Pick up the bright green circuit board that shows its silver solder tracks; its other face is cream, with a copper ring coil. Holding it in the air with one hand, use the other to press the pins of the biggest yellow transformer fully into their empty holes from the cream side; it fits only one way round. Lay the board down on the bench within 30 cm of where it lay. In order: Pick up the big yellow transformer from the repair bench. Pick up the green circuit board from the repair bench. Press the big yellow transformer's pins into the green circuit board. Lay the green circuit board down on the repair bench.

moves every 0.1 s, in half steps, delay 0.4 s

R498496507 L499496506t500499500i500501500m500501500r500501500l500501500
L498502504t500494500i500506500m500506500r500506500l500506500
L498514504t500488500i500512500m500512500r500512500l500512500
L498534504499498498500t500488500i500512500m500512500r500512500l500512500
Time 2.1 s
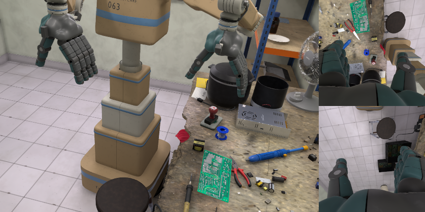C532 R426612483500600499593500464156t500404681i543593684m514593684r486593684l457593684e415575562 L558615486499600501407499536156t500597680i543407683m514407683r486407683l457407683e593579555

L500554503498496497500t500490500i500511500m500511500r500511500l500511500
L499578506498494497500t500490499i500511500m500511500r500511500l500511500
L497598510498492497500t500490500i500511500m500511500r500511500l500511500
L497610512498492497500t500490500i500511500m500511500r500511500l500511500
L498614517498492497500t500490500i500511500m500511500r500511500l500511500
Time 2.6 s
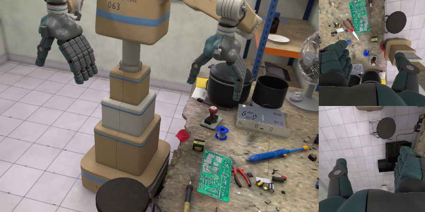C532 R426612483500600500593500464156t500404681i543593684m514593684r486593684l457593684e415574561 L558623486500600501406500534138t500584681i543420684m514420684r486420684l457420684e593584556

L499614524496492495500t500490500i500511500m500511500r500511500l500511500
L499606528498492494500t500490500i500511500m500511500r500511500l500511500
L499592528499494496500t500490500i500511500m500511500r500511500l500511500
L499572524498496497500t500490500i500511500m500511500r500511500l500511500
L498548520t500490500i500512500m500512500r500512500l500512500
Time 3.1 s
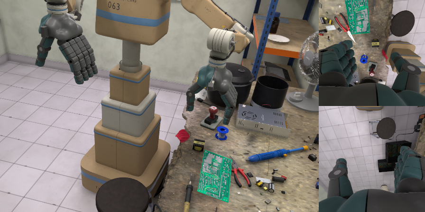C532 R426612483500600500593500464156t500404681i543593684m514593684r486593684l457593684e415574561 L558654489503600499404504527108t500571681i543437684m514437684r486437684l457437684e590603564

L498526514499498498500t500490500i500510500m500510500r500510500l500510500
L501510507t500490500i500505500m500505500r500505500l500505500
Lt500489500i500503500m500503500r500503500l500503500
Lt500501500
Lt500495499i500505499m500505499r500505499l500505499
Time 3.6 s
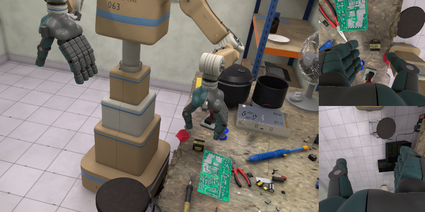C532 R426612483500600500593500464156t500404681i543593684m514593684r486593684l457593684e415574561 L558673495506600499403506523077t500557681i543454684m514454684r486454684l457454684e586614572

L498496504t500497499i500501499m500501499r500501499l500501499
Lt500496500
Lt500499500i500499500m500499500r500499500l500499500
L499492506t500493499i500503500m500503500r500503500l500503500
Lt500497499i500500501m500500501r500500501l500500501
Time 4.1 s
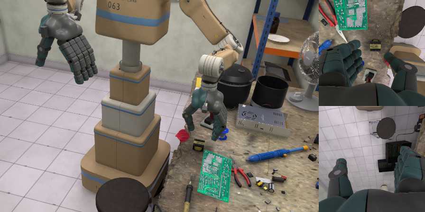C532 R426612483499600500593500464156t500404681i543593684m514593684r486593684l457593684e415574561 L558673495506600499403506523067t500551680i543458683m514458683r486458683l457458683e586615572

L498494504t500494499i500502500m500502500r500502500l500502500
Lt500499500i500498500m500498500r500498500l500498500
hold
Lt500499501i500501500m500501500r500501500l500501500
L497502500t500498500
L495510497t500499500i500501500m500501500r500501500l500501500
L492520493t500499500
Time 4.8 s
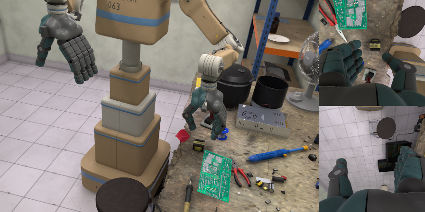C532 R426612483500600500593500464156t500404681i543593684m514593684r486593684l457593684e415574561 L558673495506600499403506523063t500546680i543457683m514457683r486457683l457457683e586615572

L491530492
L491540492500498500500
L492544493
L495538497
L497526500497500500500
L500516503
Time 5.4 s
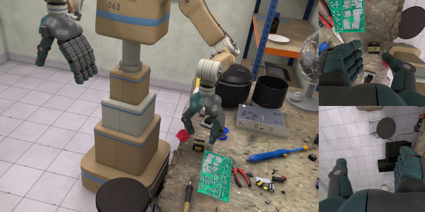C532 R426612483499600500593500464156t500404681i543593684m514593684r486593684l457593684e415574561 L556679493506600499403506523060t500545680i543458683m514458683r486458683l457458683e580620571

L501508504
L500502503
hold
hold
hold
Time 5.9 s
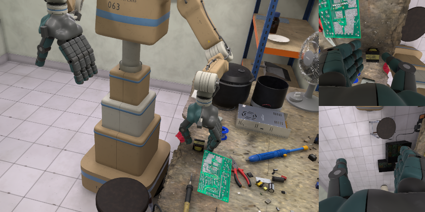C532 R426612483500600500593500464156t500404681i543593684m514593684r486593684l457593684e415574561 L555688492506600499403506522060t500545680i543458683m514458683r486458683l457458683e576624572

hold
hold
L501494502
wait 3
L500496503t500496500i500504500m500504500r500504500l500504500
L501496502t500495500i500505500m500505500r500505500l500505500
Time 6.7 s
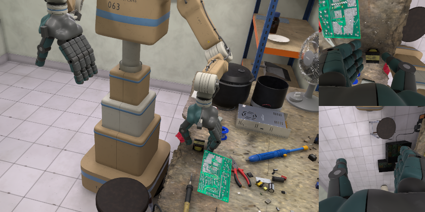C532 R426612483500600500593500464156t500404681i543593684m514593684r486593684l457593684e415574561 L555689492506600499403506522060t500545680i543458683m514458683r486458683l457458683e576624572

Li500505500m500505500r500505500l500505500
L501496502t500495500i500505500m500505500r500505500l500505500
Lt500495500i500505500m500505500r500505500l500505500
Lt500499500i500505500m500505500r500505500l500505500
Lt500501500i500505500m500505500r500505500l500505500
Li500505500m500505500r500505500l500505500
Li500505500m500505500r500505500l500505500
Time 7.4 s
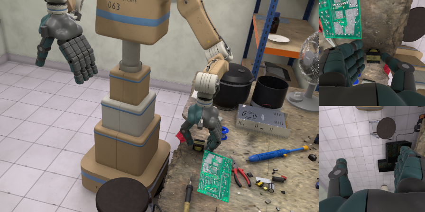C532 R426612483500600500593500464156t500404681i543593684m514593684r486593684l457593684e415574561 L556689491506600499403506522050t500540680i543464683m514464683r486464683l457464683e576624572

Li500505500m500505500r500505500l500505500
R498498507t500502500i500498500m500498500r500498500l500498500 L500496503i500505500m500501500r500505500l500505500
R499502508499500496500t500508500i500492500m500492500r500492500l500492500 Li500505500m500499500r500499500l500505500
R501508507500498487500t500511500i500488500m500488500r500488500l500488500 Li500505500r500499500l500505500
R501518507501498479500t500510500i500489500m500489500r500489500l500489500 Li500505500l500505500
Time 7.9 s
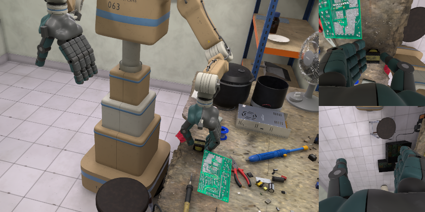C532 R426612483500600500593500464156t500404681i543593684m514593684r486593684l457593684e415574561 L556689491506600499403506522042t500540680i543472683m514472683r486472683l457472683e577624572

R499526508504498469500t500510499i500489500m500489500r500489500l500489500
R501534512503500459500t500509499i500489500m500489500r500489500l500489500 L498488504
R503538513505500451500t500509499i500490499m500490499r500490499l500490499 L498478504i500506500l500506500
R505542516505502445500t500510499i500490499m500490499r500490499l500490499 L497464502
R505540519503506442500t500511500i500489500m500489500r500489500l500489500 L494450502500498500500i500502500l500502500
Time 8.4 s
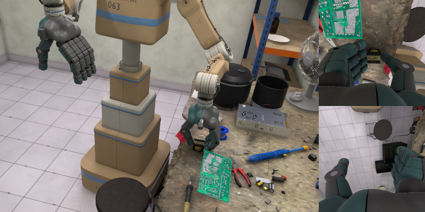C532 R427616484511599501593490465140t500415681i543580684m514580684r486580684l457580684e410577562 L556689491506600499403506522041t500541680i543474684m514474684r486474684l457474684e577624572

R506538523503508442500t500511500i500488500m500488500r500488500l500488500 L479442506502494506500t500491498i500504499m500504499r500504499l500504499
R505536526503510442500t500511500i500488500m500488500r500488500l500488500 L462440510503490513500t500481496i500508498m500508498r500508498l500508498
R507534528501512443500t500511500i500488500m500488500r500488500l500488500 L440444514505486519500t500496500i500505500m500505500r500505500l500505500
R505534532501514443500t500511500i500488500m500488500r500488500l500488500 L420450517506484523500t500497502i500504501m500504501r500504501l500504501
R502532534501514443500t500511500i500488500m500488500r500488500l500488500 L401460519508480529500t500499502i500503501m500503501r500503501l500503501
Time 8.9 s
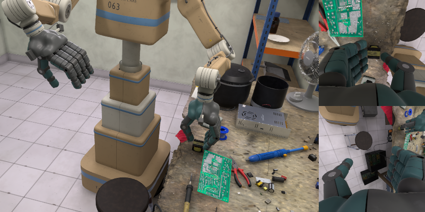C532 R429627486556583503578449463110t500428681i543564684m514564684r486564684l457564684e396589567 L555681492506600499402506521040t500541680i543475684m514475684r486475684l457475684e580620570

R502534539500516444500t500511500i500495500m500495500r500495500l500495500 L390468518509478534500t500497501i500504500m500504500r500504500l500504500
R503534543498518446500t500511500i500495500m500495500r500495500l500495500 L383472516508480537500t500495500i500505500m500505500r500505500l500505500
R505534545498518446500t500502500i500498500m500498500r500498500l500498500 L381472514508482537500t500495500i500505500m500505500r500505500l500505500
R506532546496520447500t500509499i500494499m500494499r500494499l500494499 L380472513508482537500t500495500i500505500m500505500r500505500l500505500
R508532549495522448500t500504500i500499500m500499500r500499500l500499500 L381472510508484537500t500495500i500505500m500505500r500505500l500505500
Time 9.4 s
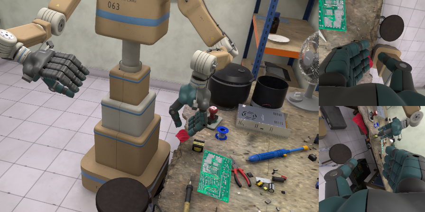C532 R431636493590543496537419455078t500442681i543546684m514546684r486546684l457546684e388609580 L534668496484599503401484505024t500532680i543482684m514482684r486482684l457482684e579619567

R507530551495524451500t500505500 L381470510510486538500t500495500i500505500m500505500r500505500l500505500
R506526546494524457500t500507499i500498500m500498500r500498500l500498500 L382466511510488538500t500495500i500504500m500504500r500504500l500504500
R508522539494520464500t500502500i500501500m500501500r500501500l500501500 L383462513511488540500t500495500
R508516529496516472500 L384460515512490539500t500495500
R506508521498510484500 L393458516512492539500t500495500
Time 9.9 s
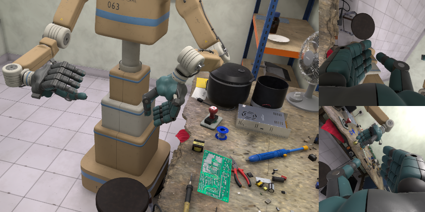C532 R433645505597495477485411456065t500451680i543542683m514542683r486542683l457542683e391631600 L501661499452588506413453487010t500526680i543490684m514490684r486490684l457490684e569625565

R503502513498504491500 L401458519514494537500t500495500
L419462520513496533500t500495500
L437468517511498524500t500495500
L461476512507498515500t500495500
L479484509503500510500t500495500
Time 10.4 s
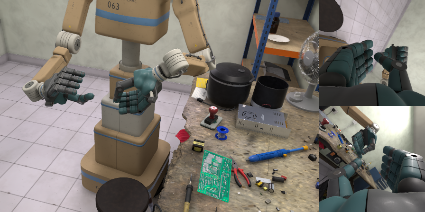C532 R434650512588469463456418464063t500454680i543543683m514543683r486543683l457543683e397639611 L470650502424564509436429472001t500519680i543493683m514493683r486493683l457493683e555633566

R501496504 L489492506502500506500t500499500i500501500m500501500r500501500l500501500
Lt500490495i500505498m500505498r500505498l500505498
Lt500482490i500508496m500508496r500508496l500508496
Lt500478488i500509495m500510495r500510495l500509495
Lt500484492i500506497m500506497r500506497l500506497
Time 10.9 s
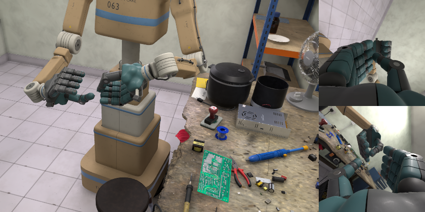C532 R434650512587469463455418464063t500454680i543543683m514543683r486543683l457543683e397638610 L457644505414550513449421465000t500513680i543493683m514493683r486493683l457493683e550635567

Lt500491496i500503499m500503499r500503499l500503499
R499494506 Lt500496498i500501500m500501500r500501500l500501500
R498492507 L500498503t500502501i500499501m500498501r500498501l500499501
Lt500503501m500498501r500498501
L500498503m500498500r500498500
hold
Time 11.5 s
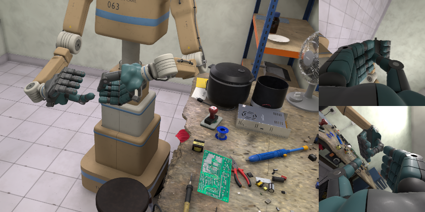C532 R434650512588469463456418464063t500454680i543543683m514543683r486543683l457543683e397639611 L457644505414549513450421465000t500510678i543495682m514495682r486495682l457495682e550635567

hold
L510500503496502495500i500499500m500498500r500498500l500499500
L525504503493504491500t500510501i500490501m500489501r500489501l500490501
L546510500489506483500t500521502i500481501m500478501r500478501l500481501
R501496504 L564516498487510477500t500528501i500467500m500473500r500473500l500467500
L588524495482514471500t500528501
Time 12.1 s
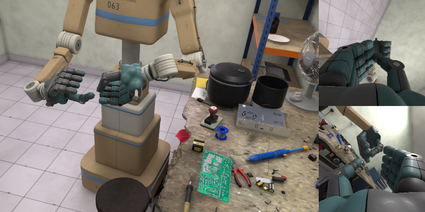C532 R434650513588469463456418464063t500454680i543543683m514543683r486543683l457543683e397639611 L458644505415551513448421466000t500513679i543493683m514493683r486493683l457493683e551635567

L603532493479516463500t500519499m500483499r500483499
L611534489481516459500i500490500m500490500r500490500l500490500
L614532487482514458500t500506499
L614532484483514460500t500503500
L616532483485514461500i500499500m500499500r500499500l500499500
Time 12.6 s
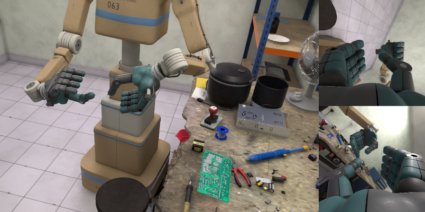C532 R434650513588469463456418464063t500454680i543543683m514543683r486543683l457543683e397639611 L482652503434574511425435486056t500542681i543461684m514461684r486461684l457460684e562629565

L616532483486514460500
L616530483489512460500
L616526483490512462500
L617524484490514465500
L617522487491514466500
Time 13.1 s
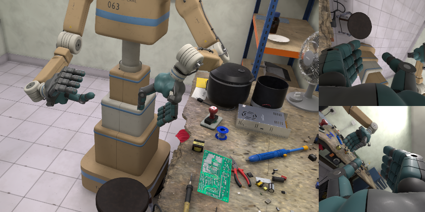C532 R434650513588469463456418464063t500454680i543543683m514543683r486543683l457543683e397639611 L511662498463593506407463503063t500546680i543457684m514457684r486457684l457457684e573622565

L610520488492512468500
L593514488495510474500
L571508493497508480500
L546504497496506485500
L526500500498504491500
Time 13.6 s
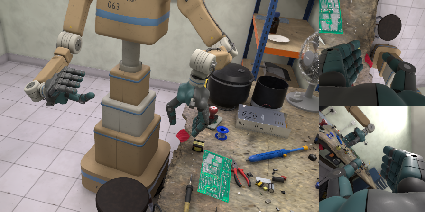C532 R434650513588469463456418464063t500454680i543543683m514543683r486543683l457543683e397639611 L544669493494600501402494517064t500546680i543457684m514457684r486457684l457457684e581617567

hold
L501496502499500498500
hold
hold
hold
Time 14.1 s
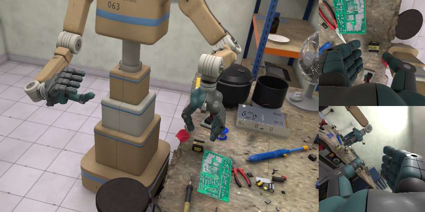C532 R434650513588469463456418464063t500454680i543543683m514543683r486543683l457543683e397639611 L556671492505600500403505522064t500546680i543457684m514457684r486457684l457457684e583615568

L498502501t500498500i500501500m500501500r500501500l500501500
L497510500499502498500t500495499i500502499m500502499r500502499l500502499
L496520501t500498500i500501500m500501500r500501500l500501500
L496528501500502500500t500495500i500503500m500503500r500503500l500503500
L497536500500504500500t500501500i500501500m500501500r500501500l500501500
L496542498499504498500t500501500
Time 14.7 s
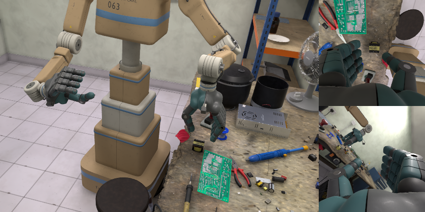C532 R434650513588469463456418464063t500454680i543543683m514543683r486543683l457543683e397639611 L556674491506600499403506523061t500544680i543458683m514458683r486458683l457458683e582616568

L497538500499502498500
L497532502
L498524501
L500518503
L498508501
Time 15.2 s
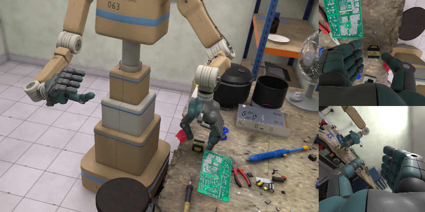C532 R434650513588469463456418464063t500454680i543543683m514543683r486543683l457543683e397639611 L555684490506600499403506525059t500544680i543459683m514459683r486459683l457459683e577622570

L500504503
hold
hold
hold
hold
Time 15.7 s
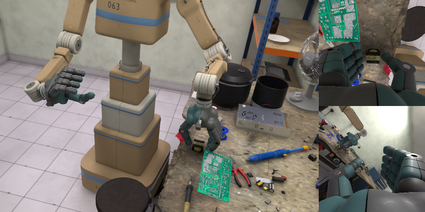C532 R434650513588469463456418464063t500454680i543543683m514543683r486543683l457543683e397639611 L555689490506600499403506525059t500544680i543459683m514459683r486459683l457459683e575624570

hold
L498494504
hold
L500494503
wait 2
L500498503t500498500i500503500m500503500r500503500l500503500
Lt500495500i500505500m500505500r500505500l500505500
L501498504500502500500
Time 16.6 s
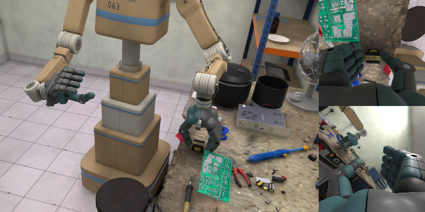C532 R434650513588469463456418464063t500454680i543543683m514543683r486543683l457543683e397639611 L555689490506600499403506525059t500544680i543459683m514459683r486459683l457459683e575624571

L501498504t500495500i500505500m500505500r500505500l500505500
Lt500495500i500505500m500505500r500505500l500505500
Lt500499500i500505500m500505500r500505500l500505500
Lt500501500i500505500m500505500r500505500l500505500
Li500505500m500505500r500505500l500505500
Li500505500m500505500r500505500l500505500
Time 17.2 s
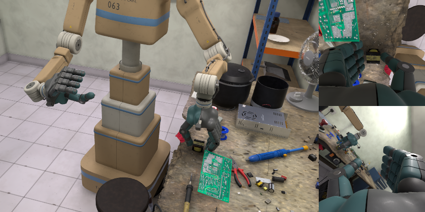C532 R434650513588469463456418464063t500454680i543543683m514543683r486543683l457543683e397639611 L555689490506600499404506526049t500540680i543465683m514465683r486465683l457465683e575624571

Li500505500m500505500r500505500l500505500
Li500505500m500501500r500500501l500505500
Li500505500m500499500r500499500l500505500
Li500505500l500505500
hold
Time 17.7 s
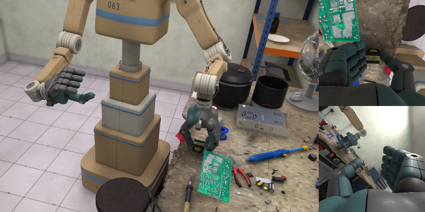C532 R434650513588469463456418464063t500454680i543543683m514543683r486543683l457543683e397639611 L555689490506600499404506526042t500540680i543472683m514472683r486472683l457472683e575624571

Li500505500l500505500
Li500505500l500505500
hold
Li500506500l500506500
Li500501500m500501500r500501500l500501500
Lt500490498i500504499m500504499r500504499l500504499
Lt500481495i500508497m500508497r500508497l500508497
Lt500474492i500511496m500511496r500511496l500511496
L498494504
L498490507m500511497r500511497
L497482510t500476493
L497476512
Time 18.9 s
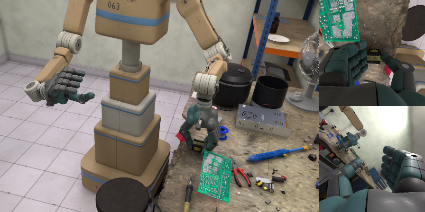C532 R434650513588469463456418464063t500454680i543543683m514543683r486543683l457543683e397639611 L555690490506600499404506526038t500539680i543475683m514475683r486475683l457475683e575624571

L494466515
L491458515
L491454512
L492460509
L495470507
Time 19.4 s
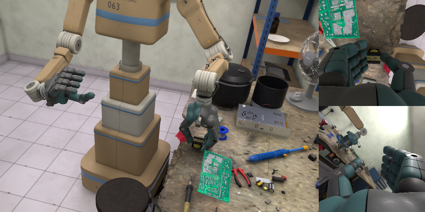C532 R434650513588469463456418464063t500454680i543543683m514543683r486543683l457543683e397639611 L554685493506600498404506526037t500539679i543475683m514475683r486475683l457476683e578623572

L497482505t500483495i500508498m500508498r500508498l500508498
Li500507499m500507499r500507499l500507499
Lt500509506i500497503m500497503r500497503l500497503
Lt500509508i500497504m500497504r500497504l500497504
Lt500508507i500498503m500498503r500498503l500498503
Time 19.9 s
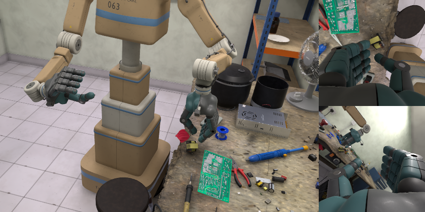C532 R434650513588469463456418464063t500454680i543543683m514543683r486543683l457543683e397639611 L553677494506600498404506526006t500518674i543486680m514486680r486486680l457486680e581620571

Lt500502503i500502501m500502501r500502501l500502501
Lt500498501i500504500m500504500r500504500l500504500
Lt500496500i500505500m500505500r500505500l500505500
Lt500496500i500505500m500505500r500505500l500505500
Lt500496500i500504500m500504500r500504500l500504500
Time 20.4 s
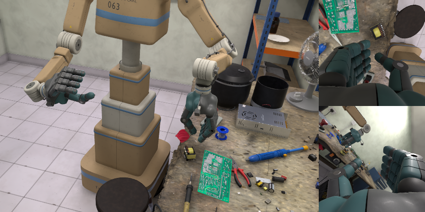C532 R434650513588469463456418464063t500454680i543543683m514543683r486543683l457543683e397639611 L553677495506600499404506526011t500523680i543486683m514486683r486486683l457486683e581620571

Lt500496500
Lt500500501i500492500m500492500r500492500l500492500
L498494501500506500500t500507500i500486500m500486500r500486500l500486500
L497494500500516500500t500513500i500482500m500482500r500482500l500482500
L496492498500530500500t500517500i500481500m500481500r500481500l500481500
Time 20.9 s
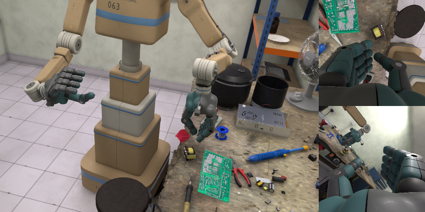C532 R434650513588469463456418464063t500454680i543543683m514543683r486543683l457543683e397639611 L553677495506600499404506526000t500518680i543492683m514492683r486492683l457492683e581620571

L493490495500542500500t500519500i500483500m500483500r500483500l500483500
L493488491500556500500t500515500i500486500m500486500r500486500l500486500
L491486489500568500500i500492500m500492500r500492500l500492500
L491488489500572500500t500506500
L491488489500574500500
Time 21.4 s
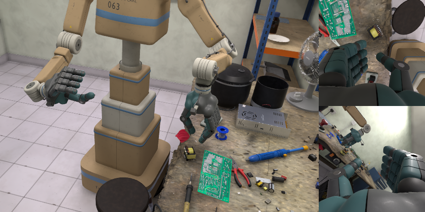C532 R434650513588469463456418464063t500454680i543543683m514543683r486543683l457543683e397639611 L552676493506600498412506546037t500532680i543469684m514469684r486469684l457469684e580620571

L491490489500572500500
L491492489500572500500
L491494489500574500500
L490494487499576498500
L490494487499574498500
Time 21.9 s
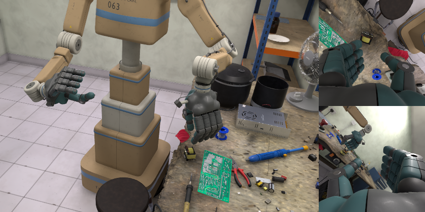C532 R434650513588469463456418464063t500454680i543543683m514543683r486543683l457543683e397639611 L550674489502600495461506592055t500542680i543461684m514461684r486461684l457461684e580619569

L491496489500572500500
L491496489500574500500
L491494489500574500500
L491494489500572500500
L490496487500572500500
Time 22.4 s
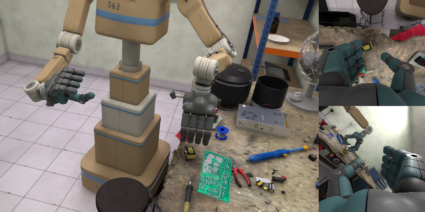C532 R434650513588469463456418464063t500454680i543543683m514543683r486543683l457543683e397639611 L547674485498600494537506593055t500542680i543461684m514461684r486461684l457461684e578618566

L490496487499572498500
L491496489499568498500
L493494491500556500500
L495494494500544500500
L496494498499530498500
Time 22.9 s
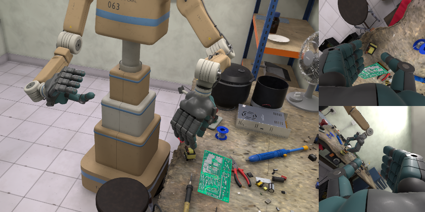C532 R434650513588469463456418464063t500454680i543543683m514543683r486543683l457543683e397639611 L545674481494600497585507553055t500542680i543461684m514461684r486461684l457461684e575618562

L498496501499516498500
L498496501500506500500
hold
hold
hold
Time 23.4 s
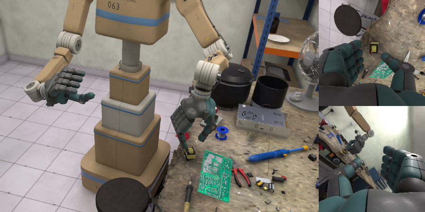C532 R434650513588469463456418464063t500454680i543543683m514543683r486543683l457543683e397639611 L544673479494600498598506518055t500542680i543461684m514461684r486461684l457461684e572618559

L501504504
L501516504
L501528504500502500500
L500536503
L501544502
L501546504
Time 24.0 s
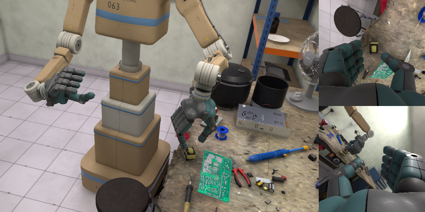C532 R434650513588469463456418464063t500454680i543543683m514543683r486543683l457543683e397639611 L544676479493600499598507517055t500542680i543461684m514461684r486461684l457461684e572618559

L501538504500500500500
L500526503
L498514501
L498506501
hold
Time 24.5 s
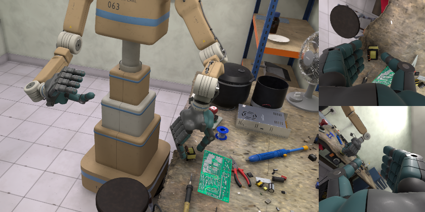C532 R434650513588469463456418464063t500454680i543543683m514543683r486543683l457543683e397639611 L544688479493600500598507517055t500542680i543461684m514461684r486461684l457461684e568623561

hold
L500496503
hold
Lt500497500i500503500m500503500r500503500l500503500
Lt500495500i500505500m500505500r500505500l500505500
L500496503502500499500t500495500i500505500m500505500r500505500l500505500
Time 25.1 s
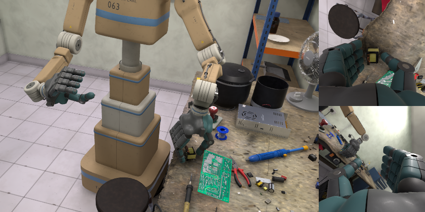C532 R434650513588469463456418464063t500454680i543543683m514543683r486543683l457543683e397639611 L544691479493600499598507517055t500542680i543461684m514461684r486461684l457461684e567623561

Lt500495500i500505500m500505500r500505500l500505500
L498496501500498500500t500495500i500505500m500505500r500505500l500505500
L500496503500498500500t500495500i500505500m500505500r500505500l500505500
Lt500495500i500505500m500505500r500505500l500505500
Lt500495500i500505500m500505500r500505500l500505500
Lt500495500i500505500m500505500r500505500l500505500
Lt500499500i500505500m500505500r500505500l500505500
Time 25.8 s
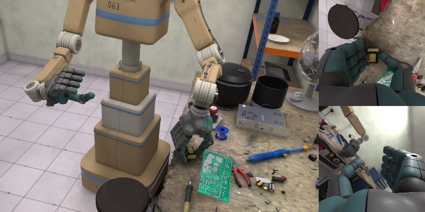C532 R434650513588469463456418464063t500454680i543543683m514543683r486543683l457543683e397639611 L544691479494600500598506518042t500536681i543469683m514469683r486469683l457469683e566623560

Li500505500m500499500r500499500l500505500
Lt500501500i500505500r500498500l500505500
Li500505500l500505500
hold
hold
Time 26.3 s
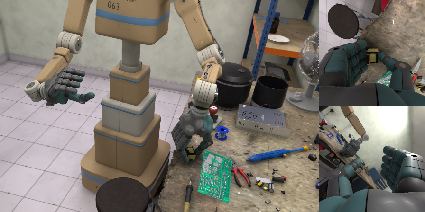C532 R434650513588469463456418464063t500454680i543543683m514543683r486543683l457543683e397639611 L544691479494600500598506518031t500532681i543475684m514475684r486475684l457475684e566623560

L501486504l500505500
L503476508i500505500
L506462511
L511450514t500494498i500502499m500502499r500502499l500502499
L511446514t500485495i500506498m500506498r500506498l500506498
L511452514t500477492i500510497m500510497r500510497l500510497
L507464509t500478491i500510497m500510497r500510497l500510497
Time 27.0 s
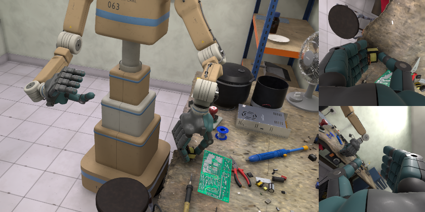C532 R434650513588469463456418464063t500454680i543543683m514543683r486543683l457543683e397639611 L545688480494600500598506517031t500533681i543476684m514476684r486476684l457476684e569622561

L503478508t500503503i500501502m500501502r500501502l500501502
L501488504t500506505i500499502m500499502r500499502l500499502
L500494503t500507506i500500502m500500502r500500502l500500502
Lt500502503i500503501m500503501r500503501l500503501
Lt500499501i500504500m500504500r500504500l500504500
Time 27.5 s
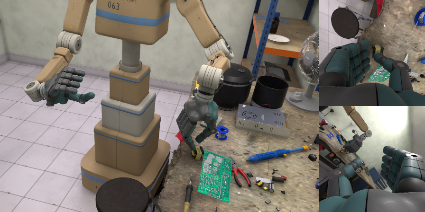C532 R434650513588469463456418464063t500454680i543543683m514543683r486543683l457543683e397639611 L548677483494600500598506518002t500514674i543486681m514486681r486486681l457486681e575618562

Lt500497501i500504500m500504500r500504500l500504500
Lt500496500i500505500m500505500r500505500l500505500
Lt500496500i500504500m500504500r500504500l500504500
Lt500495500i500504500m500504500r500504500l500504500
Lt500501500i500494500m500494500r500494500l500494500
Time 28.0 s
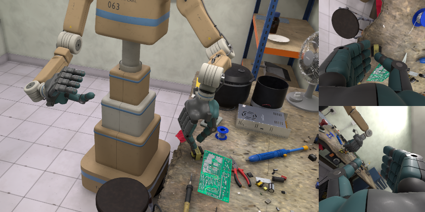C532 R434650513588469463456418464063t500454680i543543683m514543683r486543683l457543683e397639611 L548676483494600500598506517008t500520680i543487683m514487683r486487683l457487683e575618562

L500496503t500508500i500487500m500487500r500487500l500487500
L501498502498500501500t500514500i500486500m500486500r500486500l500486500
L504502502498500504500t500518500i500485500m500485500r500485500l500485500
L507504502499498506500t500520500i500483500m500483500r500483500l500483500
L508504501498498507500t500517500i500483500m500483500r500483500l500483500
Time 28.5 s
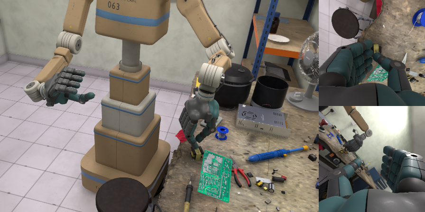C532 R434650513588469463456418464063t500454680i543543683m514543683r486543683l457543683e397639611 L548676483494600500598506517003t500517680i543488683m514488683r486488683l457488683e575618562

L509504498498498507500
L510506500497498505500
L508506501497500505500
L508504501498500507500
L506502501
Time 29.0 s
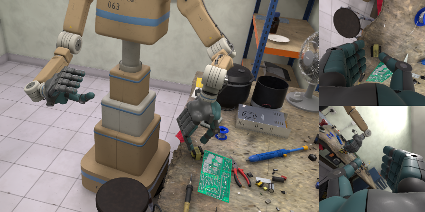C532 R434650513588469463456418464063t500454680i543543683m514543683r486543683l457543683e397639611 L549678482489599499598511518049t500539680i543464684m514464684r486464684l457464684e578616563

L503500500498500504500
hold
hold
L501496504
hold
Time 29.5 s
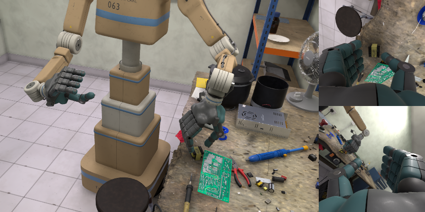C532 R434650513588469463456418464063t500454680i543543683m514543683r486543683l457543683e397639611 L551680481484599497597516519057t500543680i543460683m514460683r486460683l457460683e580616564

L500496503
hold
L500502503
L500508503
L500520503500498500500
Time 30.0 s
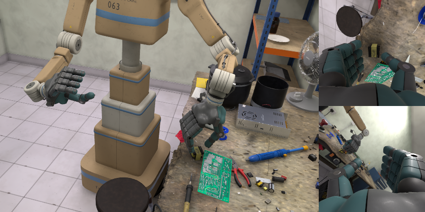C532 R434650513588469463456418464063t500454680i543543683m514543683r486543683l457543683e397639611 L552681481483599497597517518057t500543680i543460683m514460683r486460683l457460683e580615565

L500528503
L500530503
L501526502499498498500
L500518503
L499508506
L501500504
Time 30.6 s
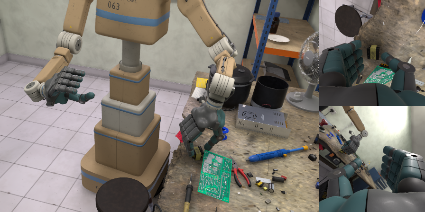C532 R434650513588469463456418464063t500454680i543543683m514543683r486543683l457543683e397639611 L552687481483598497597517519057t500543680i543460683m514460683r486460683l457460683e578618565

hold
hold
L498496501t500497500i500503500m500503500r500503500l500503500
Lt500495500i500505500m500505500r500505500l500505500
L498496501i500505500m500505500r500505500l500505500
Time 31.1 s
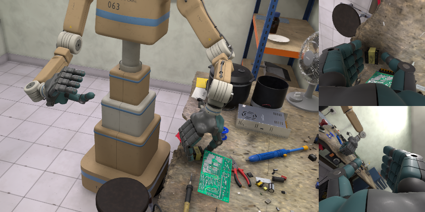C532 R434650513588469463456418464063t500454680i543543683m514543683r486543683l457543683e397639611 L552691481484599497597517520057t500543680i543460683m514460683r486460683l457460683e576620566

Lt500495500i500505500m500505500r500505500l500505500
Lt500495500i500505500m500505500r500505500l500505500
Lt500495500i500505500m500505500r500505500l500505500
Lt500495500i500505500m500505500r500505500l500505500
Lt500495500i500505500m500505500r500505500l500505500
Lt500495500i500505500m500505500r500505500l500505500
Lt500500499i500505500m500499500r500499500l500505500
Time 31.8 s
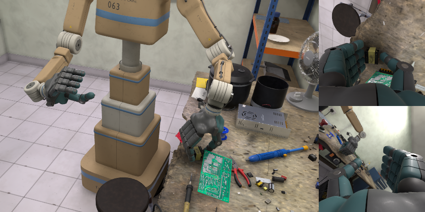C532 R434650513588469463456418464063t500454680i543543683m514543683r486543683l457543683e397639611 L552691481484599497597517520044t500538680i543467683m514467683r486467683l457467683e576620565

Li500505500m500499500l500505500
Li500506500l500506500
hold
Lt500500501
Li500506500l500506500
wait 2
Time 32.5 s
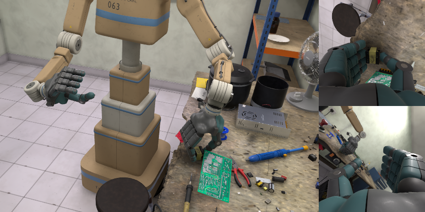C532 R434650513588469463456418464063t500454680i543543683m514543683r486543683l457543683e397639611 L552691481484599497597517520038t500536680i543472684m514472684r486472684l457472684e576620565

hold
hold
Lt500498499i500501499m500501499r500501499l500501499
Lt500489497i500505499m500505499r500505499l500505499
Lt500480494i500509498m500509498r500509498l500509498
Lt500473491i500511497m500512497r500512497l500511497
hold
Li500511497l500511497
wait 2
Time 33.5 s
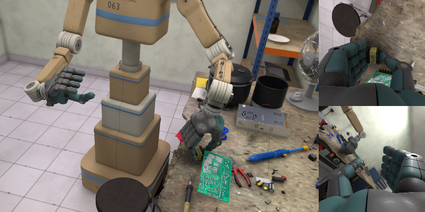C532 R434650513588469463456418464063t500454680i543543683m514543683r486543683l457543683e397639611 L552691481484599497597517520035t500535680i543475684m514475684r486475684l457475684e576620565

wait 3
L498494504
L497492505
L496488508
L494486512
L494486512
L494486512
L495488509
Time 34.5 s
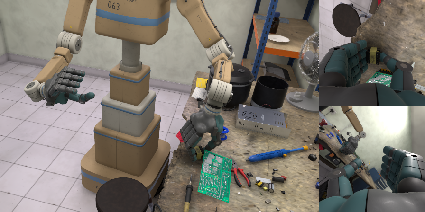C532 R434650513588469463456418464063t500454680i543543683m514543683r486543683l457543683e397639611 L552690482484599496597517520034t500535680i543475684m514475684r486475684l457475684e577620566

hold
L498494504
hold
hold
hold
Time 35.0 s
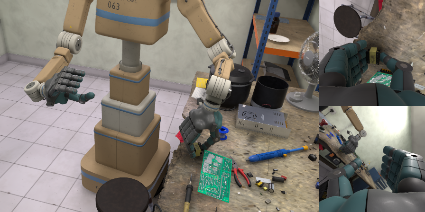C532 R434650513588469463456418464063t500454680i543543683m514543683r486543683l457543683e397639611 L551688484484599497597517520034t500535680i543475684m514475684r486475684l457475684e578619567

L501490504
L499482506
L499472508500496500500
L499462511500490500500
L500454513500482500500
L498450514500472500500
L500452513500462500500
L500454510498456501500
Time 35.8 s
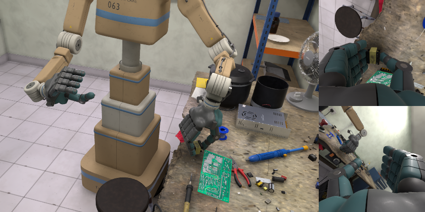C532 R434650513588469463456418464063t500454680i543543683m514543683r486543683l457543683e397639611 L551685485484599496596517522034t500535680i543475684m514475684r486475684l457475684e581617568

L499460508498460501500
L499470508500468500500
L499478506500478500500
L498486504501486502500
L500492503
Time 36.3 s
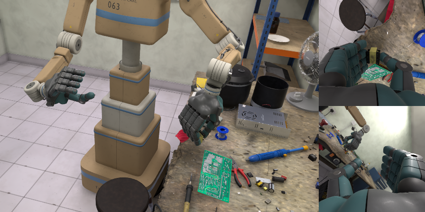C532 R434650513588469463456418464063t500454680i543543683m514543683r486543683l457543683e397639611 L551673487486599491584517552034t500535680i543475684m514475684r486475684l457475684e589611572

L500494503
hold
hold
L491492505500498503500
R498496501 L478490507502494506500
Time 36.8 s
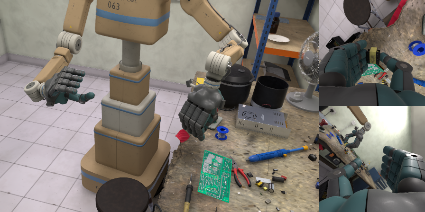C532 R434650513588469463456418464063t500454680i543543683m514543683r486543683l457543683e397639611 L551669488487599489575517564034t500535680i543475684m514475684r486475684l457475684e590610572

R497498500503502500500 L459488509504488512500
R496498498 L439486510506482518500
R496498498503502500500 L419482513509476524500
R496498495503502500500 L404478514512474529500
R498500497503502500500 L394478514516472530500t500476492m500512496r500512496
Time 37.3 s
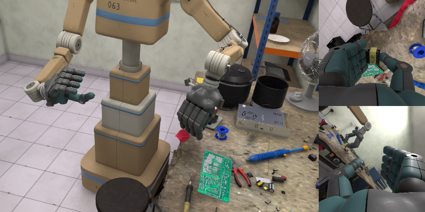C532 R434650512587469462455418464064t500454680i543543683m514543683r486543683l457543683e397639611 L546669489482598490571519568034t500535680i543475684m514475684r486475684l457475684e589610571

R496498498503502500500 L393480513518470529500
R495498497503502500500 L391480514519468528500
R496498495503502500500 L391478514521470530500
R498498497503502500500 L390476512523470530500
R498496501503502500500 L390476512525470529500
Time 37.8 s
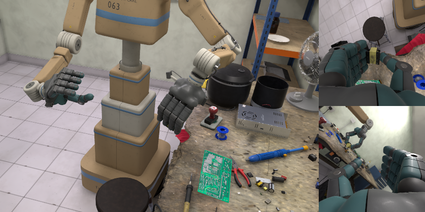C532 R433651510587471460455419462064t500454680i543543683m514543683r486543683l457543683e397639611 L519664492460592495545524586034t500535680i543475684m514475684r486475684l457475684e581618568

R498496501 L391474514527472527500
L396472516527472527500
L397468517528472529500
L398466519531472529500
L405464518529472528500
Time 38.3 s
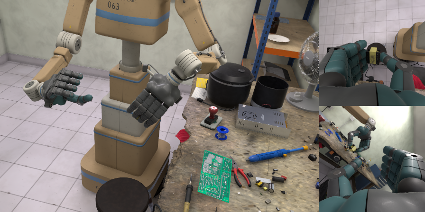C532 R433651509586472458455420461064t500454680i543543683m514543683r486543683l457543683e397639611 L489658495438579501513509599034t500535680i543475684m514475684r486475684l457475684e566627566

L412462518528474526500
L428466516526478523500
L449474512520482520500
L467482510513488513500
L482488506506494508500
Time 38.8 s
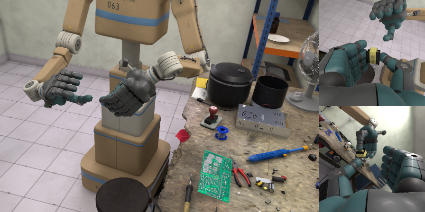C532 R433651509586472458455420461064t500454680i543543683m514543683r486543683l457543683e397639611 L462649499420560502488480597034t500535680i543475684m514475684r486475684l457475684e551635568

L491490505
hold
L500496503
hold
hold
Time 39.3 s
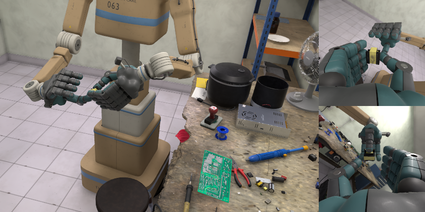C532 R433651509586472458455420461064t500454680i543543683m514543683r486543683l457543683e397639611 L453645501414551500481468593034t500535680i543475684m514475684r486475684l457475684e547638570

hold
R504496502t500501500
R510496497502498499500t500505499i500498500m500498500r500498500l500498500
R518494494t500502500
R524492491t500504500
R530490489501498502500t500509499i500496500m500496500r500496500l500496500
R530488489t500501500i500499500m500499500r500499500l500499500
R524490491502498499500t500498500i500499500m500499500r500499500l500499500
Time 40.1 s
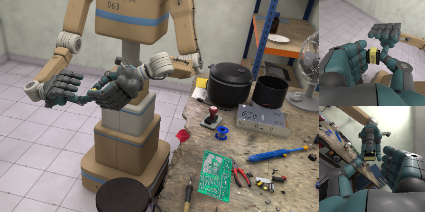C532 R435651508586472458455421460060t500456680i543542683m514542683r486542683l457542683e398638610 L453645501414551500481468593034t500535680i543475684m514475684r486475684l457475684e547638570

R516492495
R510492497500500500500
R506492501
hold
hold
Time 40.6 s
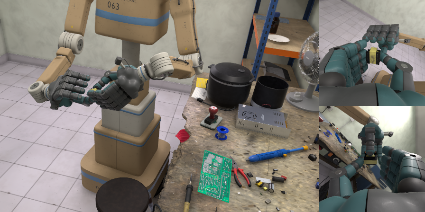C532 R441650504587472459455421458056t500458680i543540683m514540683r486540683l457540683e401637607 L453645501414551500481468593034t500535680i543475684m514475684r486475684l457475684e547638570

hold
R500496503t500504500i500495500m500495500r500495500l500495500
hold
R501494502t500505500i500495500m500495500r500495500l500495500
Rt500504500i500495500m500495500r500495500l500495500
Rt500499500i500495500m500495500r500495500l500495500
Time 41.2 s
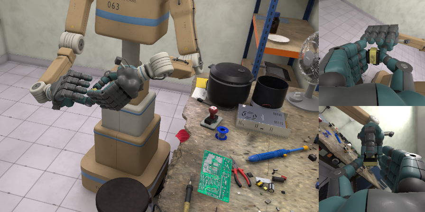C532 R443649504587472459455421458058t500457680i543540683m514540683r486540683l457540683e402637607 L453645501414551500481468593034t500535680i543475684m514475684r486475684l457475684e547638570

Rt500499500i500495500m500495500r500495500l500495500
Ri500495500m500495500r500495500l500495500
Ri500495500m500495500r500495500l500495500
Ri500495500m500495500r500495500l500495500
Ri500495500m500495500r500495500l500495500
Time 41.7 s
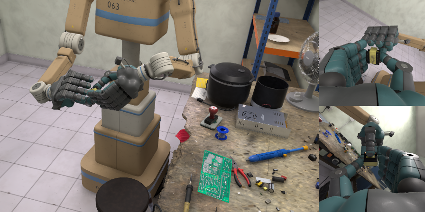C532 R443649503587472459455421458046t500460680i543532683m514532683r486532683l457532683e402637606 L453645501414551500481468593034t500535680i543475684m514475684r486475684l457475684e547638570

Ri500495500m500495500r500501500l500495500
Ri500495500m500495500l500495500
Ri500495500m500495500l500495500
Rt500500501i500495500m500495500l500495500
Ri500494500m500494500l500494500
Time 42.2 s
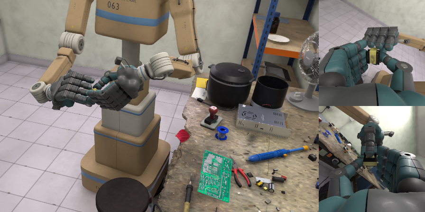C532 R443649503587472459455421458041t500458680i543526684m514526684r486526684l457526684e402637606 L453645501414551500481468593034t500535680i543475684m514475684r486475684l457475684e547638570

hold
Rt500501500i500494500m500494500l500494500
Ri500493499m500493499l500493499
hold
Ri500493499m500493499l500493499
hold
Rt500501499 Lt500477493m500513495r500513495
hold
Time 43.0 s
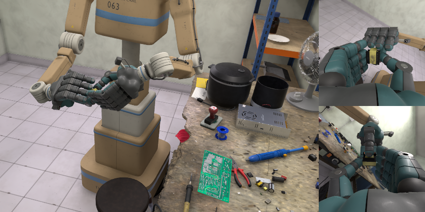C532 R443649503587472459455421459040t500456681i543522684m514522684r486522684l457522684e402637606 L454646501414551500481468593034t500535680i543475684m514475684r486475684l457475684e547638570

hold
R499498506t500501499i500498499m500498499r500502499l500498499
Rt500510498i500495498m500495498r500495498l500495498
R498500507t500520496i500491497m500491497r500491497l500491497
R495500507t500527493i500488496m500488496r500488496l500488496
Rm500488496r500488496
Ri500488496m500488496r500487496l500488496
Rt500524494
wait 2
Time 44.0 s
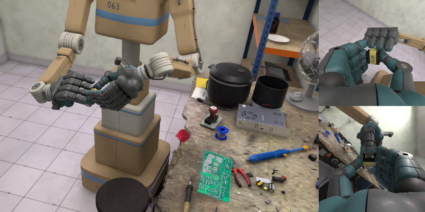C532 R442649503587472459455421459037t500458680i543521684m514521684r486521684l457521684e401637606 L453646501414551500481467593034t500535680i543475683m514475683r486475683l457475683e546638570

Lt500488497i500505498m500506498r500506498l500505498
Lt500501500i500499500m500499500r500500499l500499500
Lr500499500
Lt500501500i500498500m500498500r500498500l500498500
Lt500501500i500498500m500498500r500498500l500498500
Lt500502500i500497500m500497500r500497500l500497500
Lt500508500i500489500m500488500r500489500l500489500
Lt500509500i500490500m500487500r500490500l500490500
Lt500506500m500492500
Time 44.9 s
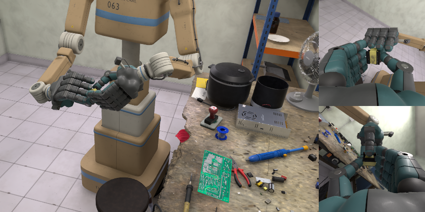C532 R442649504587472459455421459037t500458680i543521684m514521684r486521684l457521684e401637606 L453645501414551500481468593039t500538680i543473684m514473684r486473684l457473684e547638570

Lt500501500
Lt500498500
Lt500497500
hold
hold
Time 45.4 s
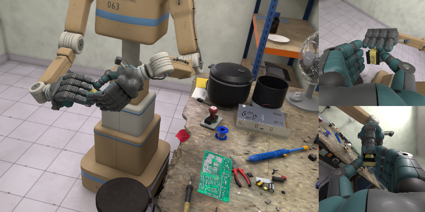C532 R442649504587472459455421458037t500458680i543521684m514521684r486521684l457521684e401637606 L453645501414551500481468593057t500544680i543462684m514462684r486462684l457462684e547638570

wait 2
L502494503
L508492504
R497496505 L515488503
R493498508 L522484503500498500500
R486500511503498500500 L530486499502496496500
R480502513510498500500 L538492493502492493500
R474506513522494498500 L545500483503488488500
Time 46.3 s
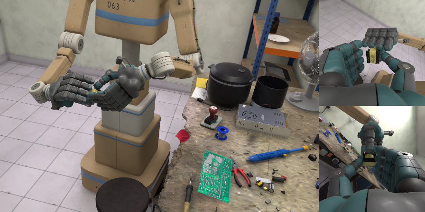C532 R442649504587472459455421458037t500458680i543521684m514521684r486521684l457521684e401637606 L456644501414551500481468593055t500542680i543462684m514462684r486462684l457462684e549637570

R470512513535492496500 L550510473504482482500
R469514512552490495500 L556522461503478475500
R469518512566488494500 L559532456502474470500
R466520512576488494500 L566536451500474467500
R464524513582490491500 L570538447499474463500
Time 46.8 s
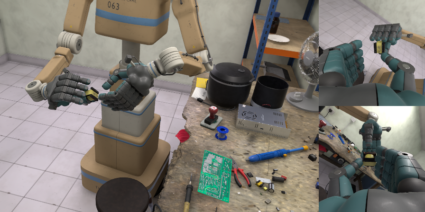C532 R436652506588478459456429444037t500458680i543521684m514521684r486521684l457521684e397638609 L467644496419559493469468589055t500542680i543462684m514462684r486462684l457462684e559633569

R463526514583496493500 L576536448498476461500
R461526515585500495500 L579534451498480461500
R459528519585502495500 L579532455496484460500
R457528523585506495500m500487495r500488496 L583532457496484460500
R457526526583510496500 L586530460496486460500
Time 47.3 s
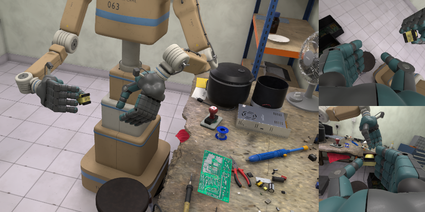C532 R427660509591503459460489409037t500458680i543521684m514521684r486521684l457521684e391638613 L486656482445580478441482579055t500542680i543462684m514462684r486462684l457462684e561630565

R460524526583512499500 L588530464495486458500
R462524530584516500500 L588528466495486458500
R462520530582518501500 L588528469495486458500
R463518534582522504500 L589530474494484457500
R469514535579524507500 L588528476489484457500
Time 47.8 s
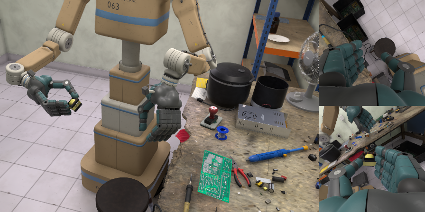C532 R415669514589531466455558432037t500458680i543521684m514521684r486521684l457521684e384637614 L510666469481593470429508569055t500542680i543461684m514461684r486461684l457461684e558628560

R473510537576526509500 L581524480489484460500
R476504534570526511500 L572520484490484465500
R479502529559522510500 L555516490489488470500
R484500522546518510500 L542512492490492477500
R492498516531512507500 L525506496492494486500
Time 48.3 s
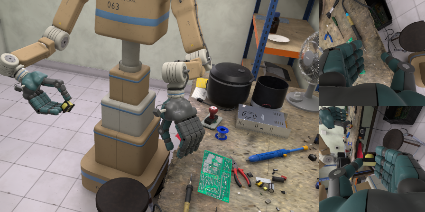C532 R406675523581556481443582502037t500458680i543521684m514521684r486521684l457521684e380635615 L535674461521591464428539557055t500542680i543461684m514461684r486461684l457461684e552630560

R497496510515506503500 L513502500495496491500
R499496506506502501500
L500496503499500498500
R500496503500500500500
hold
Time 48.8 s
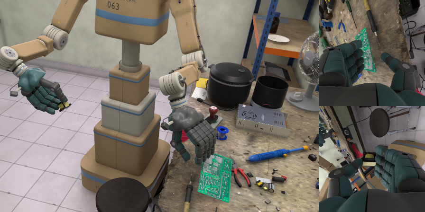C532 R402676528574567492441570541037t500458680i543521684m514521684r486521684l457521684e379634613 L546678458540583461432555548055t500542680i543461684m514461684r486461684l457461684e549632561

hold
L498498504500498497500t500497500i500503500m500503500r500503500l500503500
L499502506501494494500t500492500i500509500m500509500r500509500l500509500
L501506507501488489500t500488500i500512500m500512500r500512500l500512500
L502508509502482483500t500496499i500502499m500502499r500502499l500502499
L500512510504478479500t500488497i500504499m500504499r500504499l500504499
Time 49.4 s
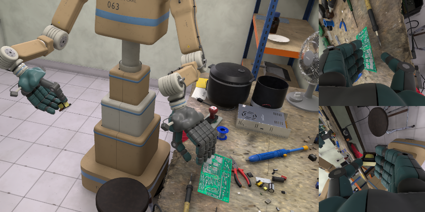C532 R402676528573567492441569542037t500458680i543521684m514521684r486521684l457521684e379634613 L546678458540582460432556548055t500542680i543462684m514462684r486462684l457462684e548633561

L500516513505474473500t500496500i500503500m500503500r500503500l500503500
L501518514505470471500t500496500
L503518513505470471500t500495500i500502500m500502500r500502500l500502500
L507514512505474473500t500486496i500506498m500506498r500506498l500506498
L513512513506478478500t500500501i500501500m500501500r500501500l500501500
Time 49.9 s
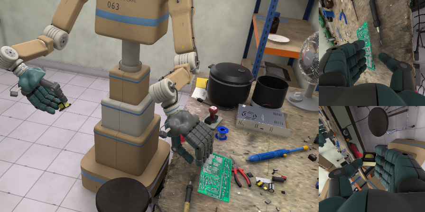C532 R402676528573567492441569542037t500458680i543521684m514521684r486521684l457521684e379634613 L547681460557576470434564539035t500532679i543470683m514470683r486470683l457470683e535632557

L523506510503484485500
L528502506501490492500i500498501m500498501r500498501l500498501
L534500504501496494500
L534498504
L531496504
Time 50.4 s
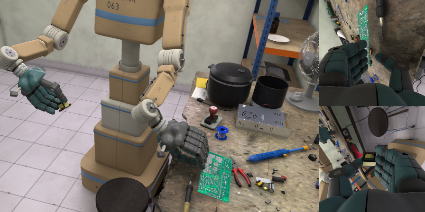C532 R402676528573567492441569542037t500458680i543521684m514521684r486521684l457521684e379634613 L550687462579560491444578528023t500525679i543475683m514475683r486475683l457475683e520622545

L524496504498500501500
L515494506
L508494507
hold
hold
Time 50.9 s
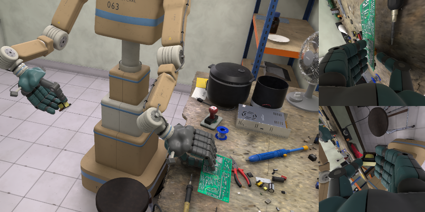C532 R402676529573567492441569542037t500458680i543521684m514521684r486521684l457521684e379634613 L559688462582558494446580526029t500529680i543474683m514474683r486474683l457474683e523620542

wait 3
L502492509
hold
L501492507
hold
hold
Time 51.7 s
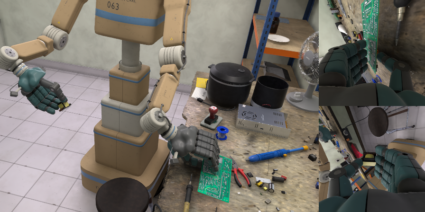C532 R402676528573567492441569542037t500458680i543521684m514521684r486521684l457521684e379634613 L560688462581558494445580526029t500529680i543474683m514474683r486474683l457474683e524621543

L498494504500498500500t500497500i500503500m500503500r500503500l500503500
L497492502t500495500i500505500m500505500r500505500l500505500
L497492502t500495500
Lt500495500i500505500m500505500r500505500l500505500
Lt500495500i500505500m500505500r500505500l500505500
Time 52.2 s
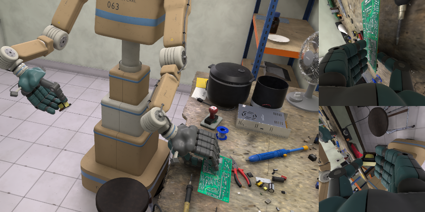C532 R402676528573567492441569542037t500458680i543521684m514521684r486521684l457521684e379634613 L560688462581558494445580526028t500529680i543475683m514475683r486475683l457475683e524620543

L499492506t500495500i500505500m500505500r500505500l500505500
Lt500495500i500505500m500505500r500505500l500505500
Lt500495500i500505500m500505500r500505500l500505500
Lt500501500i500505500m500505500r500505500l500505500
Lt500501500i500505500m500505500r500505500l500505500
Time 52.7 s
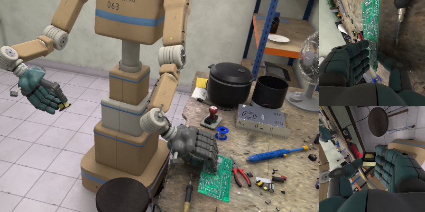C532 R402676528573567492441569542037t500458680i543521684m514521684r486521684l457521684e379634613 L560688462581558495445580525013t500522680i543483683m514483683r486483683l457483683e523619542

Li500505500m500505500r500505500l500505500
Lt500499500i500502500m500502500r500502500l500499500
Lt500489496i500502499m500502499r500502499l500502499
Lt500480492i500505497m500505497r500505497l500505497
Lt500475488i500509496m500509496r500509496l500509496
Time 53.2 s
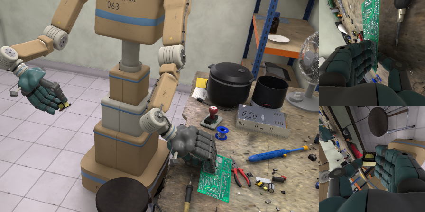C532 R402676528573567492441569542037t500458680i543521684m514521684r486521684l457521684e379634613 L560688462582558495445580525007t500521681i543489684m514489684r486489684l457489684e523619542

Li500510496
L498494507t500479490i500511495m500511495r500511495l500511495
Lt500481491
hold
hold
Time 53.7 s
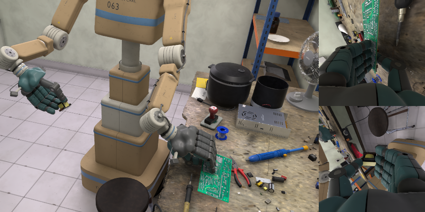C532 R402676528573567492441569542037t500458680i543521684m514521684r486521684l457521684e379634613 L560688462582557495446580525001t500516679i543489683m514489683r486489683l457489683e523619542

Rm500486494
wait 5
L499492506
L498488507500500500500
L495480507500500497500
L492472506499500496500
L491464505498502494500t500486495i500508497m500508497r500508497l500508497
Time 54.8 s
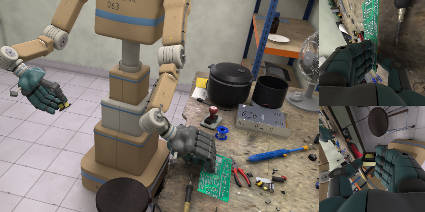C532 R402676528573567492441569542037t500458680i543521684m514521684r486521684l457521684e379634613 L560687462582557494446580525000t500516679i543490683m514490683r486490683l457490683e522619542

L491460507498502491500t500489496i500506498m500506498r500506498l500506498
L491460507497500490500
L489464506498500491500t500486494i500507497m500507497r500507497l500507497
L492472506499502493500t500483493i500508497m500508497r500508497l500508497
L497480505t500481492i500509496m500509496r500509496l500509496
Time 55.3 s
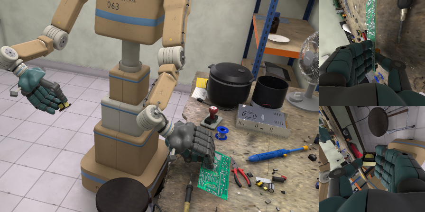C532 R402676528573567492441569542037t500458680i543521684m514521684r486521684l457521684e379634613 L558681462585553493450583525000t500516679i543491683m514491683r486491683l457491683e523622544

L499488506498500497500
hold
Li500509496m500509496r500509496l500509496
hold
hold
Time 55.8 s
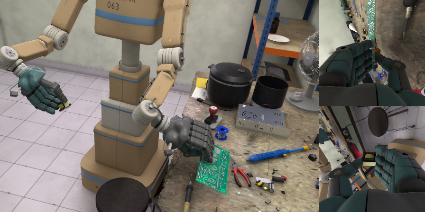C532 R402676528573567492441569542037t500458680i543521684m514521684r486521684l457521684e379634613 L556676462587549492454586525000t500515679i543491683m514491683r486491683l457491683e522623546

hold
hold
L500494503
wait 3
L497486505
L494478505
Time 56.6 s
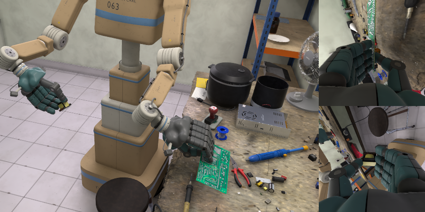C532 R402676528573567492441569542037t500458680i543521684m514521684r486521684l457521684e379634613 L556676462587548492455586524000t500515679i543491683m514491683r486491683l457491683e522623545

L484468502501500502500
L470458501501500504500
L449450494500502510500
L431452490501502517500
L409456485503504523500
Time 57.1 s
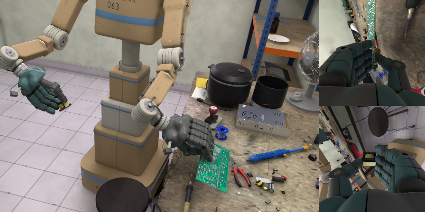C532 R402676528573567492441569542037t500458680i543521684m514521684r486521684l457521684e379634613 L554672462587549492454585525000t500515679i543491683m514491683r486491683l457491683e522623545

L395464483505506526500
L386472488505506529500
L387478495508506529500
L383482503509508531500
L385488512511510530500
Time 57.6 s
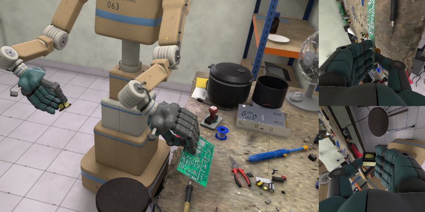C532 R402676528573567492441569542037t500458680i543521684m514521684r486521684l457521684e379634613 L534663458576564490441575529000t500515679i543491683m514491683r486491683l457491683e515618542

L386498521512510529500
L388506529515510529500
L394518540518510529500
L400526548519510528500
L406536556519508528500t500483493i500510495m500510495r500510495l500510495
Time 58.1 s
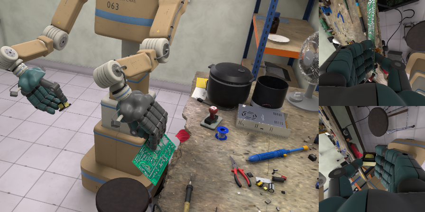C532 R402676528573567492441569541037t500458680i543521684m514521684r486521684l457521684e379634613 L501661459555583492425553540000t500515679i543491683m514491683r486491683l457491683e503610538

L413542561519508528500
L420550570522506528500
L427554575521504530500
L434556577520502532500
Rt500523495m500485494 L439560581523500536500
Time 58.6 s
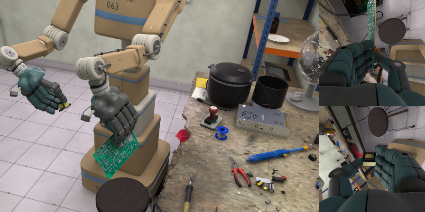C532 R402676529574567492441569541037t500458680i543521684m514521684r486521684l457521684e379634613 L473669472532595505419524554000t500515679i543492682m514492682r486492682l457492682e495609540

L445556582524498537500
R503496500 L449552584524496540500
R508498497 L451546584523492546500
R514500489 L456538580521490547500
R524504479 L466524573520488545500
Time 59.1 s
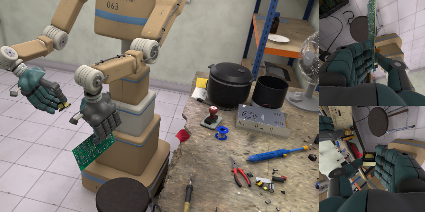C532 R402676529574567492441569541037t500458680i543521684m514521684r486521684l457521684e379634613 L453685492503597524419488557000t500515679i543492682m514492682r486492682l457492682e495618547

R531510471 L472514565517488545500
R532512470 L484504551515488539500
R529508469 L491498537511490530500
R521506478 L496498524506494521500
R514502489 L497498515504496512500
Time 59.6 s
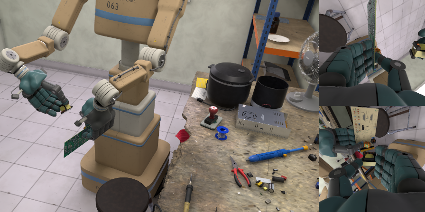C532 R406678524574567493441569541037t500458680i543521684m514521683r486521684l457521683e383633608 L440694513462583540428446544000t500515679i543492682m514492682r486492682l457492682e505632559

L499496508
L501496504501500502500
R500496503
hold
hold
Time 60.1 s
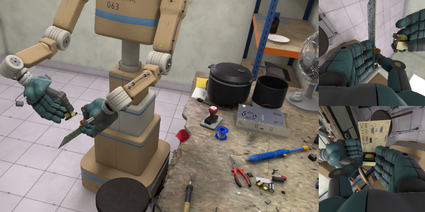C532 R411681518574567493441569541037t500458680i543521684m514520683r486521684l457520683e386631603 L438693518447573542436432537000t500515679i543492682m514492682r486492682l457492682e511637565

hold
R502494503
R504494502 L503498500
R503496500
hold
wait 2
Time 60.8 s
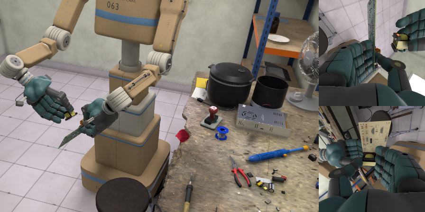C532 R411680518574567492441569542037t500458680i543521684m514520683r486521684l457520683e386631603 L438694518447573542436432537000t500515679i543492682m514492682r486492682l457492682e511636564

R502498506 L501494504501500504500
R503500508497500500500 L499494506505500509500
R507504509496500498500 L498492504508500514500
R510508510494500499500 L497490502512500519500
R512514509494500499500 L498490504513498520500
R512514506496500498500 L499492506512498521500
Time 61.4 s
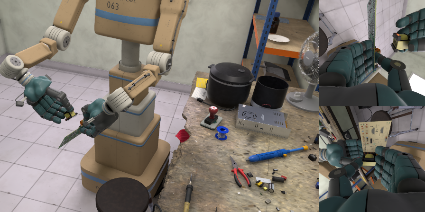C532 R411681518574567492441569541037t500458680i543521684m514520683r486521684l457520683e386632604 L438694519445572543438431536000t500515679i543492682m514492682r486492682l457492682e512636564

R514514502496502498500 L498492504507500515500
R514512499 L500494503503500508500
R512510499500500500500 L500494503502500503500
R509506498
R507502499
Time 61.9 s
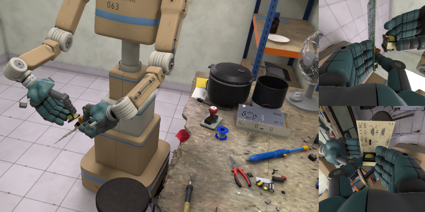C532 R414685520574566489442572538037t500458680i543521684m514520683r486521684l457520683e388634607 L437692519434556549451418528000t500515679i543492682m514492682r486492682l457492682e514634560

R504500502
R501496502
hold
hold
hold
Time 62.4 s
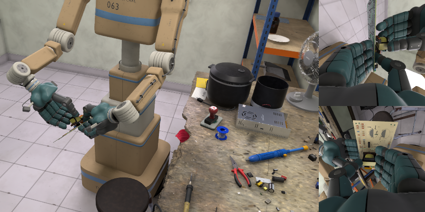C532 R416688519574566489442572538037t500458680i543521684m514520683r486521684l457520683e390634606 L437692519433554550452416527000t500515679i543492682m514492682r486492682l457492682e514634559

hold
R501498502
hold
R504498502
R504500502
R505502503500500503500
R504502502
R506502501
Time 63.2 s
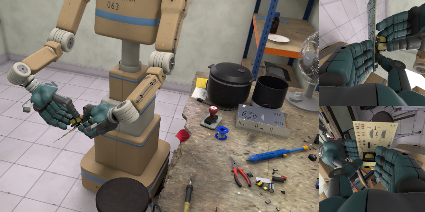C532 R416688518574566489442572538037t500458680i543521684m514520683r486521684l457520683e390634605 L437692519433554550452416527000t500515679i543492682m514492682r486492682l457492682e514634559

R506500501500502500500
R504498502 Lt500484494
R504498502
Rm500484493
R504498502
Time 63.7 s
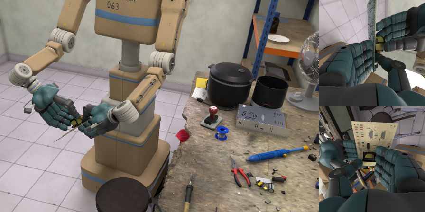C532 R417690518573567489441571538037t500458680i543521684m514520683r486521684l457520683e391634605 L437692519433554550452416527000t500515679i543492682m514492682r486492682l457492682e514634559

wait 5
R502496503
R501494504
hold
R501496504
hold
hold
R504498502
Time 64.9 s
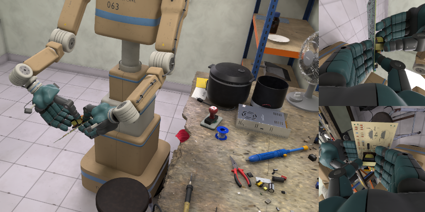C532 R418690518573567488441571539037t500458680i543520683m514520683r486521683l457520683e391634606 L437692519433554550452416526000t500515679i543492682m514492682r486492682l457492682e514634559

R506500501
hold
hold
hold
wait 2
R502496503
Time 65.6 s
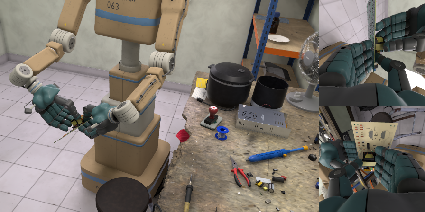C532 R418690518573567488442571539037t500458680i543520683m514520683r486521683l457520683e391634606 L437692519433554550452416526000t500515679i543492682m514492682r486492682l457492682e514634559

R501494504
R499494506
hold
R500498503
hold
R501496502499500498500
hold
R501496502500500500500
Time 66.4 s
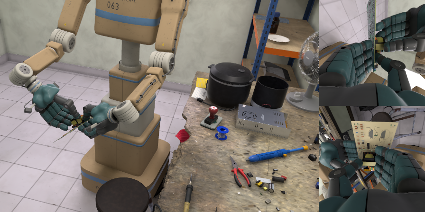C532 R417690518573567488442571539037t500458680i543520683m514520683r486521683l457520683e391634606 L437692519433554550452416527000t500515679i543492682m514492682r486492682l457492682e514634559

R503494500
R504494502
R504496505
hold
R501496504
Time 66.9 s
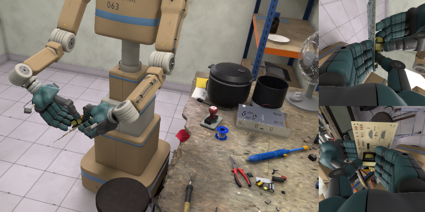C532 R417690518574566488442572539037t500458680i543520683m514520683r486521683l457520683e391634606 L437692519433554550452416527000t500515679i543492682m514492682r486492682l457492682e514634559

R501496504
R498498504
R500498503
R501496502
R503496500
R503498500
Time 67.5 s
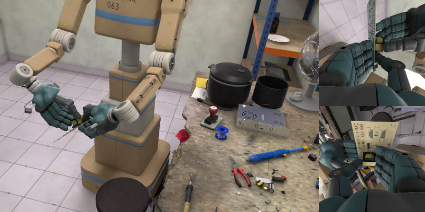C532 R418690518574566488442572539037t500458680i543520683m514520683r486520683l457520683e391635606 L437692519433554550452416527000t500515679i543492682m514492682r486492682l457492682e514634559

hold
R502498503
hold
hold
hold
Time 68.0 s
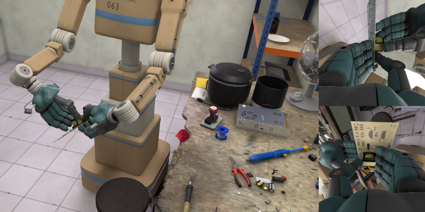C532 R418690518574566488442572539037t500458680i543520683m514520683r486520683l457520683e391634606 L437692519433554550452416527000t500515679i543492682m514492682r486492682l457492682e514634559

R501496502 L501494504
R503498500 L499492506
R506500501 L497490505
R507500499 L493490508
R509502498 L489488509
R512504496 L487484510
R515504496 L485482510
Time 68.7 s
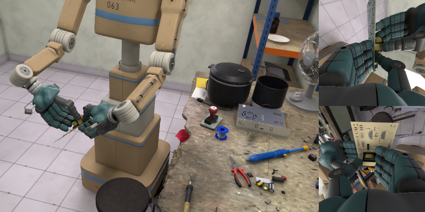C532 R418691518574566488442572539037t500458680i543520683m514520683r486520683l457520683e391634605 L437692519433555550452417526000t500515679i543492682m514492682r486492682l457492682e514634560

R516506495 L481480512t500481490i500509497m500509497r500509497l500509497
R519508495t500525493m500489496 L480480513
R521508494 L478478514
R522506493 L476478514
L476478514
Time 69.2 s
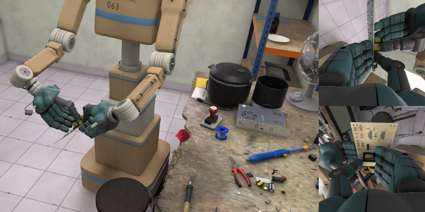C532 R418691517574566488442572538037t500458680i543520683m514520683r486520683l457520683e391634604 L437692519433556549450417525000t500513679i543490683m514490683r486490683l457490683e514635561

hold
L477478516
hold
hold
L478480514
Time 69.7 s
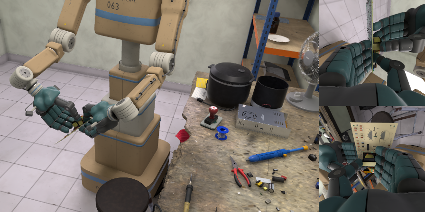C532 R419692517574566489441572538037t500459679i543521683m514521683r486521683l457521683e392633604 L437692519434557549448418525000t500511678i543488684m514488684r486488684l457488684e514635561

R518502496 L480482513
R513500497 L483484511
R512498499 L486488508
R508496501 L492492506
R504492502 L495494504
R501490504 L500496503
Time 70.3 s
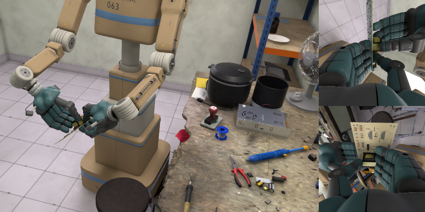C532 R419691517574566489441571538037t500459679i543521683m514521683r486521683l457521683e392633604 L437691520434557549449418525000t500511678i543488684m514488684r486488684l457488684e514635561

R498490504 L503498500
R498492504
R498492504 L506500501
hold
hold
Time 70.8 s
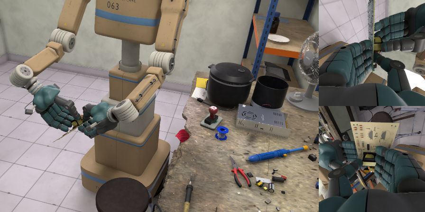C532 R418690518573567488441571539037t500458679i543521683m514521683r486521683l457521683e392634605 L436692519433555550452417527000t500513678i543490684m514490684r486490684l457490684e514634560

Rt500518495i500492498m500492498r500492498l500492498
hold
Rt500519495i500492498m500492498r500492498l500492498 L500492503
Ri500492498m500492498r500492498l500492498
Rt500516496i500494498m500494498r500494498l500494498
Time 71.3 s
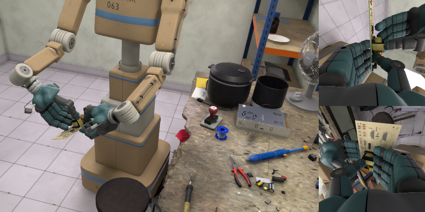C532 R418690518574566488442572538022t500467678i543515682m514515682r486515682l457515682e391634606 L437693519433554551452416526000t500512677i543490684m514490684r486490684l457490684e514634559

Rt500505498i500498499m500498499r500498499l500498499
Rt500500499i500501500m500501500r500501500l500501500
Rt500499500i500502500m500502500r500502500l500502500
Rt500498500i500503500m500503500r500503500l500503500
Rt500498500i500503500m500503500r500503500l500503500
Rt500493500i500508500m500508500r500509500l500508500
Rt500484502i500517501m500517501r500517501l500517501
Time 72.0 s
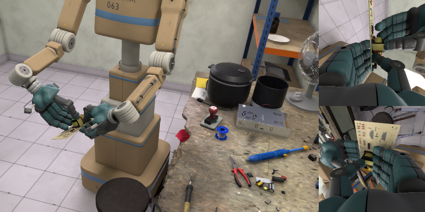C532 R417690518574566488442572539024t500465678i543514682m514514682r486514682l457514682e391634606 L437692519433554551452416526000t500512677i543490684m514490684r486490684l457490684e514634559

Rt500475502i500519501m500519501r500519501l500519501
Rt500471501i500520501m500520501r500520501l500519501
Rt500483500i500518500m500518500r500519500l500520500
Rt500496500r500516500l500513500
Rt500505500i500507500m500507500r500513500
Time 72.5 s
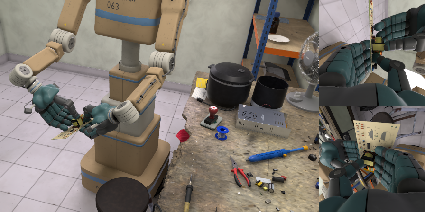C532 R418690518574566488442572539044t500457679i543526683m514526683r486526683l457526683e391634606 L437692519433554550452416526000t500512677i543490684m514490684r486490684l457490684e514634559

Rt500507500r500509500
Rt500508500r500508500
Rt500507500
R500494503t500506500
R498492504
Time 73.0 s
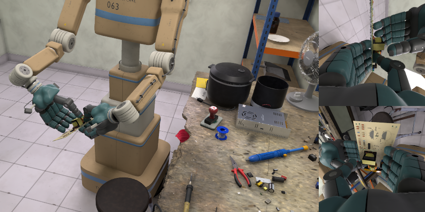C532 R418690518574567488442571539081t500440680i543547683m514547683r486547683l457547683e391634606 L437693519433555550452417527000t500512677i543490684m514490684r486490684l457490684e514634559

R495490507
R492484509
R488476507r500502500
R486474508r500499500
R486476508l500499500
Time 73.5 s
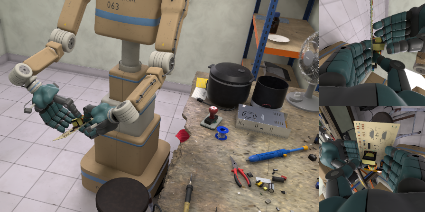C532 R417689518574567488442571539075t500448680i543548683m514548683r486548683l457548683e391634606 L437692519433555550452417527000t500512677i543490684m514490684r486490684l457490684e514634559

R491482507
R495488504
hold
hold
hold
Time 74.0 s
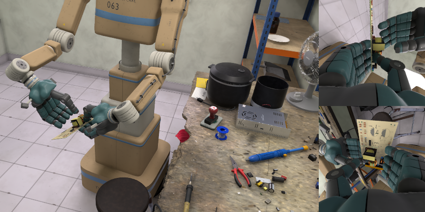C532 R414684520574567488442571539073t500449680i543548683m514548683r486548683l457548683e388635608 L437692519433554550452416527000t500512677i543490684m514490684r486490684l457490684e514634559

R500490510 L504498502
R501482517 L507502499
R501472527 L518502494499500498500
R504462535 L530500487497500492500
R504460538 L547492476494500487500
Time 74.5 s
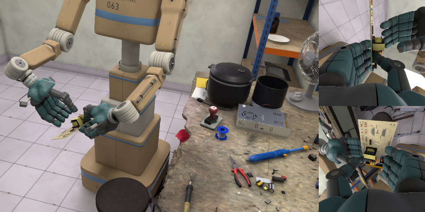C532 R413683521574566488442572539073t500449680i543548683m514548683r486548683l457548683e388635609 L437693519433554550452416527000t500512677i543490684m514490684r486490684l457490684e514634559

R504464535 L562482466491500479500
R503472526 L575470456488502471500
R502482516 L580458447481502466500
R501492507 L578452441476500466500
L576452441473500465500
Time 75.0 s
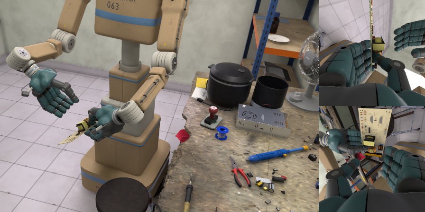C532 R414674529573567487442571539073t500449680i543548683m514548683r486548683l457548683e388639617 L447693513439563548444423530000t500512677i543490684m514490684r486490684l457490684e518632557

L571450439470502465500
L567450437467502465500
R500496503 L568448434464500464500
L565450437464498467500
L565448437466498466500
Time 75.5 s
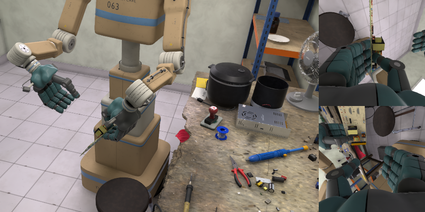C532 R414673531574566488442572539073t500449680i543548683m514548683r486548683l457548683e388640618 L469682497465588531423454544000t500512677i543490684m514490684r486490684l457490684e525630553

L566448438466498466500
L569448438466496463500
L572452443468492462500
L576454448469492461500
L581460454471490459500
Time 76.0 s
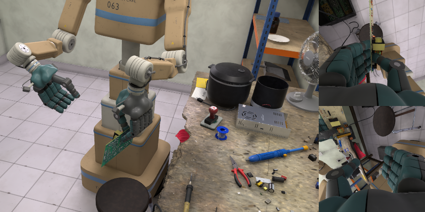C532 R414672531574566488442572539073t500449680i543548683m514548683r486548683l457548683e388640618 L488670478495600499414496552000t500512677i543490684m514490684r486490684l457490684e526627550

L587468462475488459500
L591476470478486456500
L594484480483484455500
L594494490484482454500
L597504500487484454500
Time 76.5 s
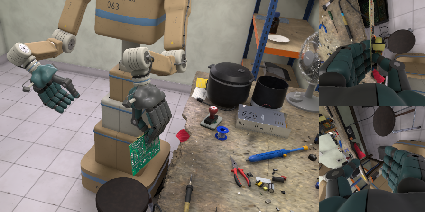C532 R414672531574566488442572539073t500449680i543548683m514548683r486548683l457548683e388640618 L510660463532591475417540539000t500512677i543490684m514490684r486490684l457490684e525627549

L596514509491484453500
L592524514494484457500i500508496m500508496r500508496l500508496
L586534516495486461500
L575542515497490470500
L561550513498494478500
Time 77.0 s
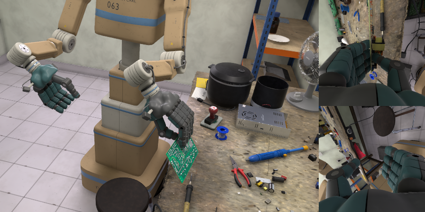C532 R414672531574566488442572539073t500449680i543548683m514548683r486548683l457548683e388640618 L537661460569567474436574521000t500512677i543490683m514490683r486490683l457490683e525629552

L545552505499498486500
L531550501
L520542500500500500500
L511536501501500504500
L504528502499502506500
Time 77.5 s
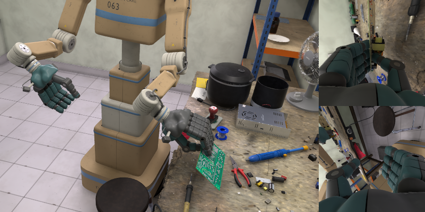C532 R414672531574567488442571539073t500449680i543548683m514548683r486548683l457548683e388640618 L557674462586547479455588514000t500511677i543490683m514490683r486490683l457490683e527631554

L498520504501502507500
L497516505502500506500
L499514506502500506500
L499512506
L502510506501500504500
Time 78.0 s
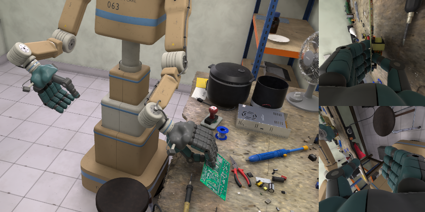C532 R414672531574566488442572539073t500449680i543548683m514548683r486548683l457548683e388640618 L559683462584550479453587515000t500511677i543490683m514490683r486490683l457490683e527630553

L504508505
hold
hold
hold
hold
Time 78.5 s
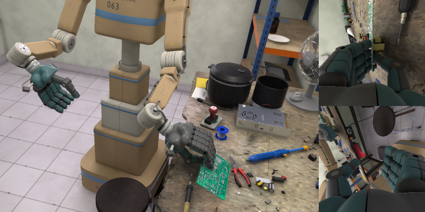C532 R414672531574566488442572539073t500449680i543548683m514548683r486548683l457548683e388639618 L558685462584551480451586515000t500512677i543489683m514489683r486489683l457489683e526629552

hold
R501498502
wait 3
L504508505t500491496i500505498m500505498r500505498l500505498
L504510505502500506500t500499500i500501500m500501500r500501500l500501500
L502510506503500508500t500501500i500499500m500499500r500499500l500499500
L501508504503500508500t500500499i500498500m500498500r500498500l500498500
L497508505t500500499i500498500m500498500r500498500l500498500
L494506505501500504500t500500499i500497500m500497500r500497500l500497500
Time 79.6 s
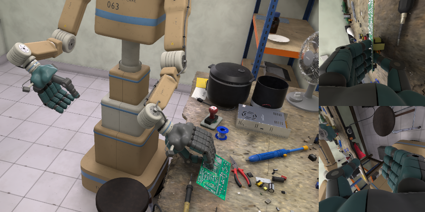C532 R414673531574566488442572539073t500449680i543548683m514548683r486548683l457548683e388640618 L558686462583551480451586515000t500513678i543489683m514489683r486489683l457489683e526629552

L485506507501502504500t500509500i500490499m500490499r500490499l500490499
L478502507t500513501i500489499m500489499r500489499l500490499
L469500512501500502500t500514502i500489500m500490500r500493500l500493500
L461494512t500509501i500496500m500497500l500498500
L458494515t500507501i500500501
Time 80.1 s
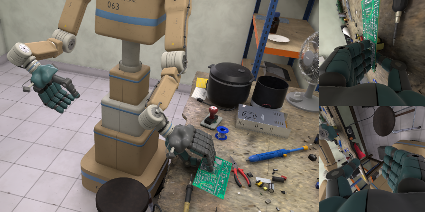C532 R414673531574566488442572539073t500449680i543548683m514548683r486548683l457548683e388640618 L558689462581555481447583516006t500517678i543485684m514485684r486485684l457485684e526629552

L461496512500500500500t500505501i500501500m500501500r500501500l500501500
L472496509
L483496508
Lt500503501
Lt500502501
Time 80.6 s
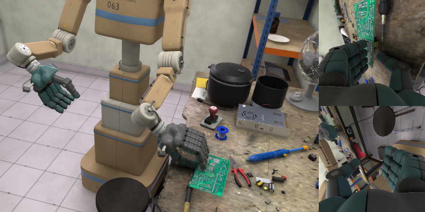C532 R414673531574566488442572539073t500449680i543548683m514548683r486548683l457548683e388640618 L547689465580557481446582517027t500529680i543476683m514476683r486476683l457476683e521630553

hold
Lt500501501
L499496506t500506501i500495500m500495500r500495500l500495500
L492486506500500503500t500514501i500489500m500489500r500489500l500489500
L483470508501500504500t500518500i500488500m500488500r500488500l500488500
L471448512502500506500t500514500
L461432512502498506500t500503499
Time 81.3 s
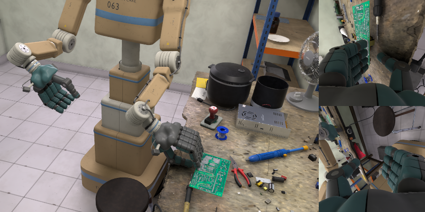C532 R414673531574566488442572539073t500449680i543548683m514548683r486548683l457548683e388640618 L545689465580557481446582517028t500530680i543476683m514476683r486476683l457476683e520630554

L457426513501498507500t500497499
L460430511502498506500
L472448509504500505500
L484468505
L494484505500498500500
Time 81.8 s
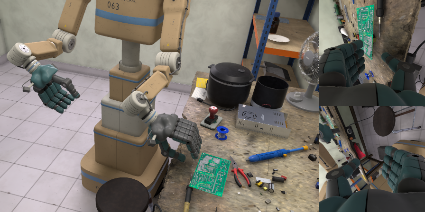C532 R414673531574566488442572539073t500449680i543548683m514548683r486548683l457548683e388640618 L538678467577561482441579518054t500544681i543464683m514464683r486464683l457464683e519632556

hold
hold
hold
hold
hold
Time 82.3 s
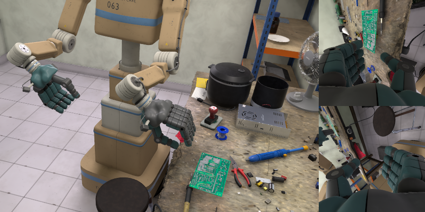C532 R414673531574566488442572539073t500449680i543548683m514548683r486548683l457548683e388640618 L532669469575564483438577518051t500541680i543464683m514464683r486464683l457464683e518631555

hold
hold
hold
hold
hold
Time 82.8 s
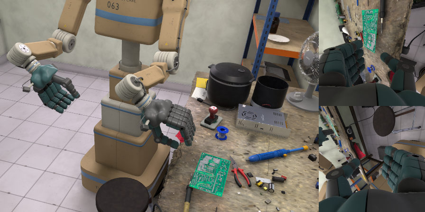C532 R414673531574566488442572539073t500449680i543548683m514548683r486548683l457548683e388640618 L532669469575564483438577518051t500541680i543464683m514464683r486464683l457464683e518631555

hold
hold
hold
hold
hold
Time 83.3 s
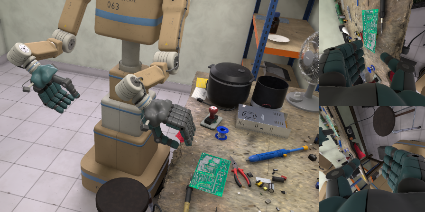C532 R414673531574566488442572539073t500449680i543548683m514548683r486548683l457548683e388640618 L532669469575564483438577518051t500541680i543464683m514464683r486464683l457464683e518631555

done
